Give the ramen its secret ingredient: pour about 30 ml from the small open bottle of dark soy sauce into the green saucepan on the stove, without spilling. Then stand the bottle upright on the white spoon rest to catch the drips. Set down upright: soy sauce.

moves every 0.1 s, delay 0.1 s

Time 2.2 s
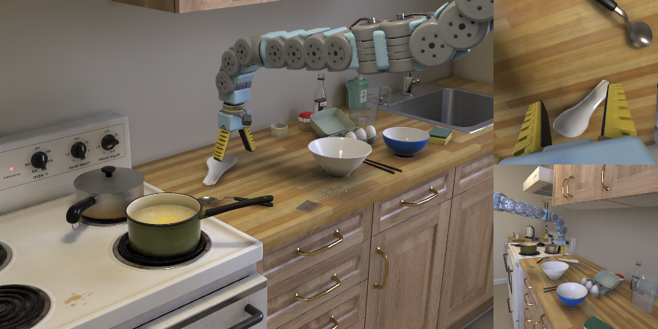C521 R484667706500600500423500436092e518581665

hold
R499500501500502501500
R498501501501505501500
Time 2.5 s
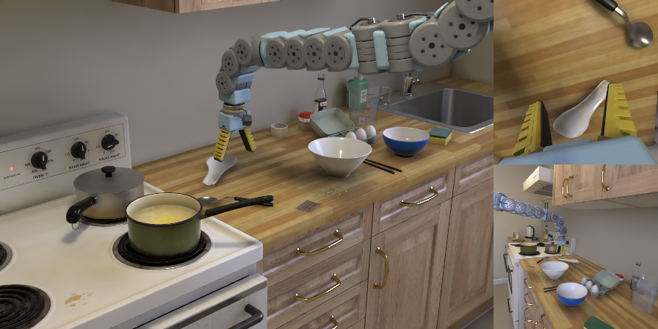C521 R484667706500600500423500436092e518581665

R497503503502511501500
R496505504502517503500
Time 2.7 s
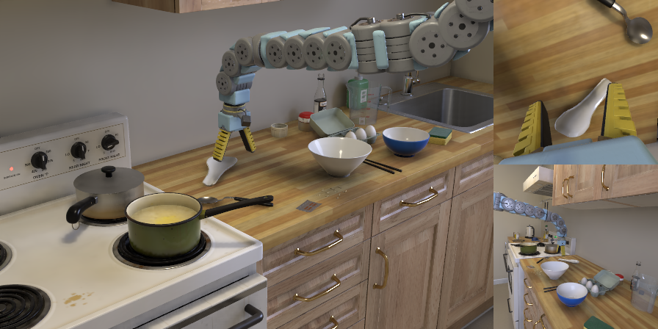C521 R483668706499600501420500441092e518581665

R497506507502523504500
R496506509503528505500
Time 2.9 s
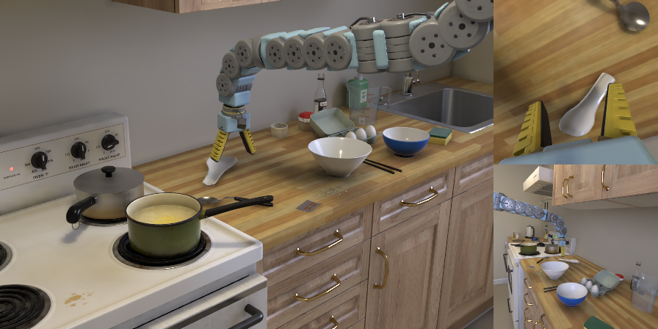C521 R483669708497600503412499453092e518582665

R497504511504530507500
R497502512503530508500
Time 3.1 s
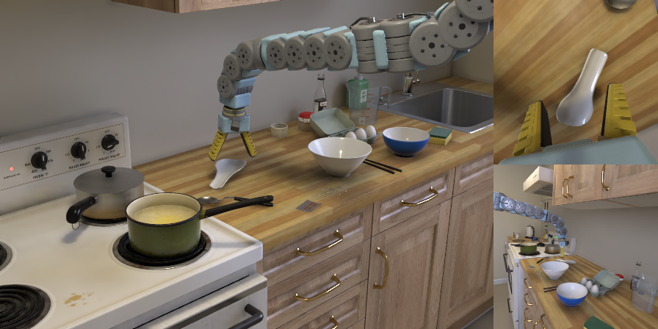C521 R482670710494600506403496474092e518582665

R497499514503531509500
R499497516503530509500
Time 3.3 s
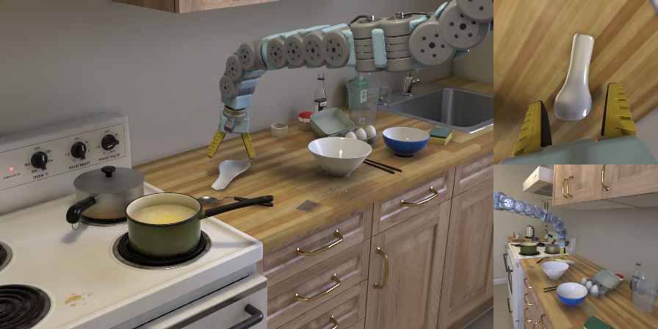C521 R481670713490599510401490497092e519581665

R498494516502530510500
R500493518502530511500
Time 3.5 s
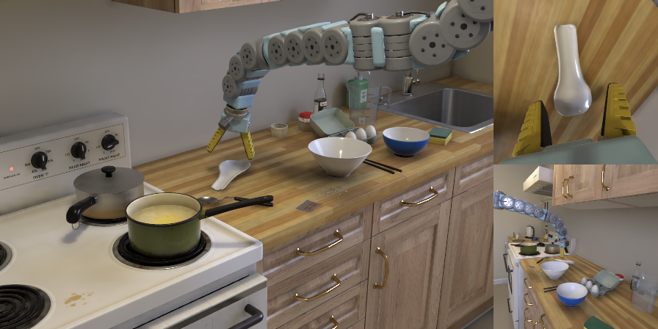C521 R481669717485598516405481526092e520579665

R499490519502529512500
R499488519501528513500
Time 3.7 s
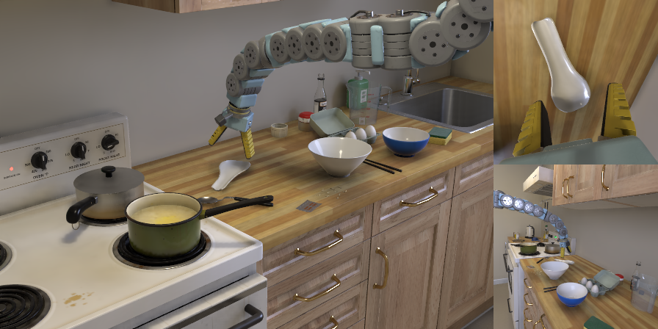C521 R481667720481596520412474541092e520579665

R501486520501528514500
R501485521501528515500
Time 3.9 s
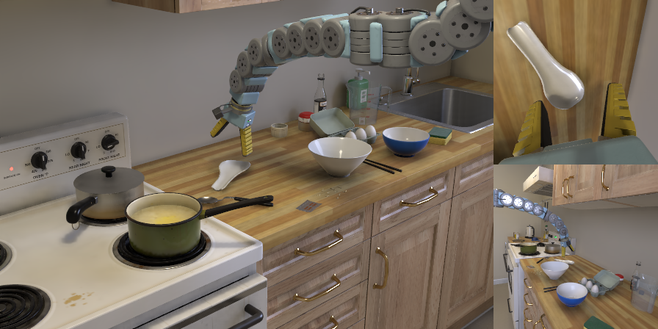C521 R481664725476594525427466559092e522576665

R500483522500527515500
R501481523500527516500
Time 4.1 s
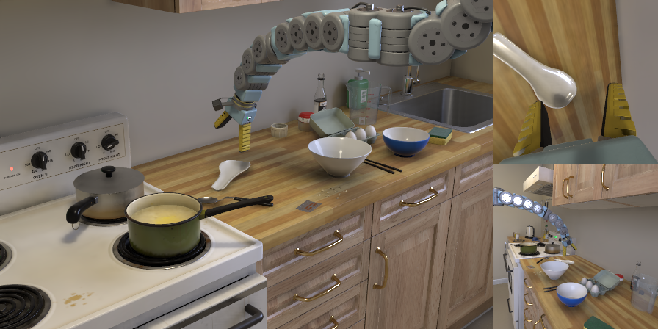C521 R481660731471590533450456575092e524573666

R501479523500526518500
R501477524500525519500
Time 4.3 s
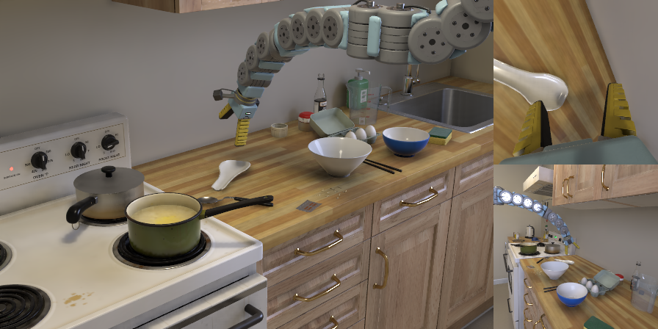C521 R482657735467587538467452582092e525571667

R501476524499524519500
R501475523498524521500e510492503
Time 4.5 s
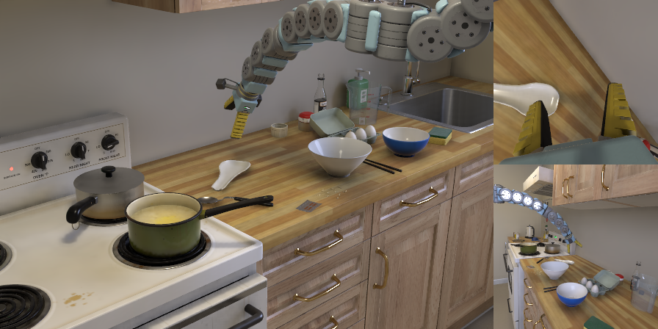C521 R482651740463582544490449586092e527568668

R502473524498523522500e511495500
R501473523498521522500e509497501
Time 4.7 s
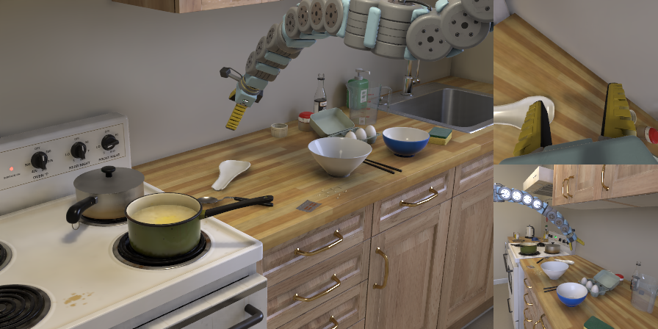C521 R482645745458576550515451586092e530566669

R501471524498521524500e509498499
R501469523498520525500e508502496
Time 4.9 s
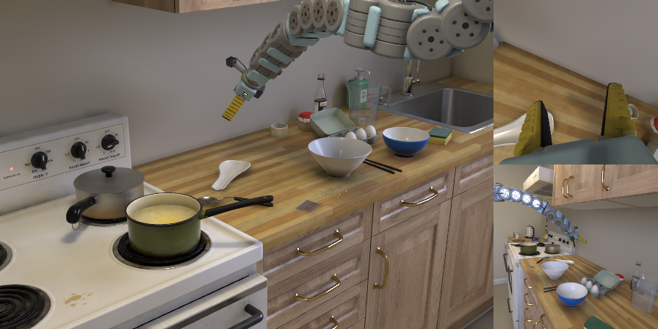C521 R483637752453567558542459581092e533564670

R503470521498518525500e507511492
R500468521498517526500e504517488
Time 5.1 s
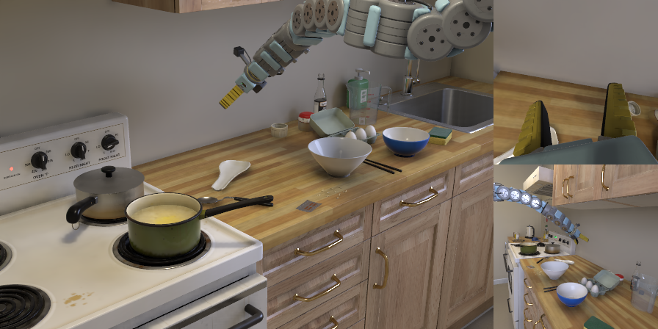C521 R483632755451561562556468576092e534565669

R501471518498515525500
R499472515499511523500
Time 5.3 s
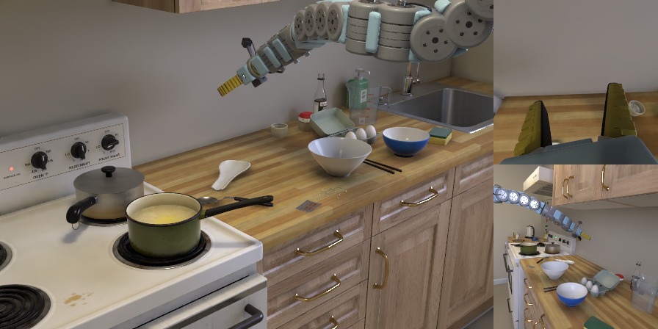C521 R484625760448552568571481568092e535567668

R501481510499508517500
R499486507500505511500
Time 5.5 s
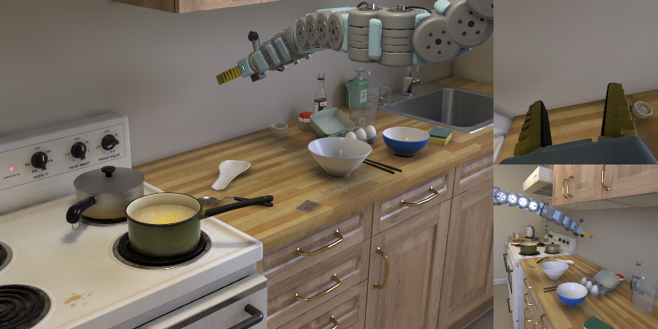C521 R485620763446545571578494563092e536571666

R498494503500502506500
hold
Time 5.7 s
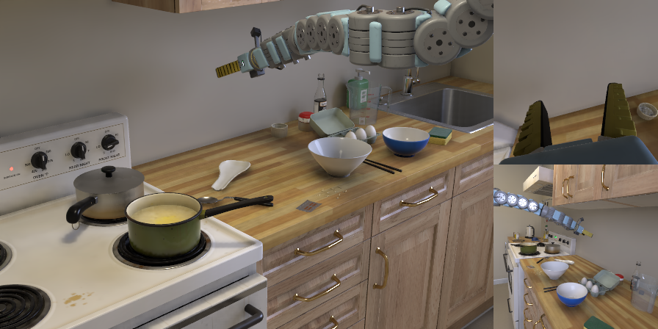C521 R484617764445541573580500560092e536572666

R500500500
hold
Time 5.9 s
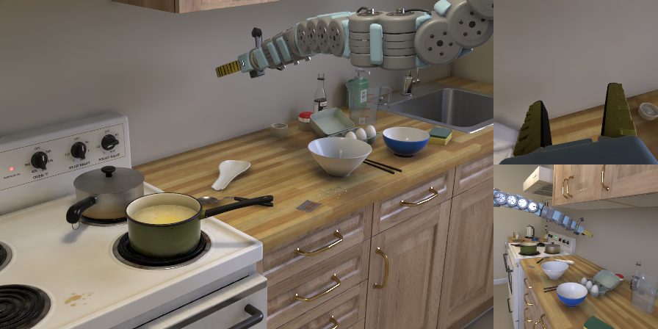C521 R484617764445540573580500560092e537573666

hold
B500497500
B500490500
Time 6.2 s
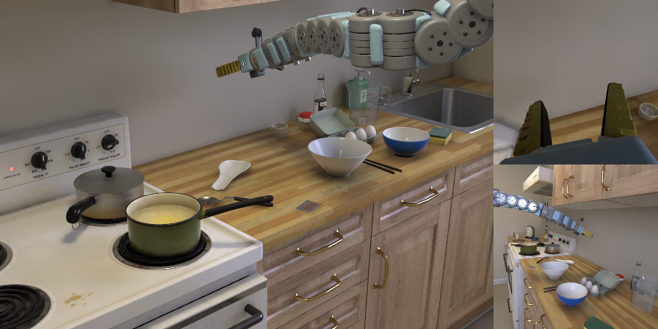C521 R484617764445540573580500560092e537573666

B500481500
B500472500
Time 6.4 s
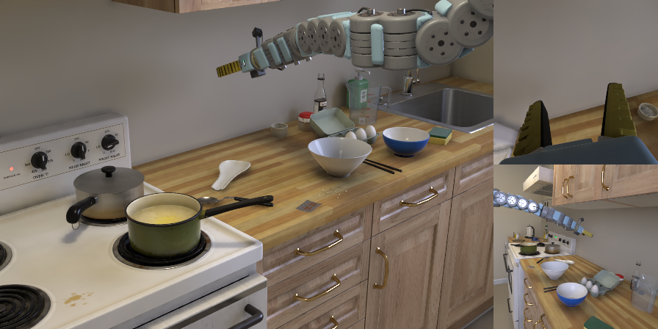C521 R485617765445540573580500560092e538573667

B500463500
B500454500
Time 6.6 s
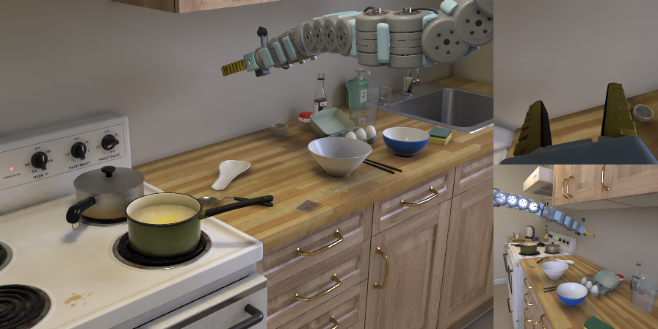C521 R490617769445540573580500560092e542573670

B500447500
B500442500
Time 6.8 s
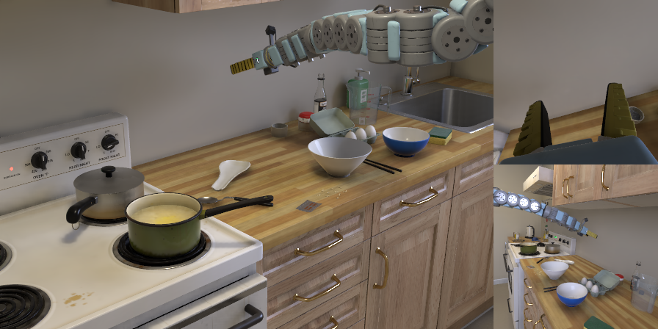C521 R500617777445540573580500560092e555573681

B500438500
B501435500
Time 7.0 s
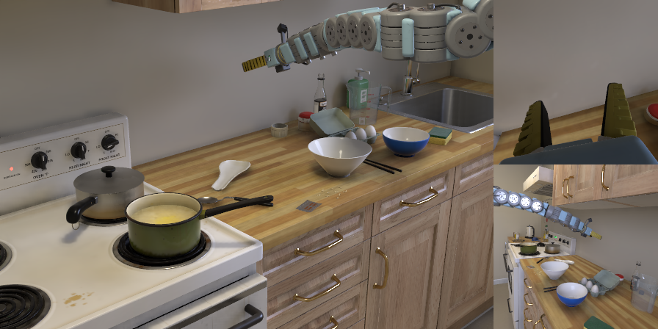C521 R510617786445540573580500560092e565573689

B501433500
B500433500
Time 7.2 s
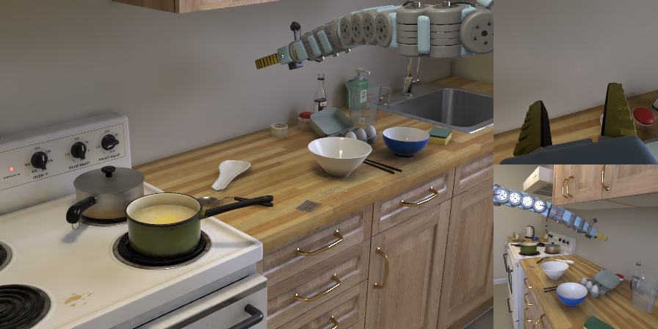C521 R518617793445540573580500560092e571573694

B500433500
B500436500
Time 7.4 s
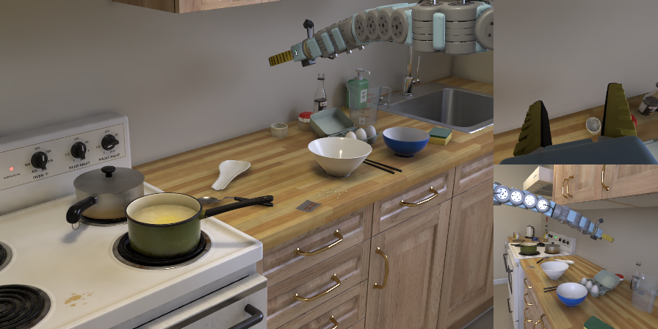C521 R530617803445540573580500560092e582573704

B500439500
B500444500
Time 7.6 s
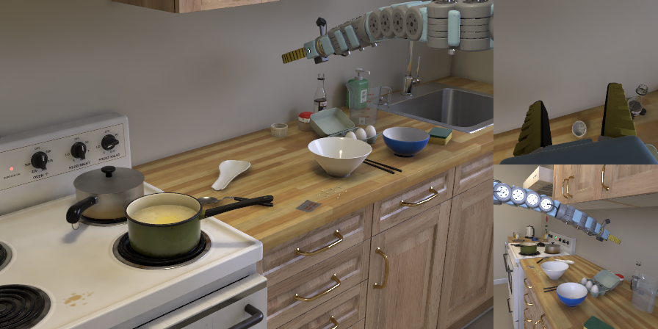C521 R541617812445540573580500560092e593573713

B500450500
B500458500
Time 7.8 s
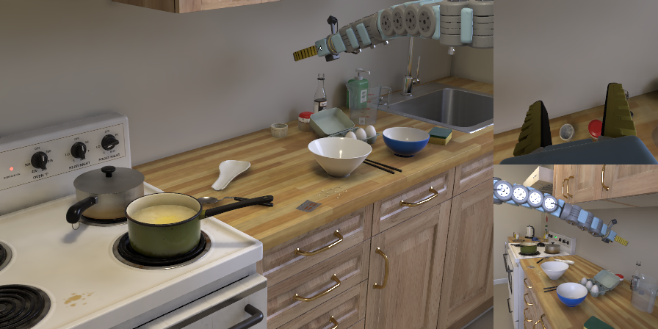C521 R553617822445540573580500560092e607573725

B500466500
B500474500
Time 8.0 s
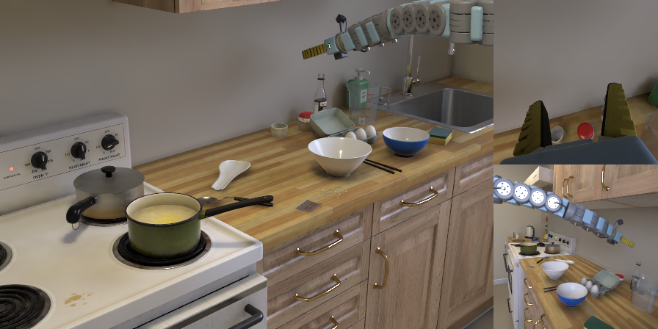C521 R558617827445540573580500560092e611573728

B500483500
B500492500
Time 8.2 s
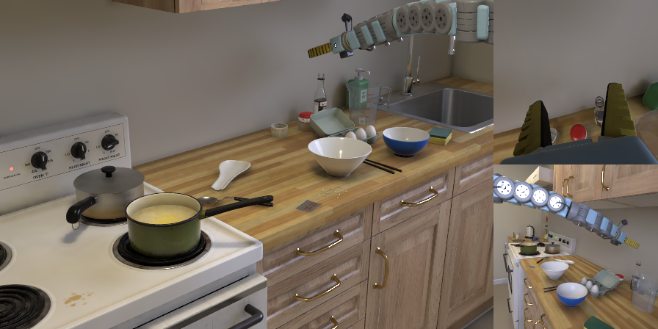C521 R563617831445540573580500560092e616573732

hold
hold
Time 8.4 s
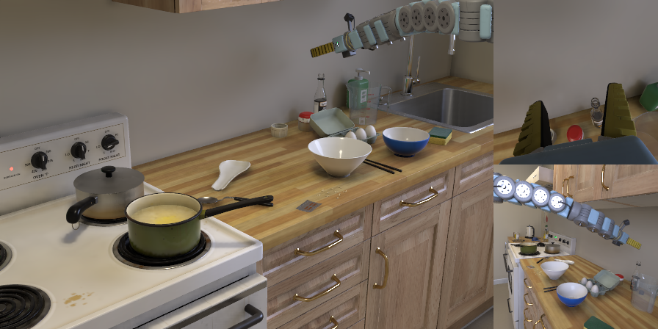C521 R565617832445540573580500560092e617573733

hold
hold
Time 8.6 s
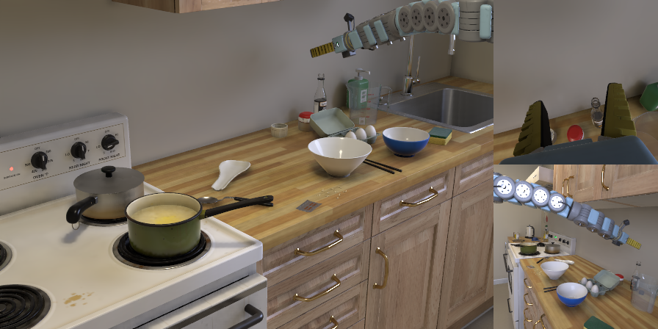C521 R564617832445540573580500560092e617573733

hold
R500503500
R500508500e501508500
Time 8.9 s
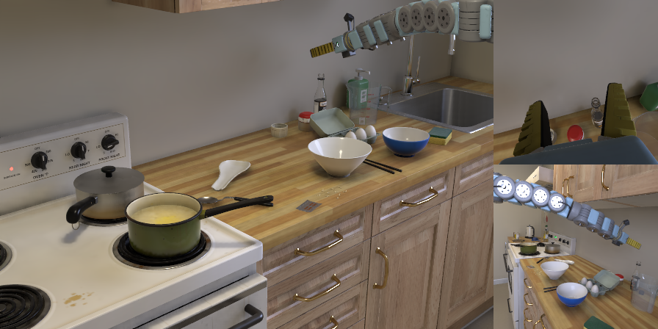C521 R564617832445540573580500560092e617573733

R500514500e500514500
R500520500e500520500
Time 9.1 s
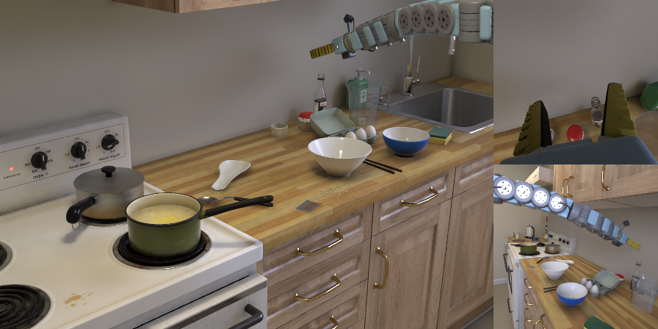C521 R564619832445540573580500560092e617575733

R500524500e500524499
R501529500e501529500
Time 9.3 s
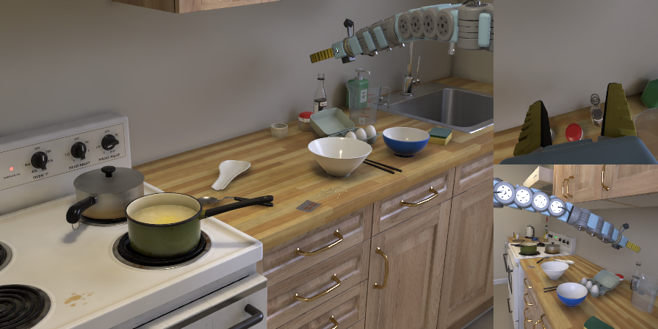C521 R564623832445540573580500560092e617579733

R500529500e501529500
R500526500e500526499
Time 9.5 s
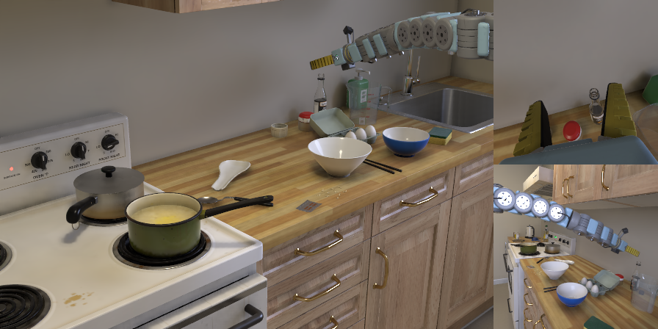C521 R565632832445540573580500560092e617589733

R500521500e500522499
R500521500e500521500
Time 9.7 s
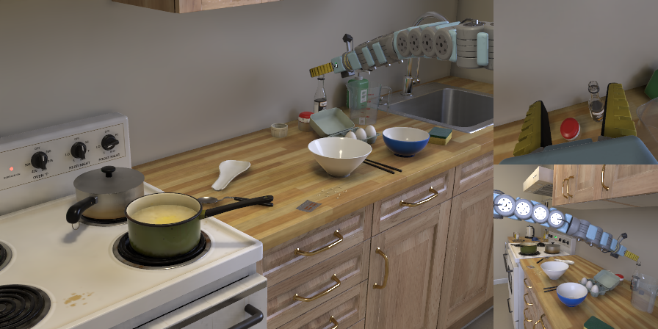C521 R564636832445540573580500560092e617592733

R500521500e500521500
R500521500e500521500
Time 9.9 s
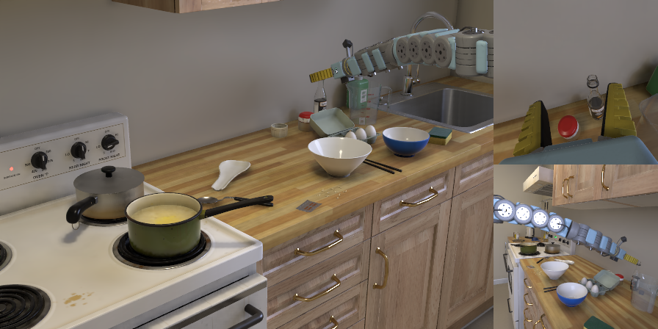C521 R564641832445540573580500560092e617596733

R500521500e501522500
R500521500e501522500
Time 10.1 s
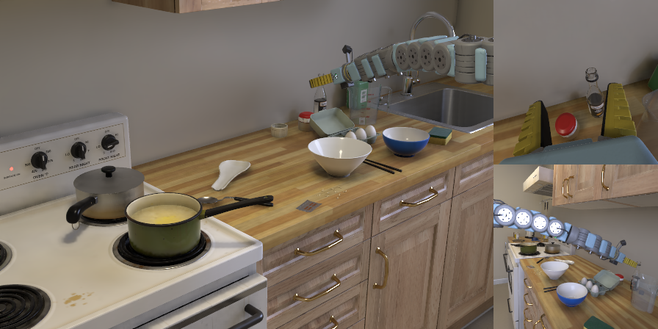C521 R564646832445540573580500560092e617601733

R501519500e501518500
R500513500e500513500
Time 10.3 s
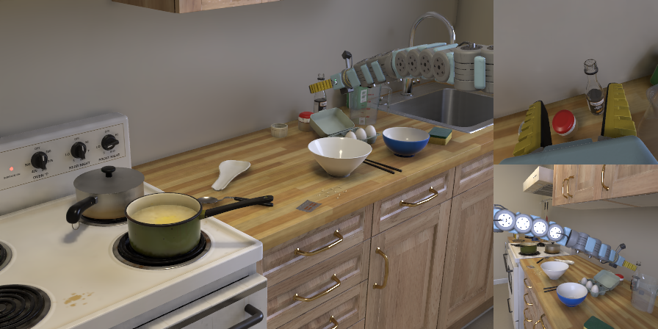C521 R564650832445540573580500560092e617606733

R499506500
hold
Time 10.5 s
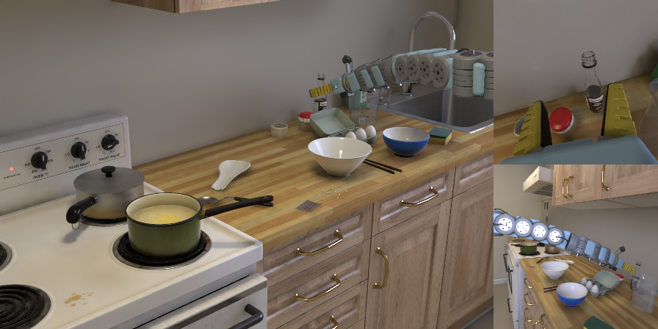C521 R565654832445540573580500560092e617609733

hold
hold
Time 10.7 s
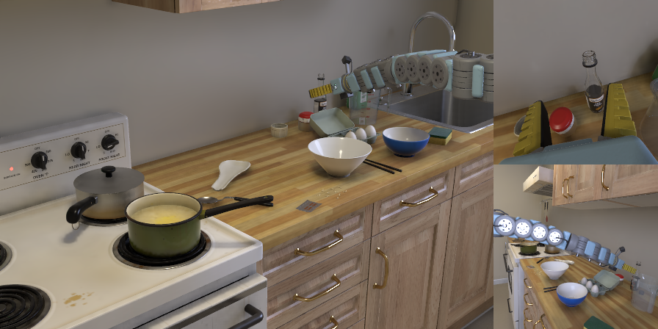C521 R564653832445540573580500560092e617609733

hold
R501502503500500500481
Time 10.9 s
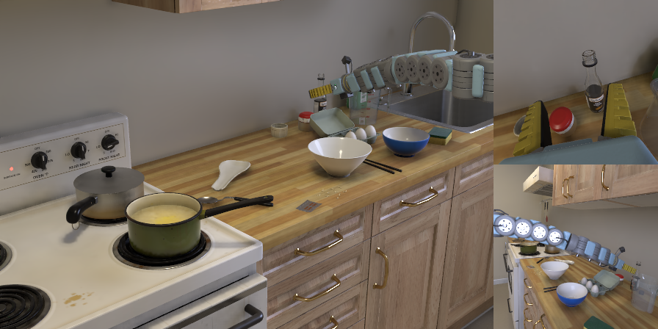C521 R564654832445540573580500560092e617609733

R501504506
R503507512
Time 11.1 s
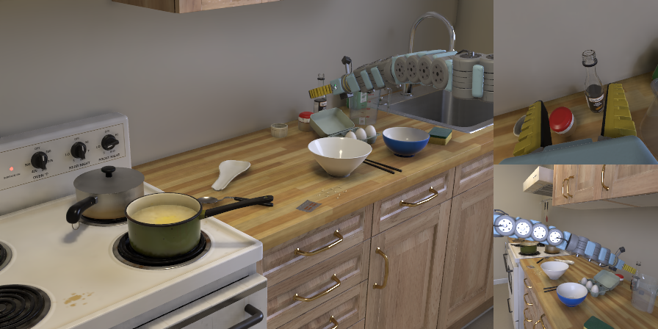C521 R564654832445540573580500560088e617610733

R503509517
R502512521
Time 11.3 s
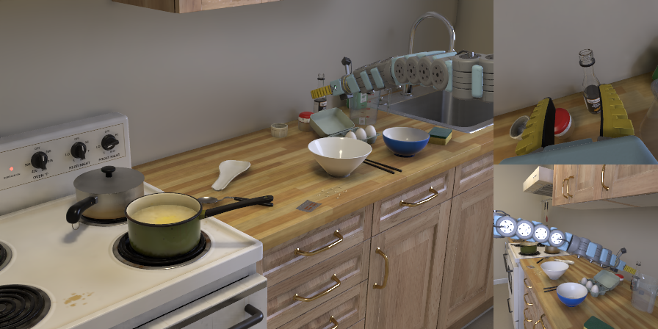C521 R565656835445540573580500560073e618611736

R501514522
R500513520
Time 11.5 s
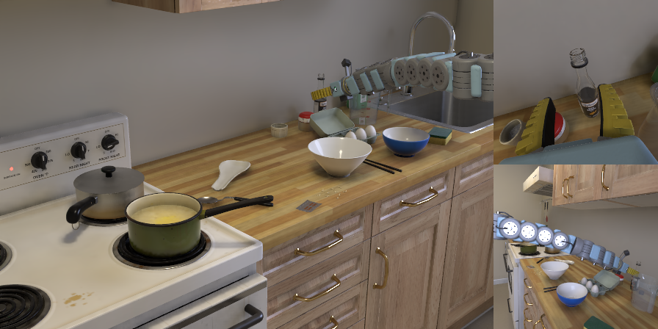C521 R566658839445540573580500560073e619614741

R498512516
R496511513
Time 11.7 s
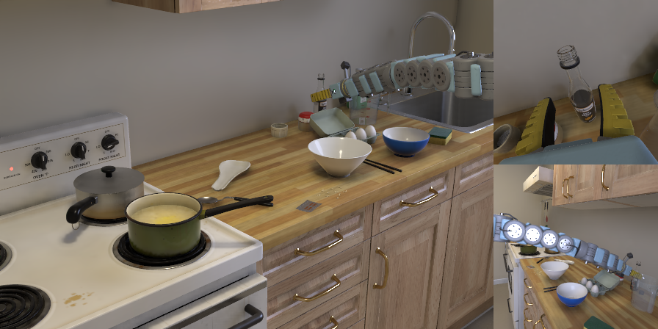C521 R566661844445540573580500560073e620616746

R497511512
R497508509
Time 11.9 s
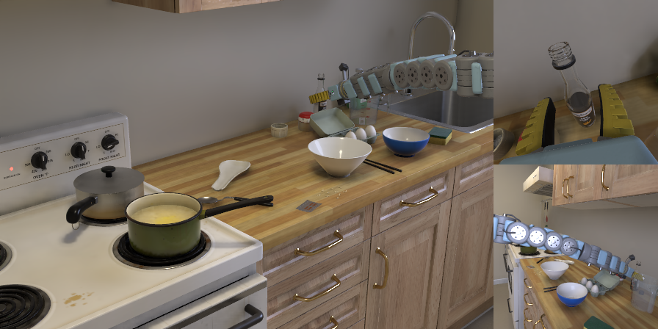C521 R565664847445540573580500560073e621618750

R497506505
hold
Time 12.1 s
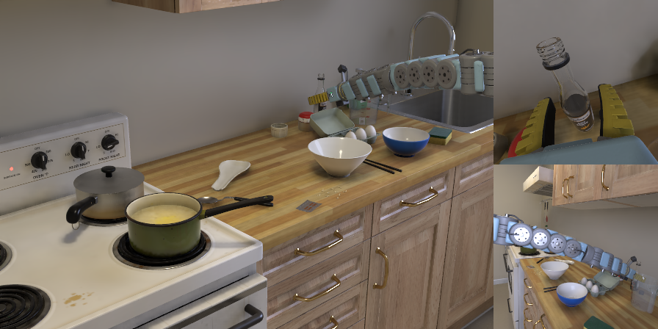C521 R564666849445540573580500560073e622619753

hold
hold
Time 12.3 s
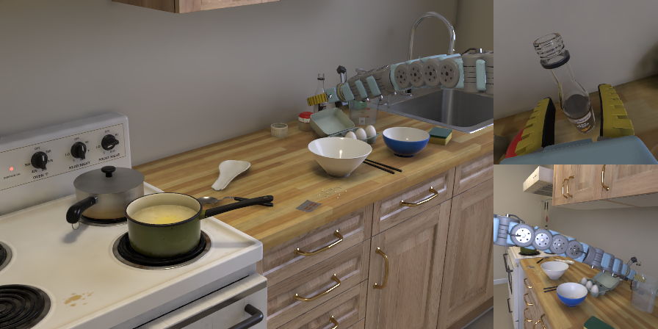C521 R563666849445540573580500560073e623620754

R501500500500500500460
R500500500500500500460
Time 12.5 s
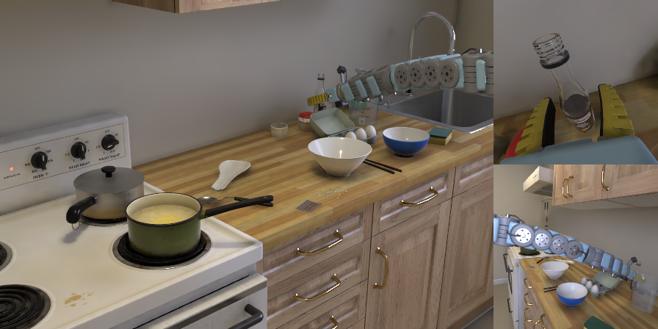C521 R564666849445540573580500560073e623620754

R500500500500500500460
R500500500500500500460
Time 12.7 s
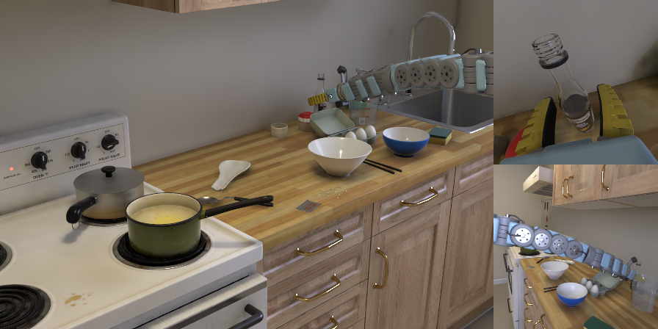C521 R564666849445540573580500560064e623620754

R500501500500500500460
R500501500500500500490
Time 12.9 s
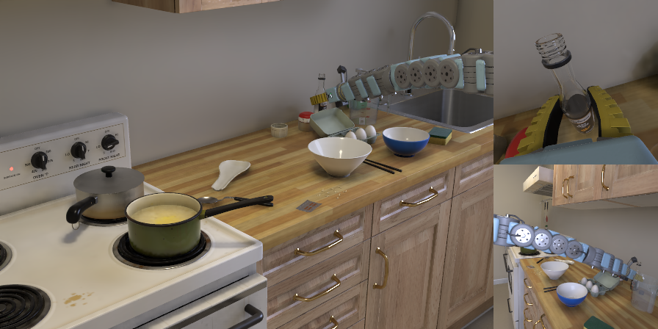C521 R564666850445540573580500560043e623620754

R500500500500500500490
R500497499500500500490
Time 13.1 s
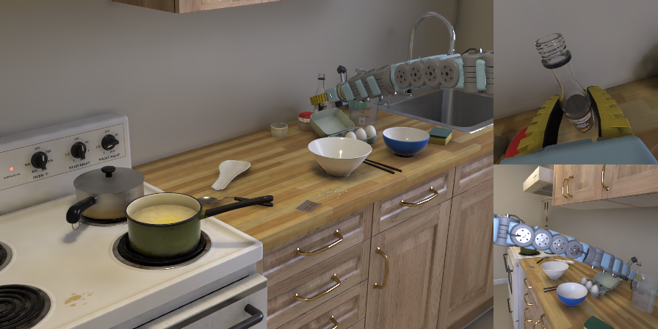C521 R564666850445540573580500560043e623620754

R500493499
R499484500
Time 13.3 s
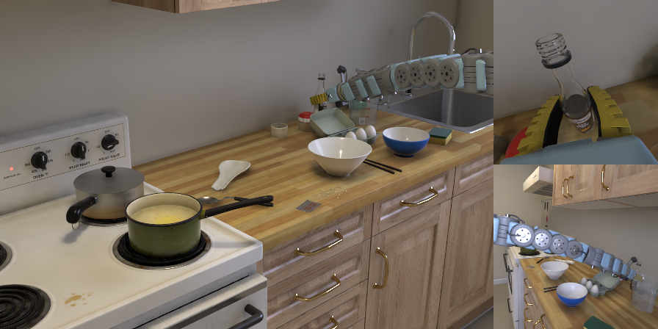C521 R564666849445540573580500560043e623619754

R498476499
R496468495
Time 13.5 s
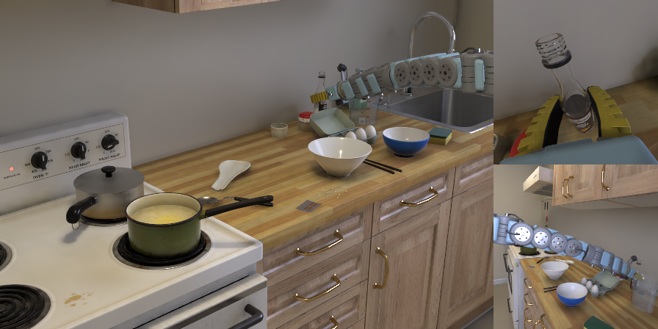C521 R564662849445540573580500560043e621614753

R493463491
R490465485
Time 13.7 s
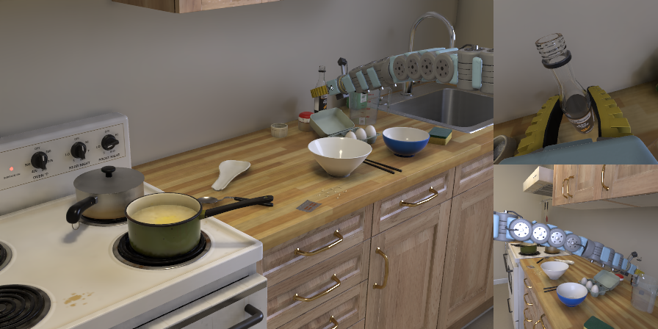C521 R564657848445540573580500560043e620611752

R489470481
R489477479
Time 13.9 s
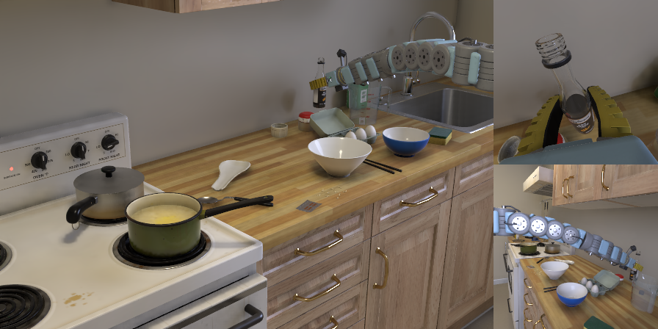C521 R562649845445540573580500560043e618603749

R490484481
R492492486
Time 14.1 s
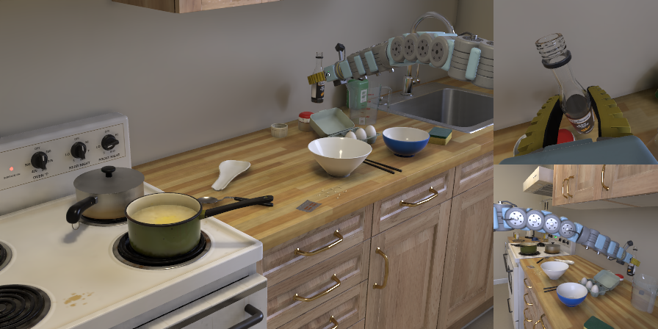C521 R559643840445540573580500560043e615595743

R494495492
R497496496
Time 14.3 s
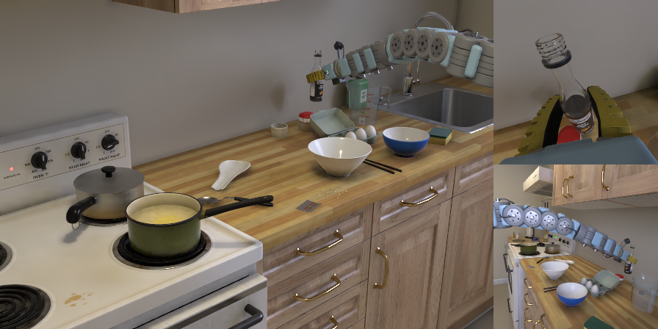C521 R557642837445540573580500560043e614594741

hold
hold
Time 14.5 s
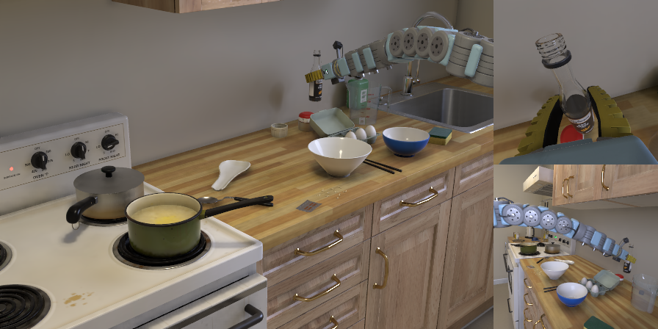C521 R557642836445540573580500560043e614594741

hold
hold
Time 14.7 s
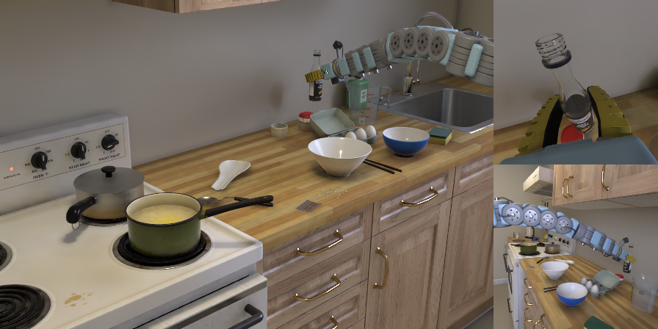C521 R557641836445540573580500560043e614594741

hold
R499498501
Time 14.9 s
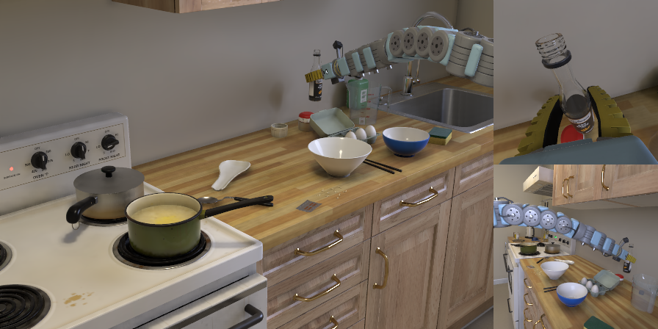C521 R557641836445540573580500560043e614594741

hold
hold
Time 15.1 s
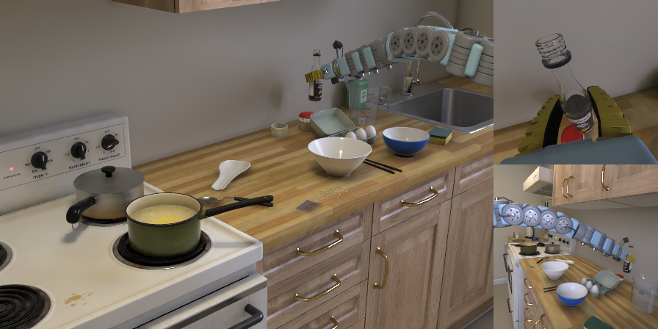C521 R557641836445540573580500560043e614594741

R500500500
hold
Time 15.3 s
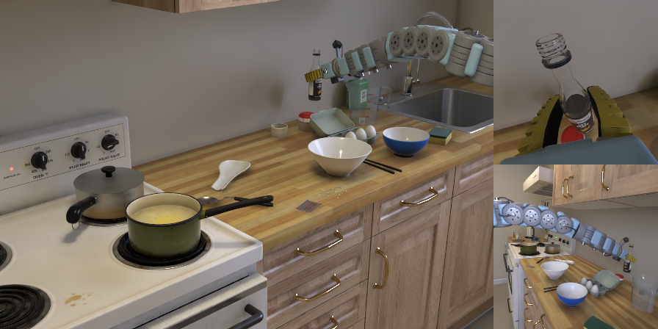C521 R557641837445540573580500560043e614593741

B500501500
B500509500
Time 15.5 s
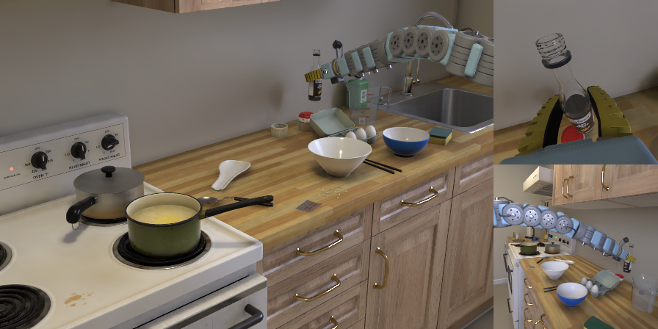C521 R557641837445540573580500560043e614594741

B500522500
B500537500
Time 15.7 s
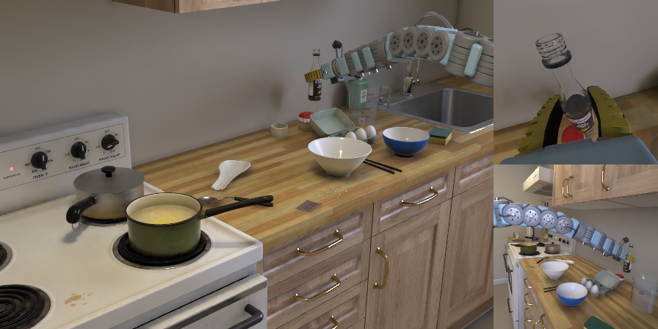C521 R556641836445540573580500560043e613594740

B500549501
B500555501
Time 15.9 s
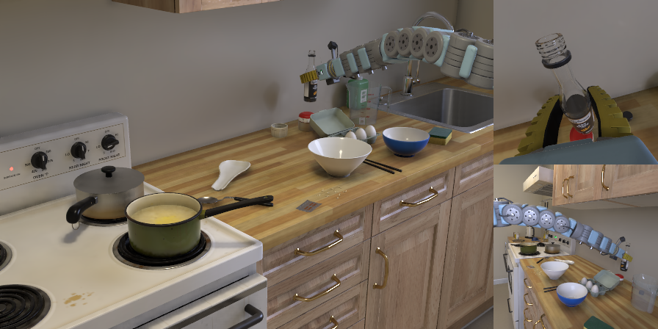C521 R550641831445540573580500560043e607594735

B500556500
B500552500
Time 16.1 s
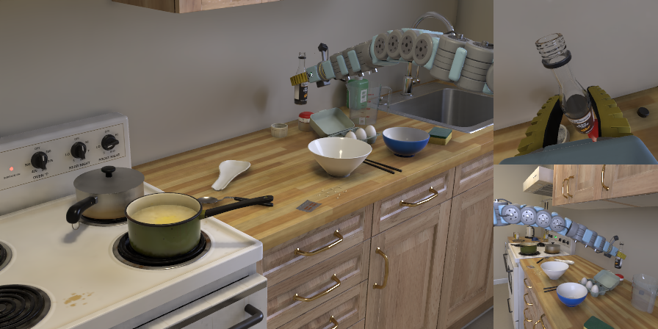C521 R540641823445540573580500561043e597593727

B500544500
B500531500
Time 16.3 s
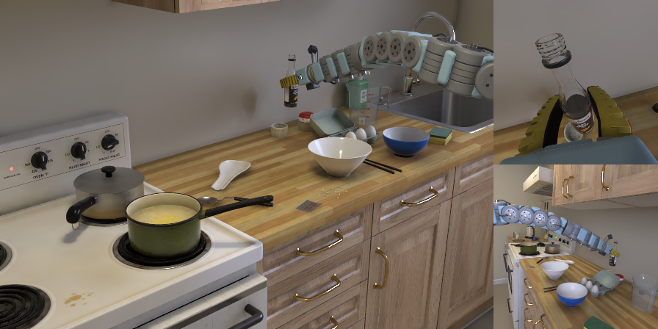C521 R531641815445540573580500560043e588593720

B500516500
hold
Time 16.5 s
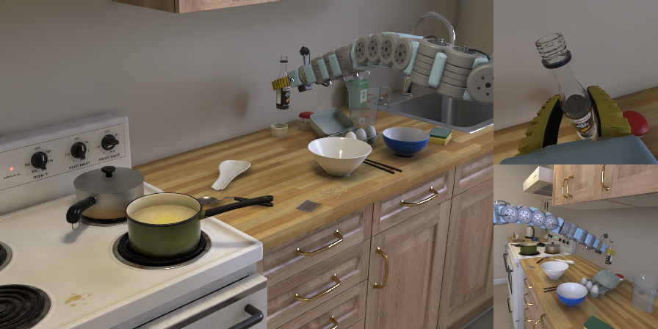C521 R525641810445540573580500560043e582593714

hold
hold
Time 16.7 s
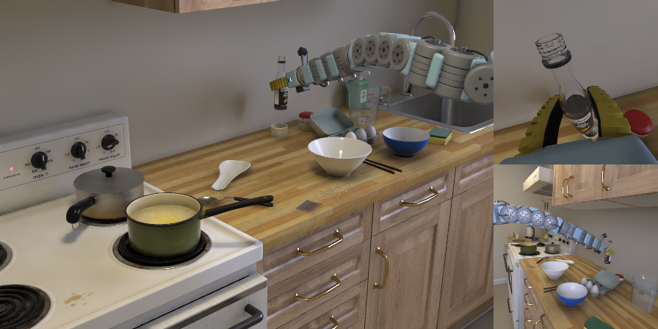C521 R524641809445540573580500560043e581594714

hold
hold
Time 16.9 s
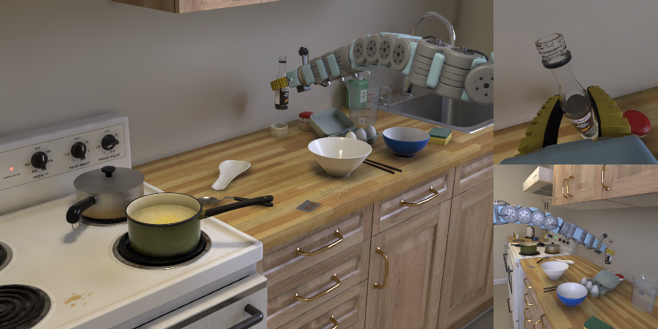C521 R525641810445540573580500560043e582594714

hold
R496500497500499500500
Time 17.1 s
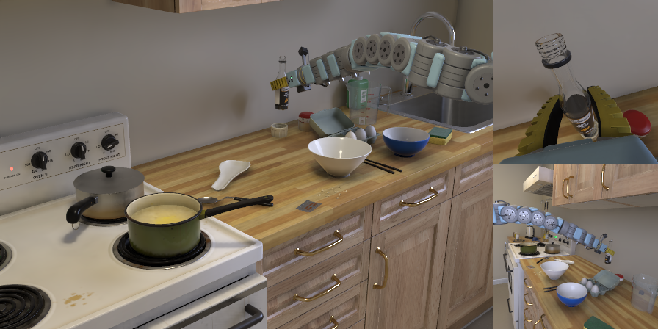C521 R524641810445540573580500560043e582594714

R491500494500498500500
R483501488500497500500
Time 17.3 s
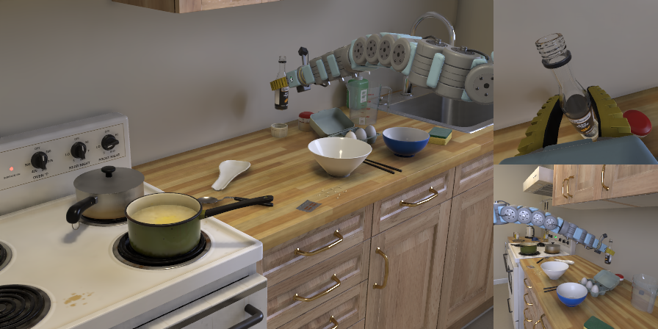C521 R524641809444540573579500561043e581594714

R475501481500496500500
R467501473500495500500
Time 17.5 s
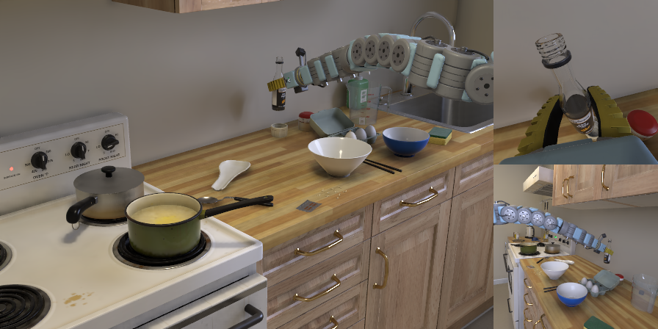C521 R520642807443540571578500563043e580594713

R462501468500494500500
R460500464500493500500
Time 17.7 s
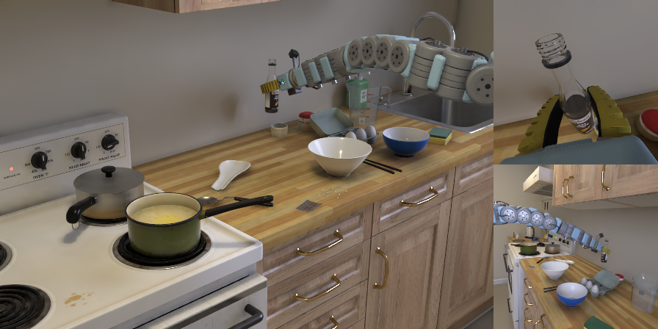C521 R513642801440540569576500566043e576594710

R460500462500493500500
R462499461500493500500
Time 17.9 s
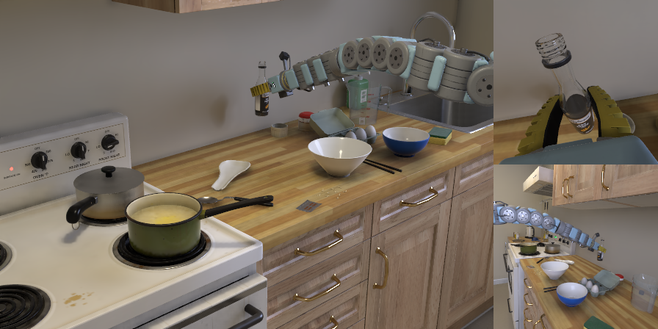C521 R504642794437540566572500569043e572594705

R463499461500493500500
R464498460500493500500
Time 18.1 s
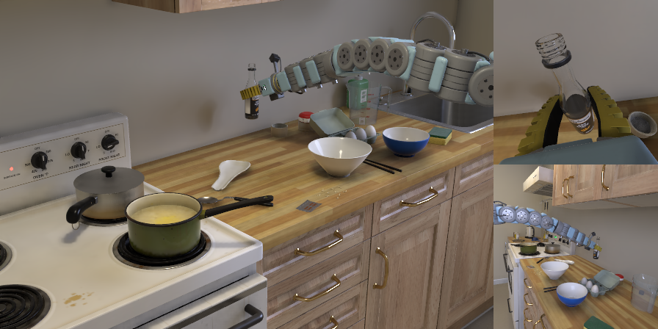C521 R493642783432540562567500574043e566594698

R465498459500493501500
R465498457500493501500
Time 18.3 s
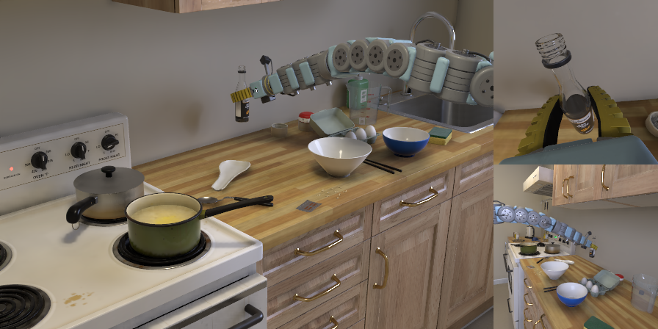C521 R487642776430540559564500577043e564594696

R466498456500494500500
R467497456501493499500
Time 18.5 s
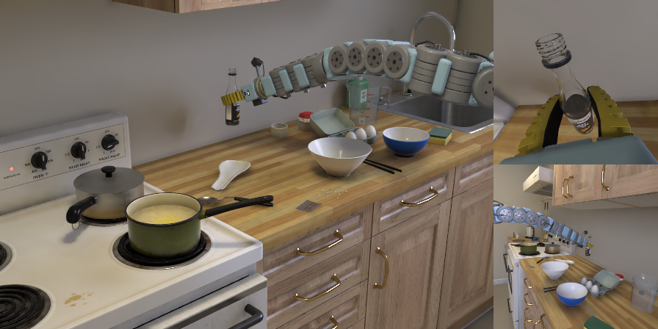C521 R477642765426540554559500581043e559594688

R469498455501493499500
R470499455502493498500
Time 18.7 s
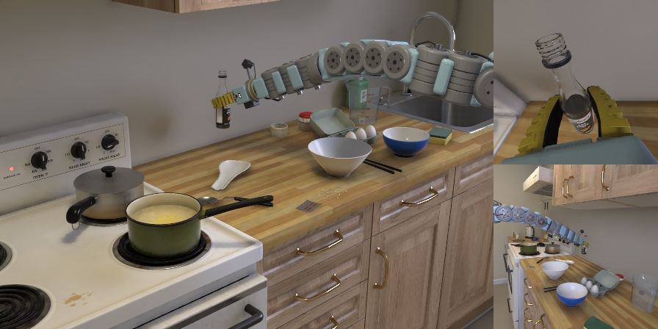C521 R472641757424540552556499583043e557593686

R470498453504492498500
R472498453505491497500
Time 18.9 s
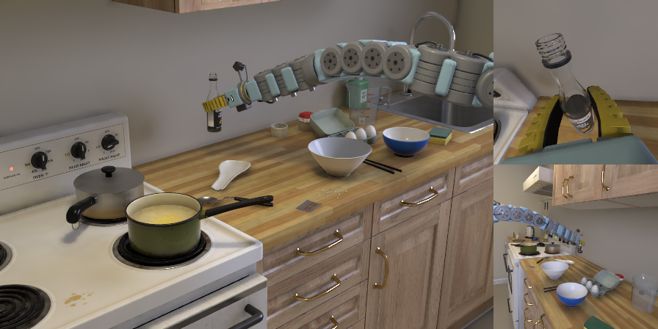C521 R465641747422540548552497586043e554593680

R474499453506491497500
R474498453507490497500
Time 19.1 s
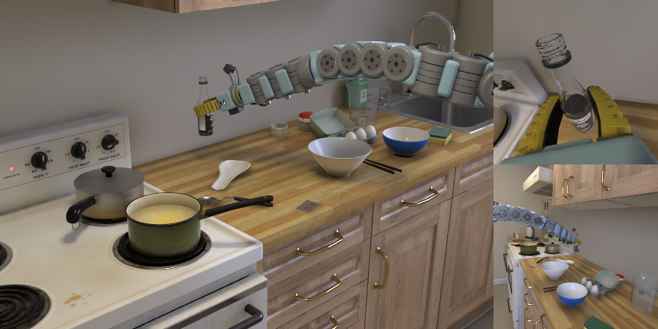C521 R458641737420540544545493589043e551592675

R475499452508490496500
R476498451510489496500
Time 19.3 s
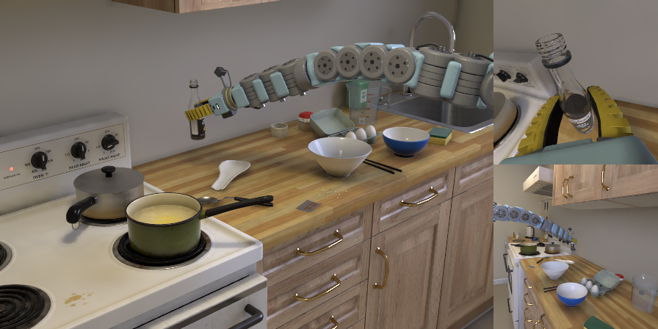C521 R451640724417540539536485592043e546592666

R477498451511489496500
R479500450512488496500
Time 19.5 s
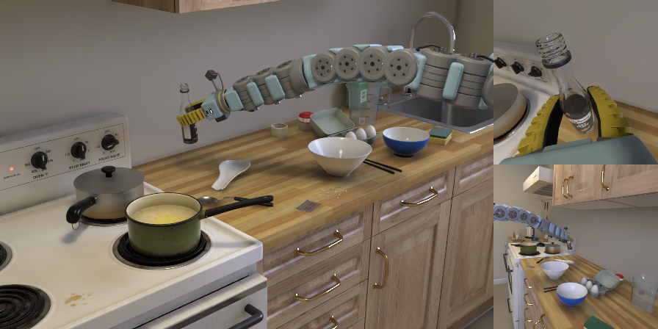C521 R445640713415540535528477593043e544593660

R479499450513488496500
R482500451513488496500
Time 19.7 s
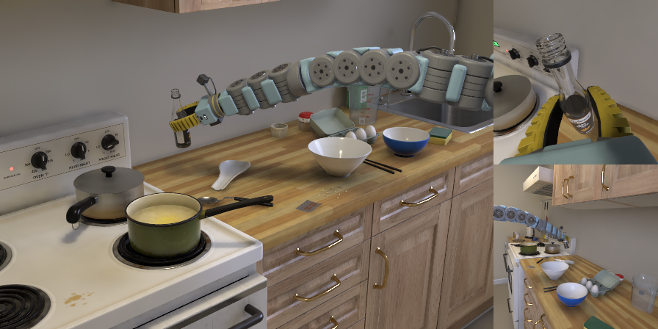C521 R440640702414540531518467593043e542594654

R484500452513488496500
R486501455514488496500
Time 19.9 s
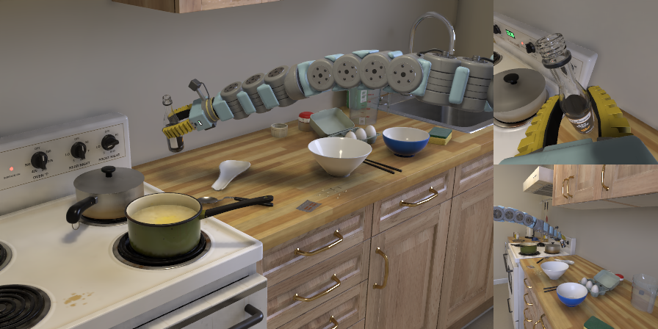C521 R436640691413540528509457590043e540594648

R487501456514488496500
R489503456514488497500
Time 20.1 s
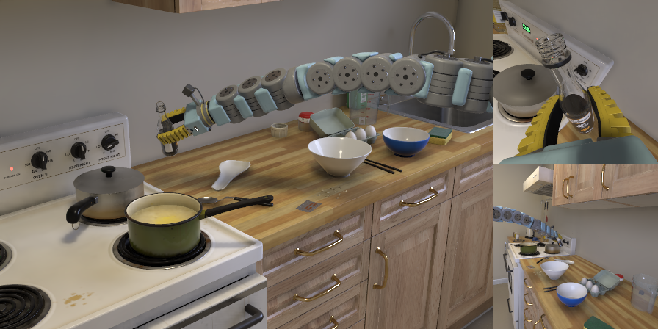C521 R433641681412540524499447585043e539595643

R491504457514488497500e499511475
R493505459514488497500
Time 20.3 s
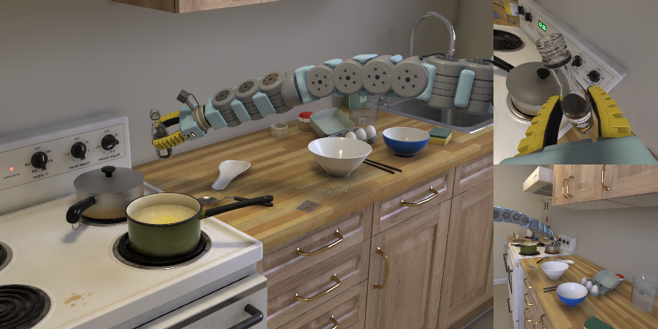C521 R431641674411540521492441580043e539596641

R494504461515488498500
R495502461515489499500
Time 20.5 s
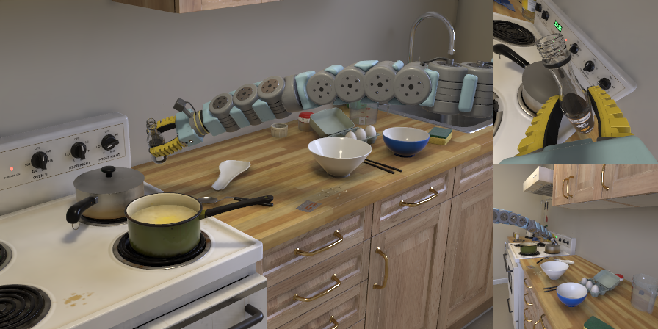C521 R429643665410541517483433572043e538598636

R496503461515489499500
R498506462515489498500
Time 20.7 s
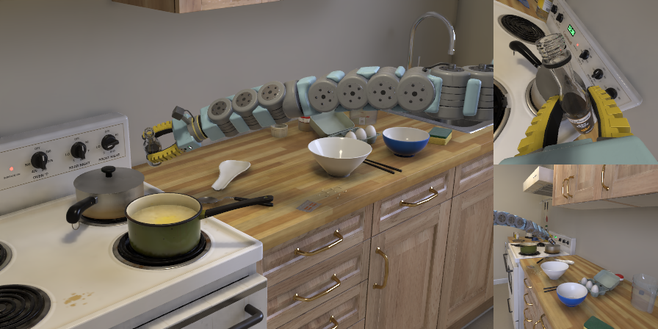C521 R428643656409540514477425562043e539601630

R500507463514489498500
R500506465514489499500
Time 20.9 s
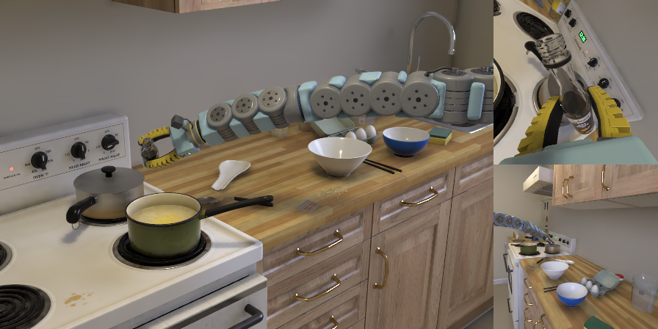C521 R427644648409540511470419551043e539603626

R500505469513490500500
R501504477509493500500
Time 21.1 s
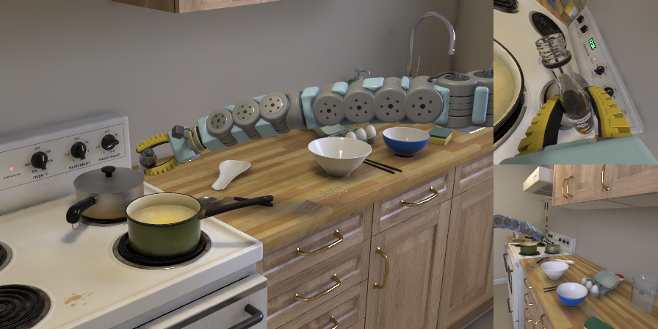C521 R427646640409540507466415539043e540606621

R502504486506496500500
R501500495503498500500
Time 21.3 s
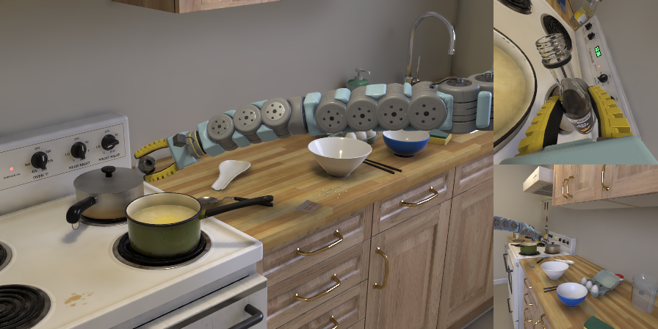C521 R427647634409540505463412531043e541608618

hold
hold
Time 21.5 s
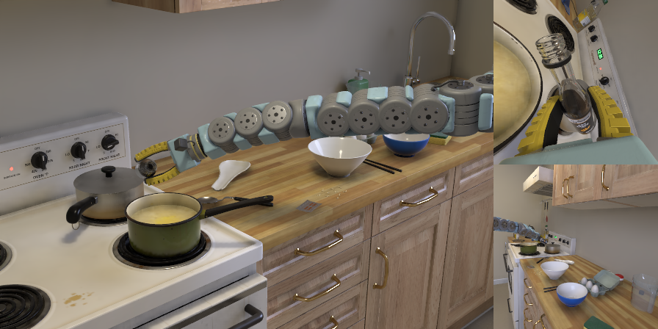C521 R428648632409540504462412528043e541609617

hold
hold
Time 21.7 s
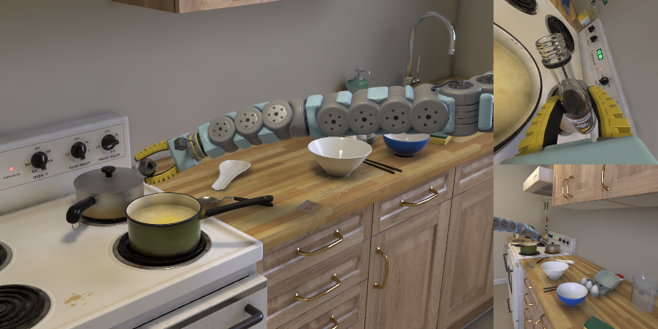C521 R428647633409540504462412528043e541609618

hold
hold
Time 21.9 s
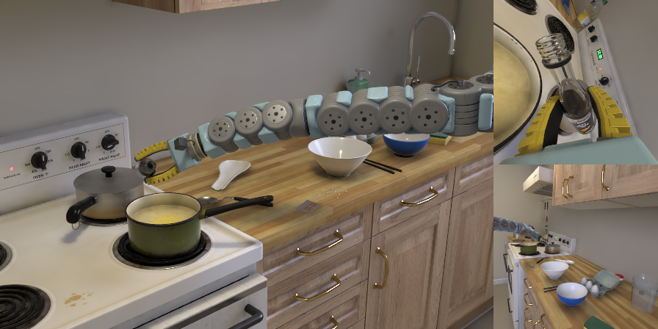C521 R428647633409540504462412528043e541609618

R500499501
hold
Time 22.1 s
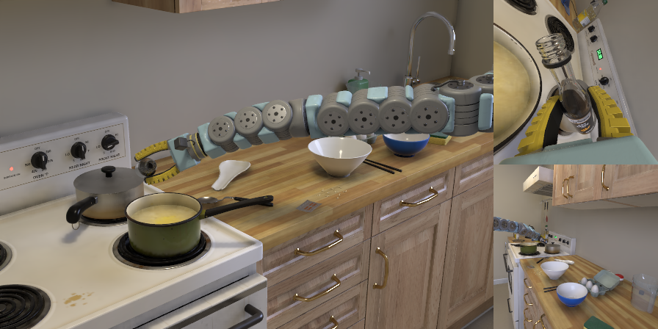C521 R428647633409540504462412528043e541609618

hold
hold
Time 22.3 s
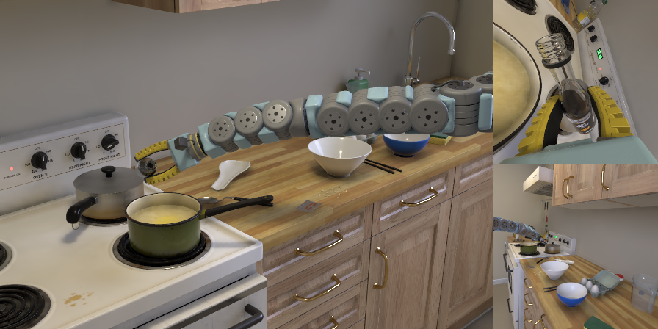C521 R428647633409540504462412528043e541609618

R500500500502499500500
R500500500504499500500
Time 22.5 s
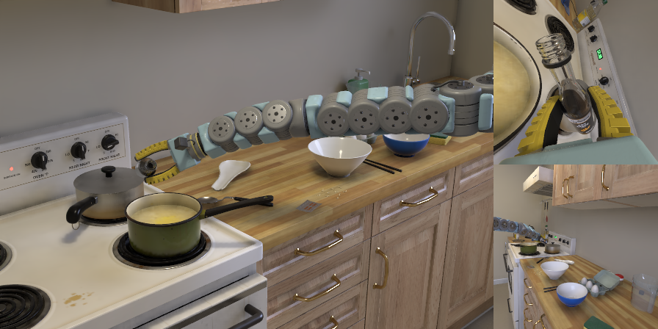C521 R428647633409540504462412528043e541610618

R500500500507497500500
R499499500510496500500
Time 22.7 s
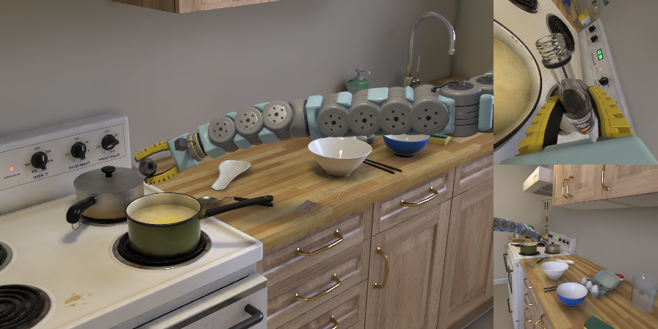C521 R428648633409540505462411524043e542610618

R500500501513494500500
R500501500516493500500
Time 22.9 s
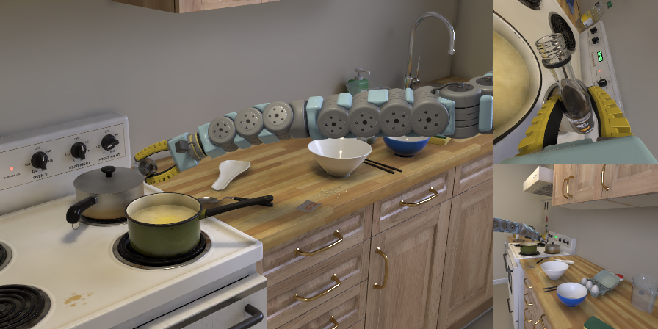C521 R428647633408540505461409517043e542611618

R501502500516493499500
R500499499514494500500
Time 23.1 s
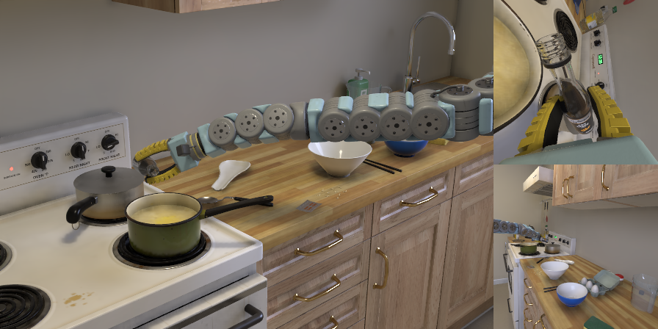C521 R428648633408540505460408504043e542613618

R499498500511495500500
R500500500508496500500
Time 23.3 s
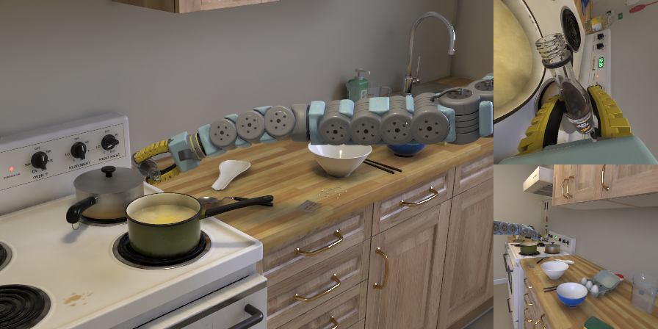C521 R428647633408540505460409492043e543615619

R500500500506497500500
R500500500504498500500
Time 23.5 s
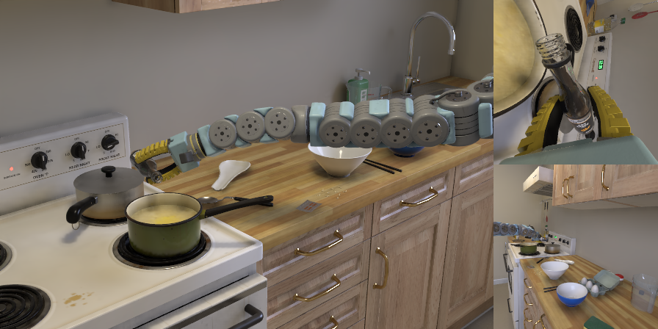C521 R428647633408540504460410484043e543617619

hold
hold
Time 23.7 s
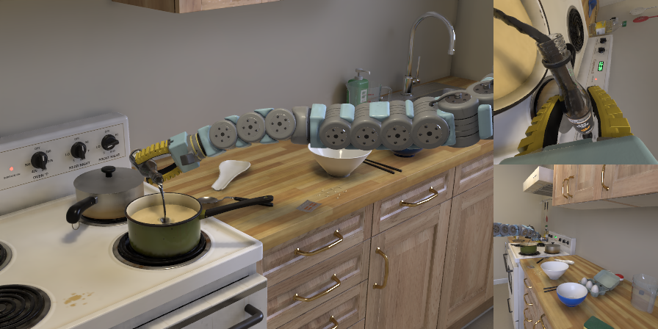C521 R428648633408540504460410482043e543617620

hold
hold
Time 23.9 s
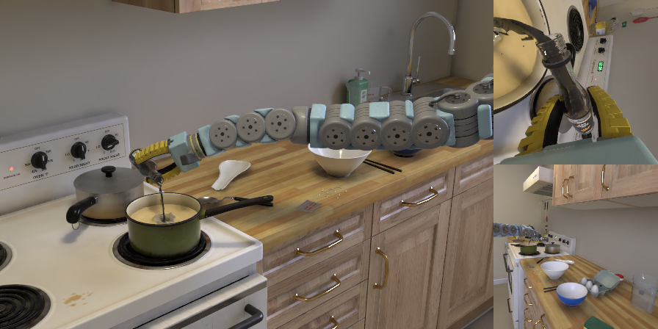C521 R428648633408540504460410481043e543617620

hold
hold
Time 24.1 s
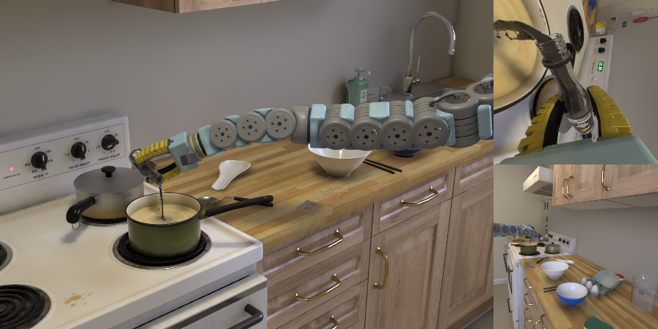C521 R428648633408540504460410481043e543617620

hold
hold
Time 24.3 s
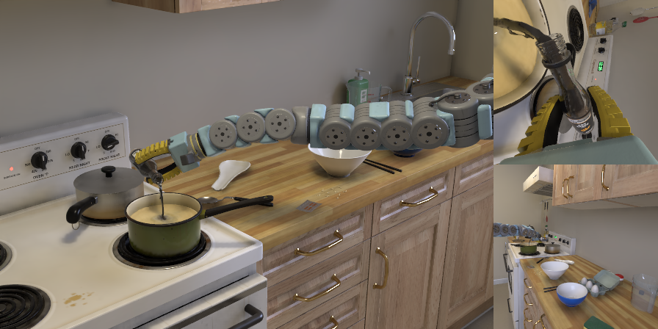C521 R428648633408540504460410481043e543617620

hold
hold
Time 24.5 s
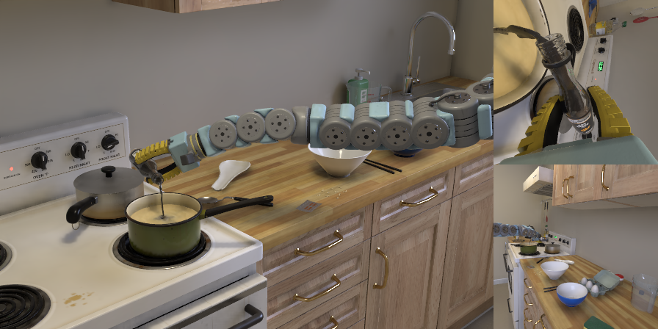C521 R428648633408540504460410481043e543617620

hold
hold
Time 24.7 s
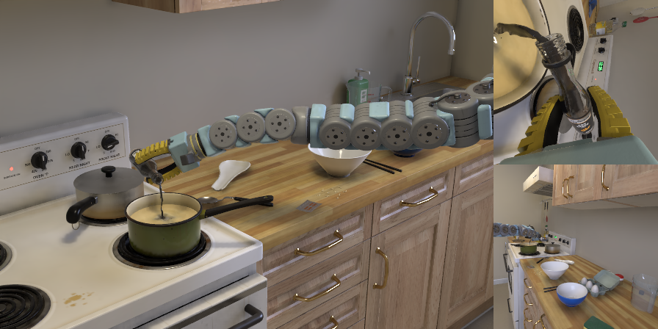C521 R428648633408540504460410481043e543617620

R500499500497502500500
R500499500494503500500
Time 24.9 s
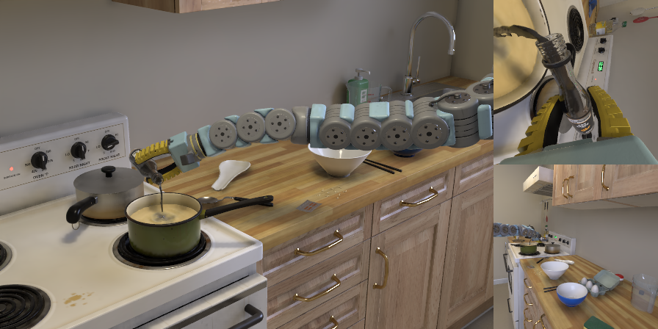C521 R428648633408540504460410481043e543617620

R500499499490505500500
R500500500486506500500
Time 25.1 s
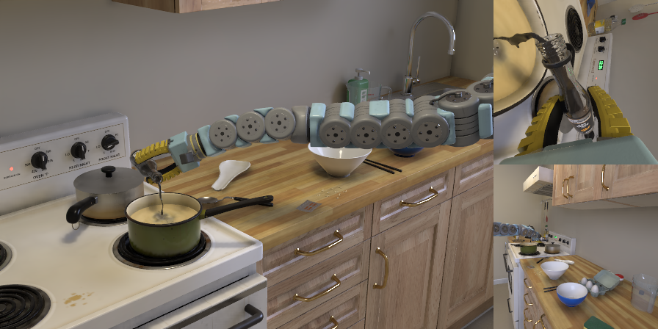C521 R428648633409540504460410487043e543616619

R499500500484507501500
R500498502483508501500
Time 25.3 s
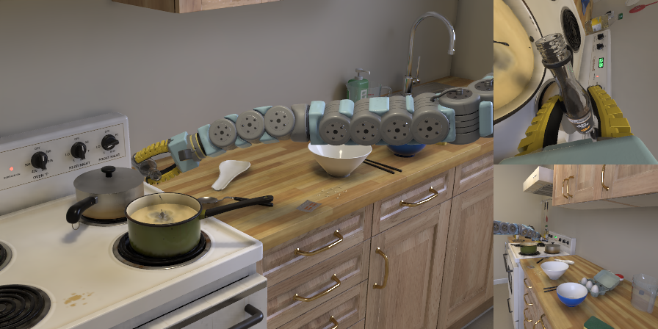C521 R428648633409540504460408502043e542613618

R501493510483507500500
R503490520484506500500
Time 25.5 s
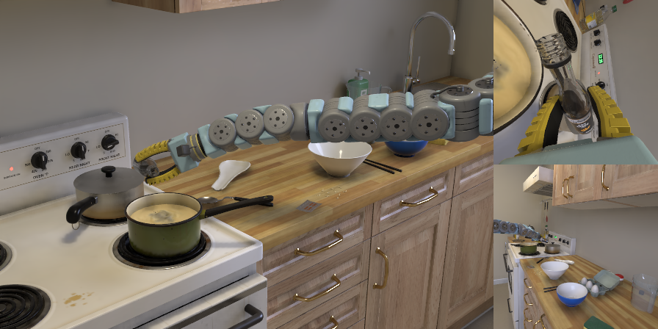C521 R428647633408540505461409513043e542612618

R505489527484506500500
R507490527484506500500
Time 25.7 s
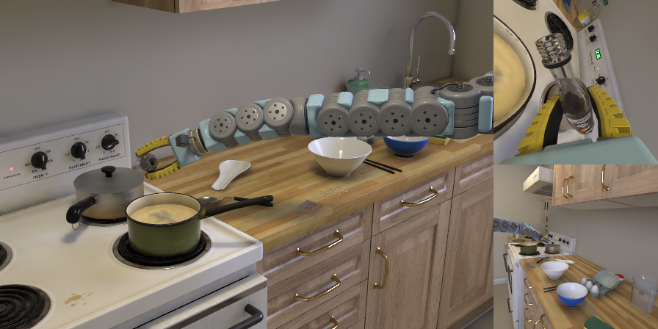C521 R428645638408540504462411526043e542610621

R508490530483505500500
R510491530483504500500
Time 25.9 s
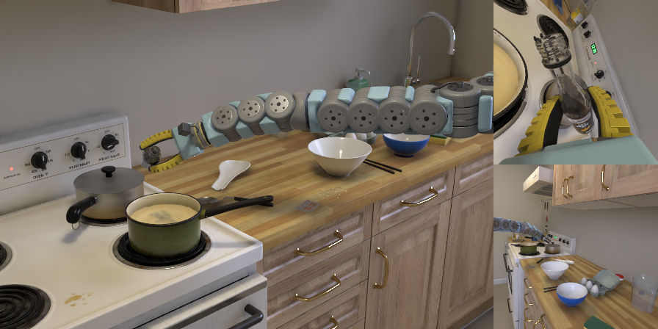C521 R430643643408540503464415539043e543608625

R511492532483504500500
R513493532483503499500e507500527
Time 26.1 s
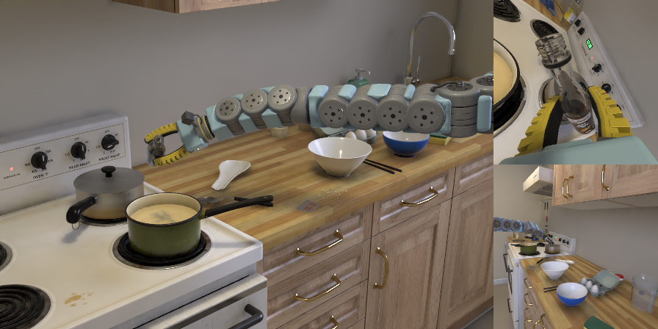C521 R433641652408540500466423554043e546607632

R515495535483502499500e509500531
R517497535483501499500
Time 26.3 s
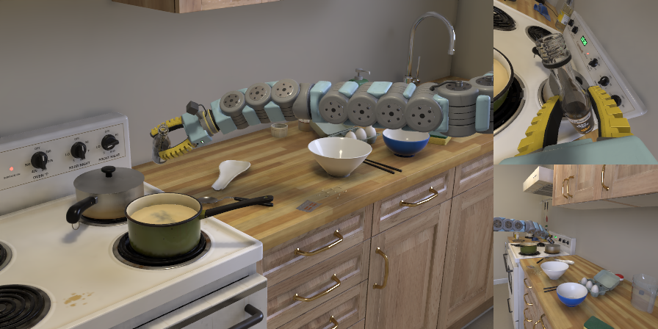C521 R436640657409541498467429562043e547607636

R519499538482500498500
R521499538482500498500
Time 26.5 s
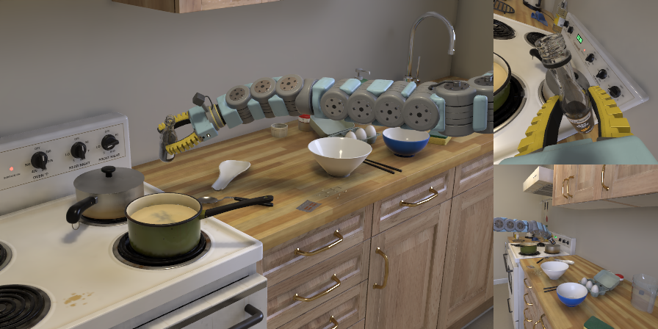C521 R440639665409540494468438572043e549607642

R523501540483500497500
R525504540483498496500
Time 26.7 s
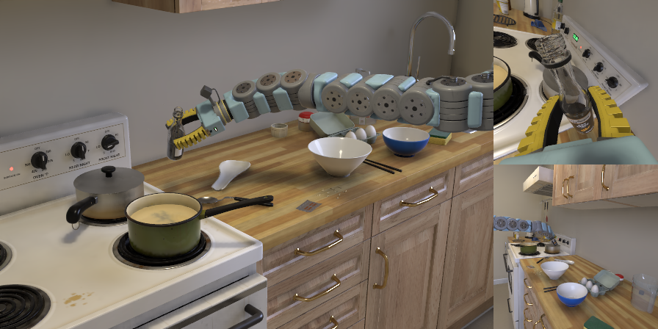C521 R446639675409540487467452581043e552604655

R527505542483497496500
R529507542484497495500e511497551
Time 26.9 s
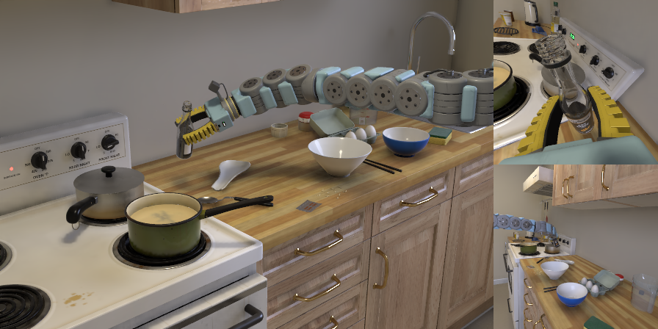C521 R450640682410540483466461586043e553602660

R529510541485497494500e513500551
R530512542486497494500
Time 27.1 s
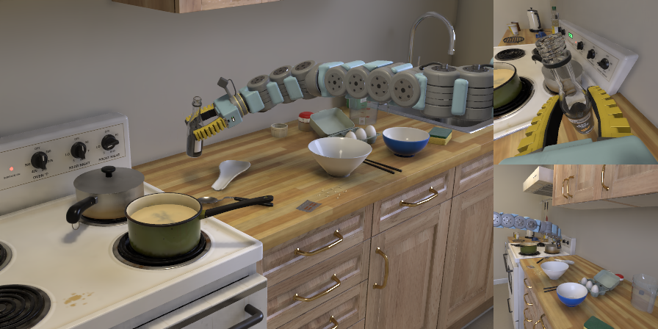C521 R456641691412540476464473589043e556601670

R530513539487496495500
R529512539490496496500
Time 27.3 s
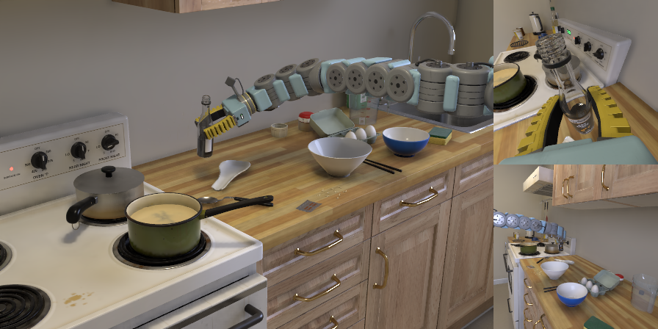C521 R463644699414541470461485591043e559602681

R528517538493496496500
R528519535496496497500e518522541
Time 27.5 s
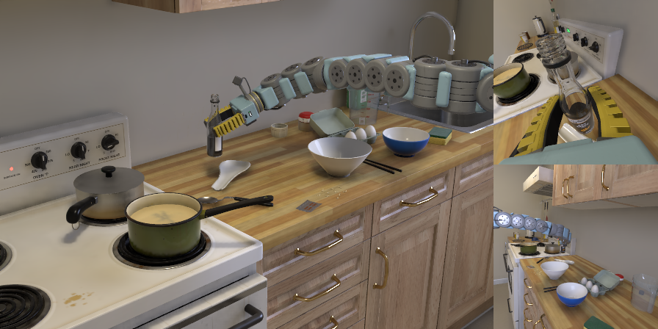C521 R469647708416540465459493591043e563603692

R523518530498497499500e518525533
R518518523
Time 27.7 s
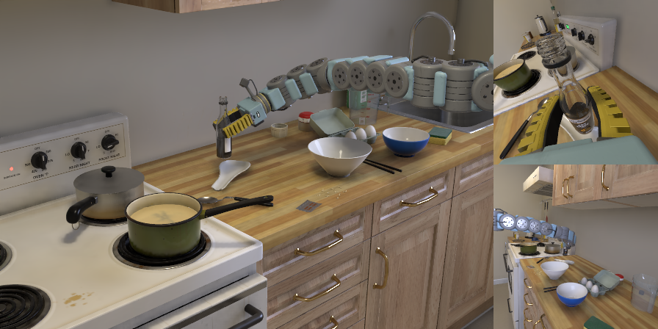C521 R475651715418541461456497590043e567607701

R511514516
R506508510
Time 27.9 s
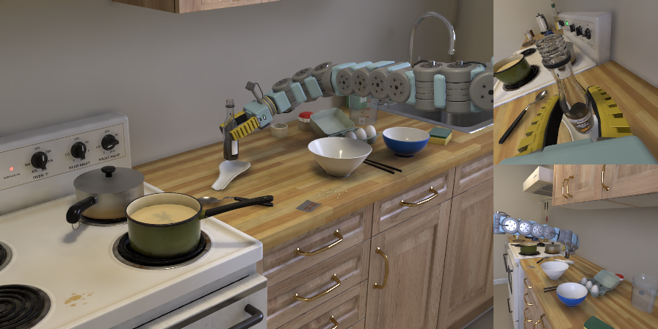C521 R480655720418541459455498589043e570612707

R502504504
R501501502
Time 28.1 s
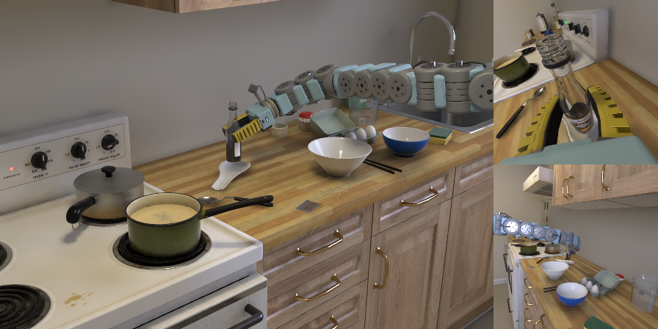C521 R481657723418541459455498589043e572613709

hold
hold
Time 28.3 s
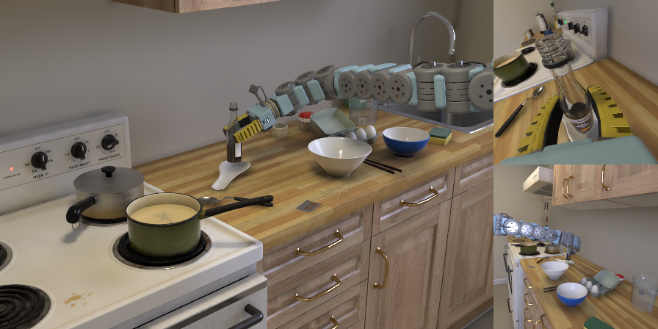C521 R482657723418541459455498589043e572614709

hold
hold
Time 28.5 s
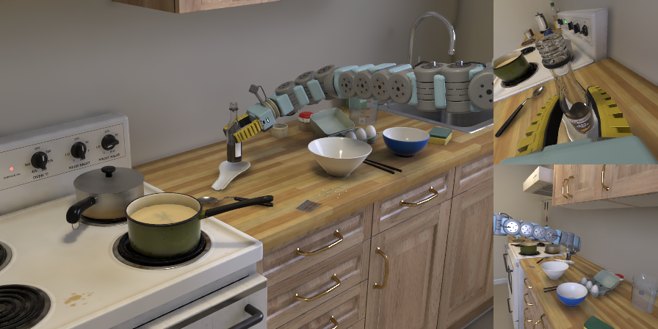C521 R482657723418541460455498589043e572614709

hold
hold
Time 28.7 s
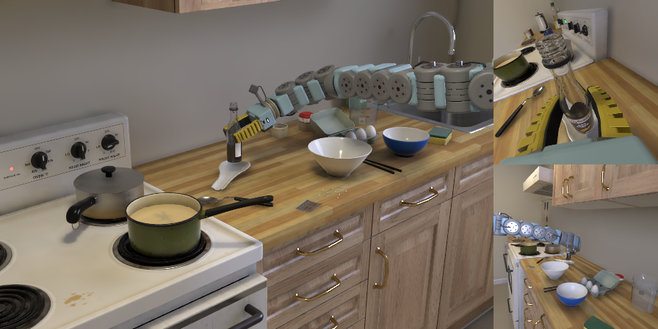C521 R482657723418541459455498589043e572614709

hold
hold
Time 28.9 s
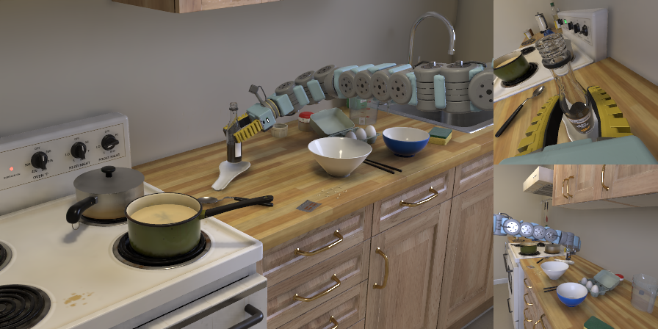C521 R482657723418541459455498589043e572614709

hold
hold
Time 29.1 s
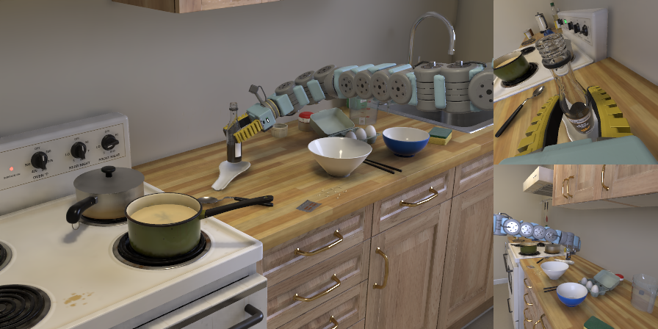C521 R482657723418541459455498589043e572614709

hold
hold
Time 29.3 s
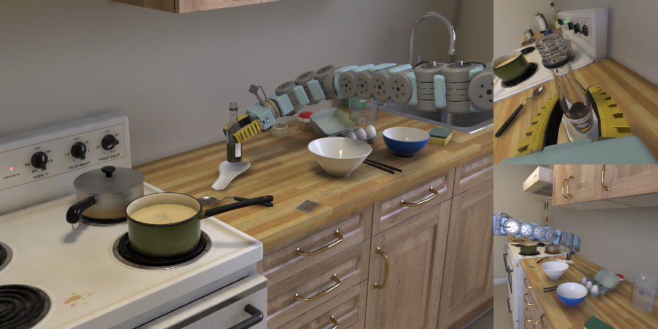C521 R482657723418541459455498589043e572614709

hold
hold
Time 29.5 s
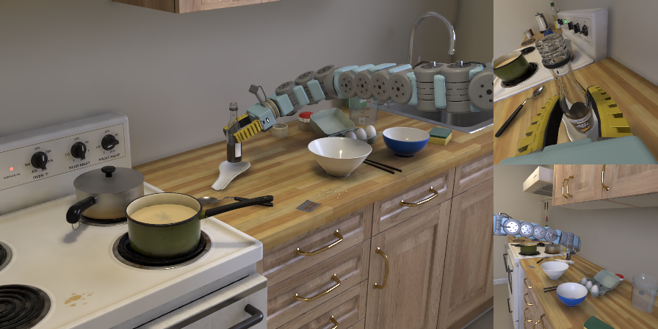C521 R482657723418541459455498589043e572614709

hold
hold
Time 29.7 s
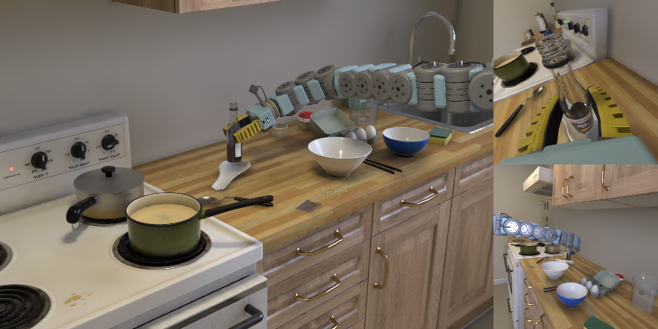C521 R482657723418541460455498589043e572614709

hold
hold
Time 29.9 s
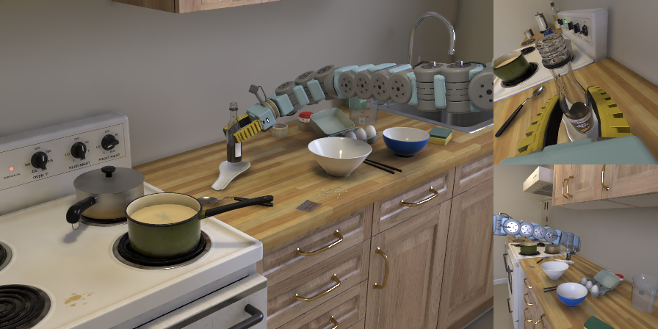C521 R482657723418541459455498589043e572614709

R500504500
R500508501
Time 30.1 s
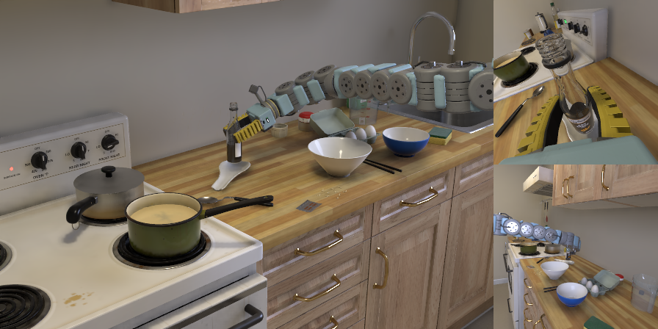C521 R482657723418541460455498589043e572614709

R500510502
R500511502
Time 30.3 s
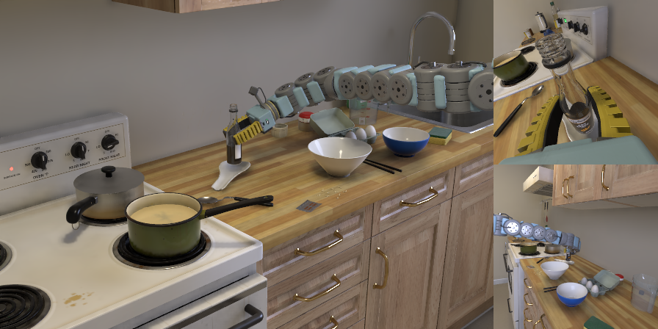C521 R482659723418541459455498589043e572615710

R500510501500499500500
R500508500
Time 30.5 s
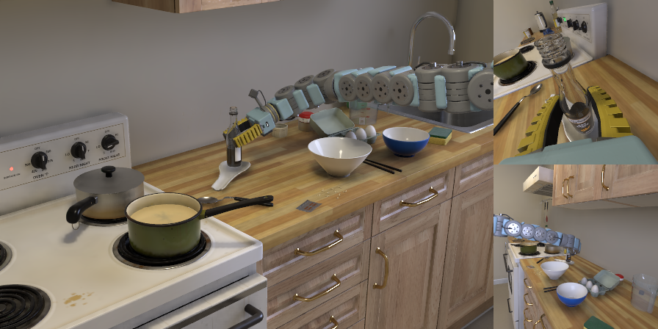C521 R481662723418541459455498589043e573617711

R500505501
R500504500
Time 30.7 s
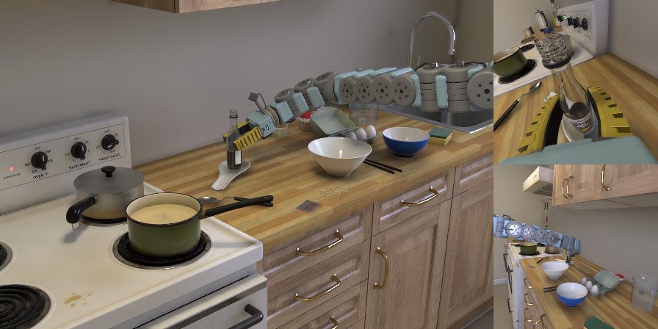C521 R482664724419541459454498589043e573619712

R500503501
R500502501500501500540
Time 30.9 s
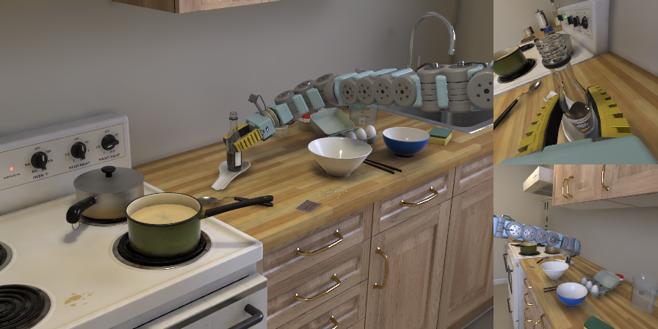C521 R482665723419541459454498589043e573620713

R500502501500501500540
R500501500500500500540
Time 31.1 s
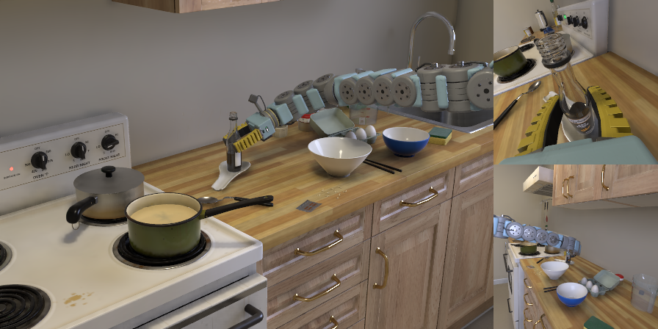C521 R481665723418541459454498589048e573620712

R499499500500500500528
hold
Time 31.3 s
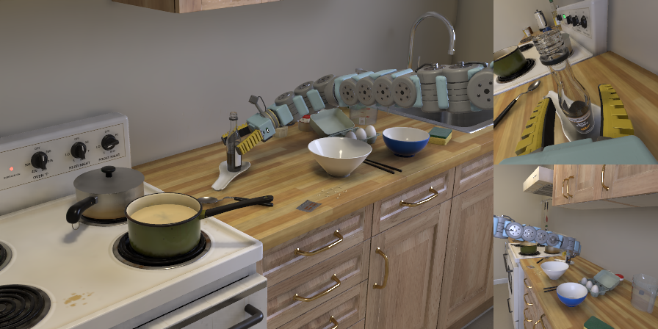C521 R481665724418541459454498589091e573620712

hold
R501500501
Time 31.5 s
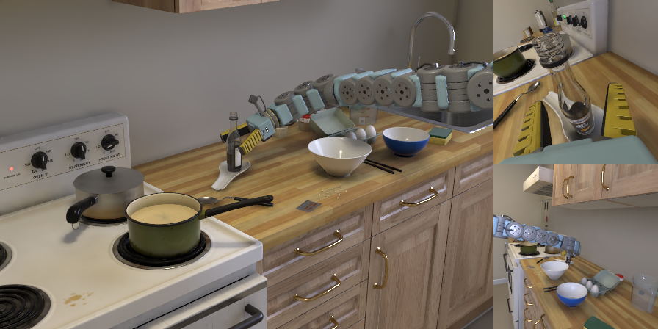C521 R481665723418541459455499589092e573620712

R504499502
R508496504
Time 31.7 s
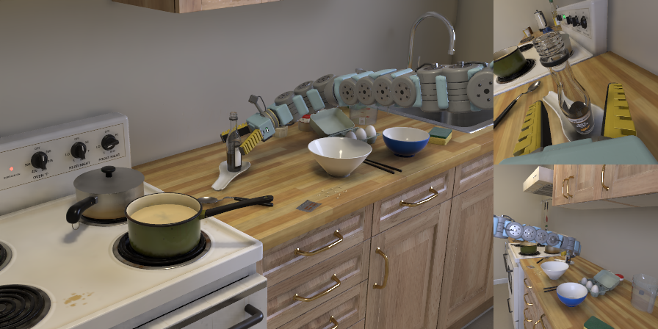C521 R482665724418541459455498589092e573620712

R515491508e509499499
R521486511
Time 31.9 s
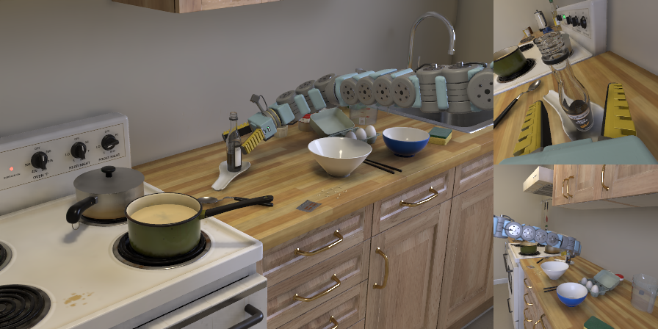C521 R483665725418541459455498589092e574619712

R526481513500499500500
R526475514
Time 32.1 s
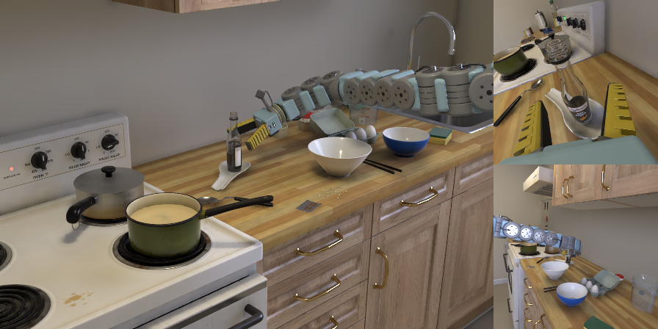C521 R488661727418541460455498589092e577619712

R524474513
R519477509e512487503
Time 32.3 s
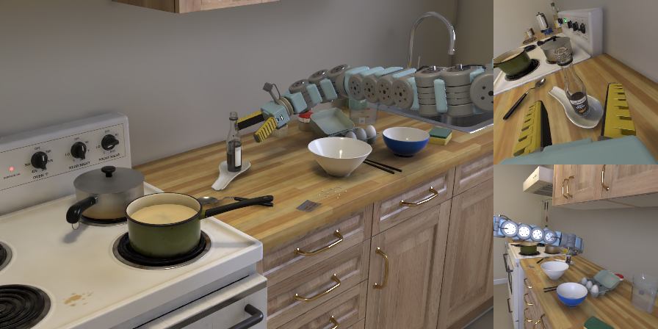C521 R495654731418541460455498589092e582613712

R513483505e508494503
R507490504e505497504
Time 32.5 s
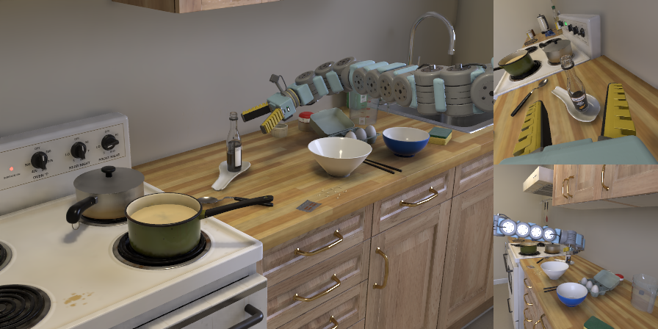C521 R498650732418541459455498589092e583612712

R502495502e502497503
hold
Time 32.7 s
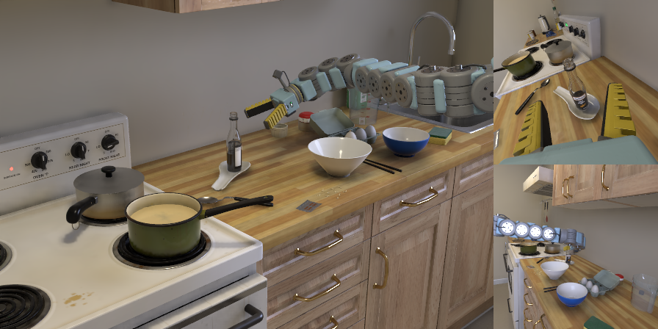C521 R500648733418541459455498589092e584611713

hold
hold
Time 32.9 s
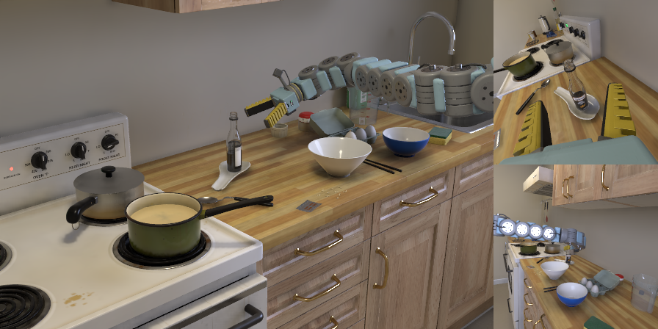C521 R500648733418541459454498589092e584611713

hold
hold
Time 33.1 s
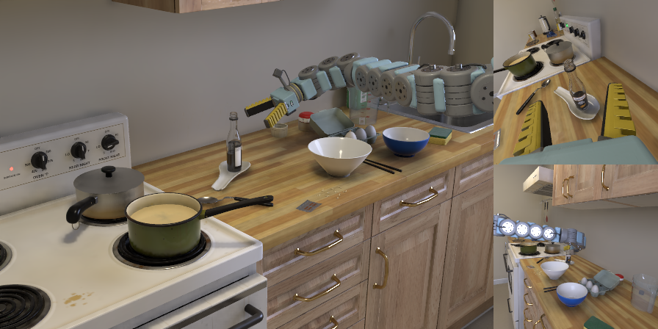C521 R500648733418541459454498589092e584611713

R501501499
hold
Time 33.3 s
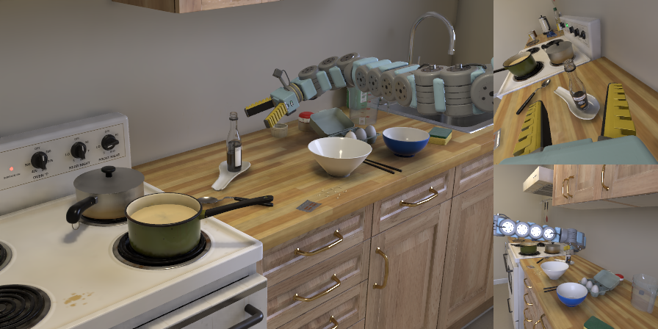C521 R500648733418541459454498589092e584611713

hold
hold
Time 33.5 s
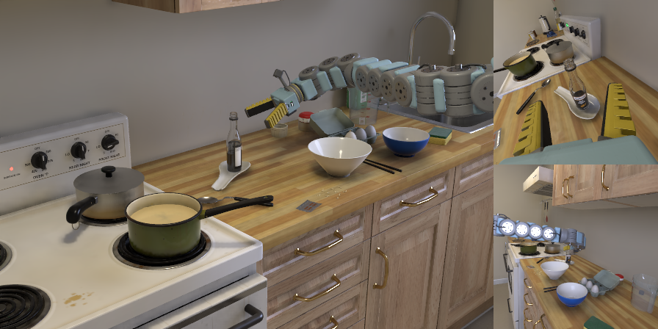C521 R501648733418541459454498589092e584611713

hold
hold
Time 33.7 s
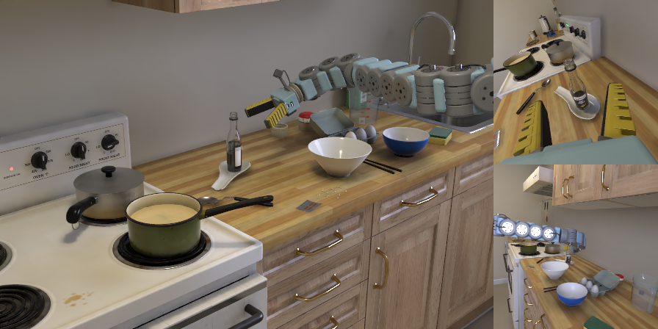C521 R501648733418541459454498589092e584611713

hold
hold
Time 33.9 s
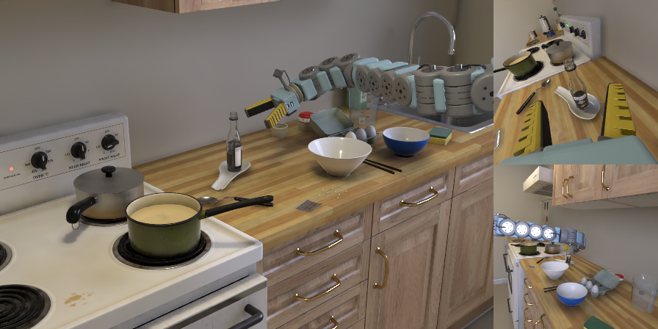C521 R501648733418541459454498589092e584611713

hold
hold
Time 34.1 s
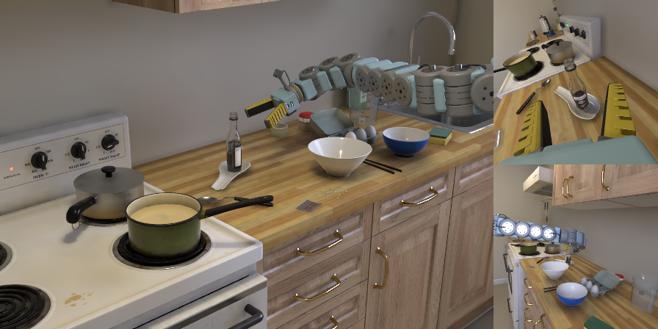C521 R501648733418541459454498589092e584611713

hold
hold
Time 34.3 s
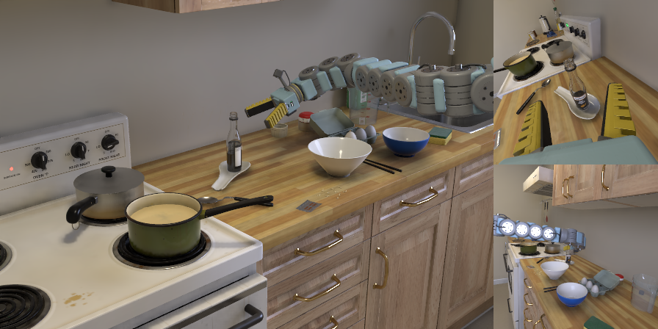C521 R501648733418541459454498589092e584611713

hold
hold
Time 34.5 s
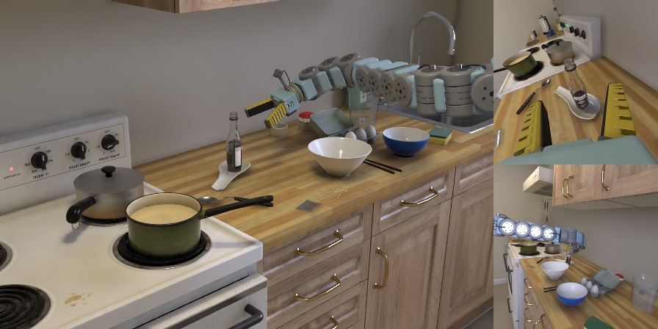C521 R501648733418541459454498589092e584611713

hold
hold
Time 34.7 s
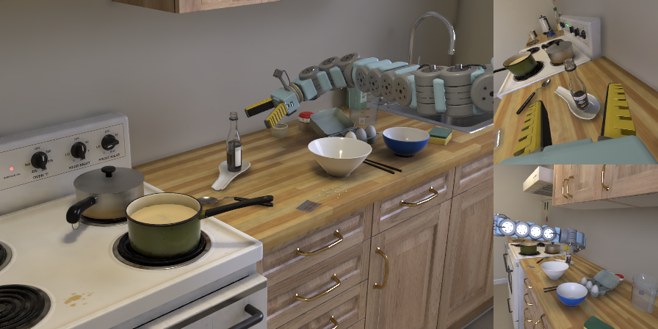C521 R501648733418541459454498589092e584611713

hold
hold
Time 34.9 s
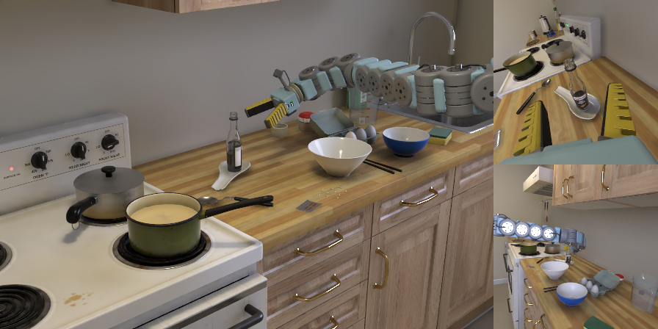C521 R501648733418541459454498589092e584611713

hold
hold
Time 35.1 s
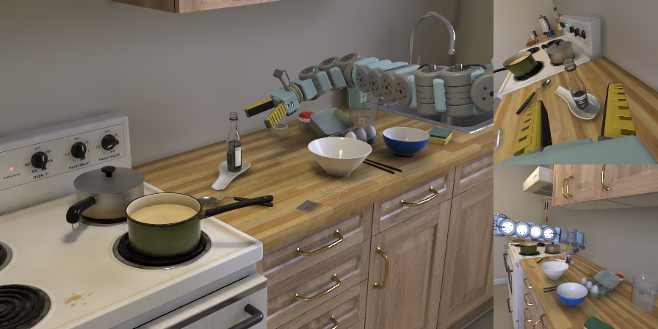C521 R501648733418541459454498589092e584611713

hold
hold
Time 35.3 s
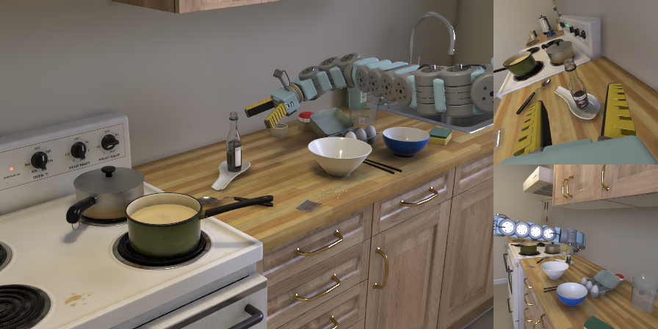C521 R501648733418541459454498589092e584611713

hold
hold
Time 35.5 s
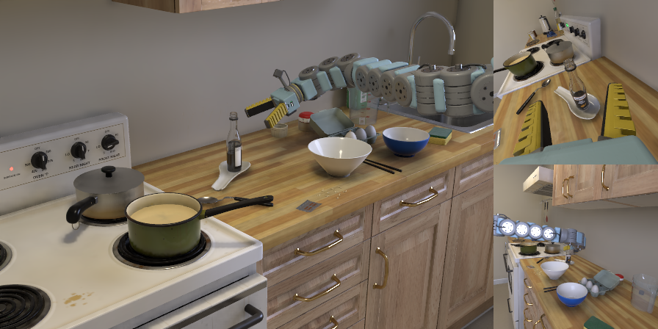C521 R501648733418541459454498589092e584611713

hold
hold
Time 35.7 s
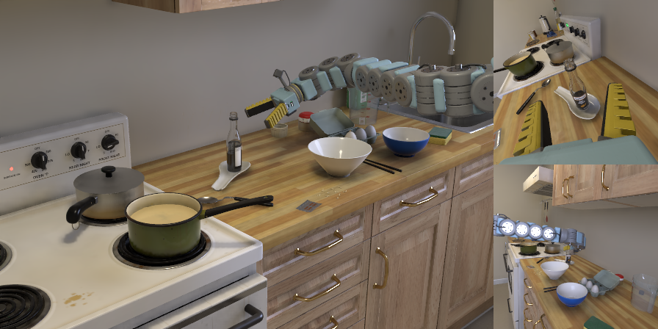C521 R501648733418541459454498589092e584611713

hold
hold
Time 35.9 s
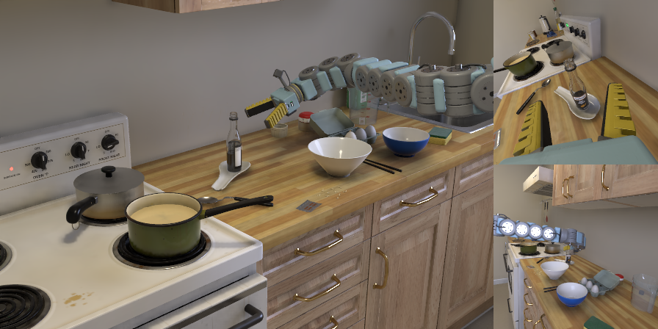C521 R501648733418541459454498589092e584611713

done
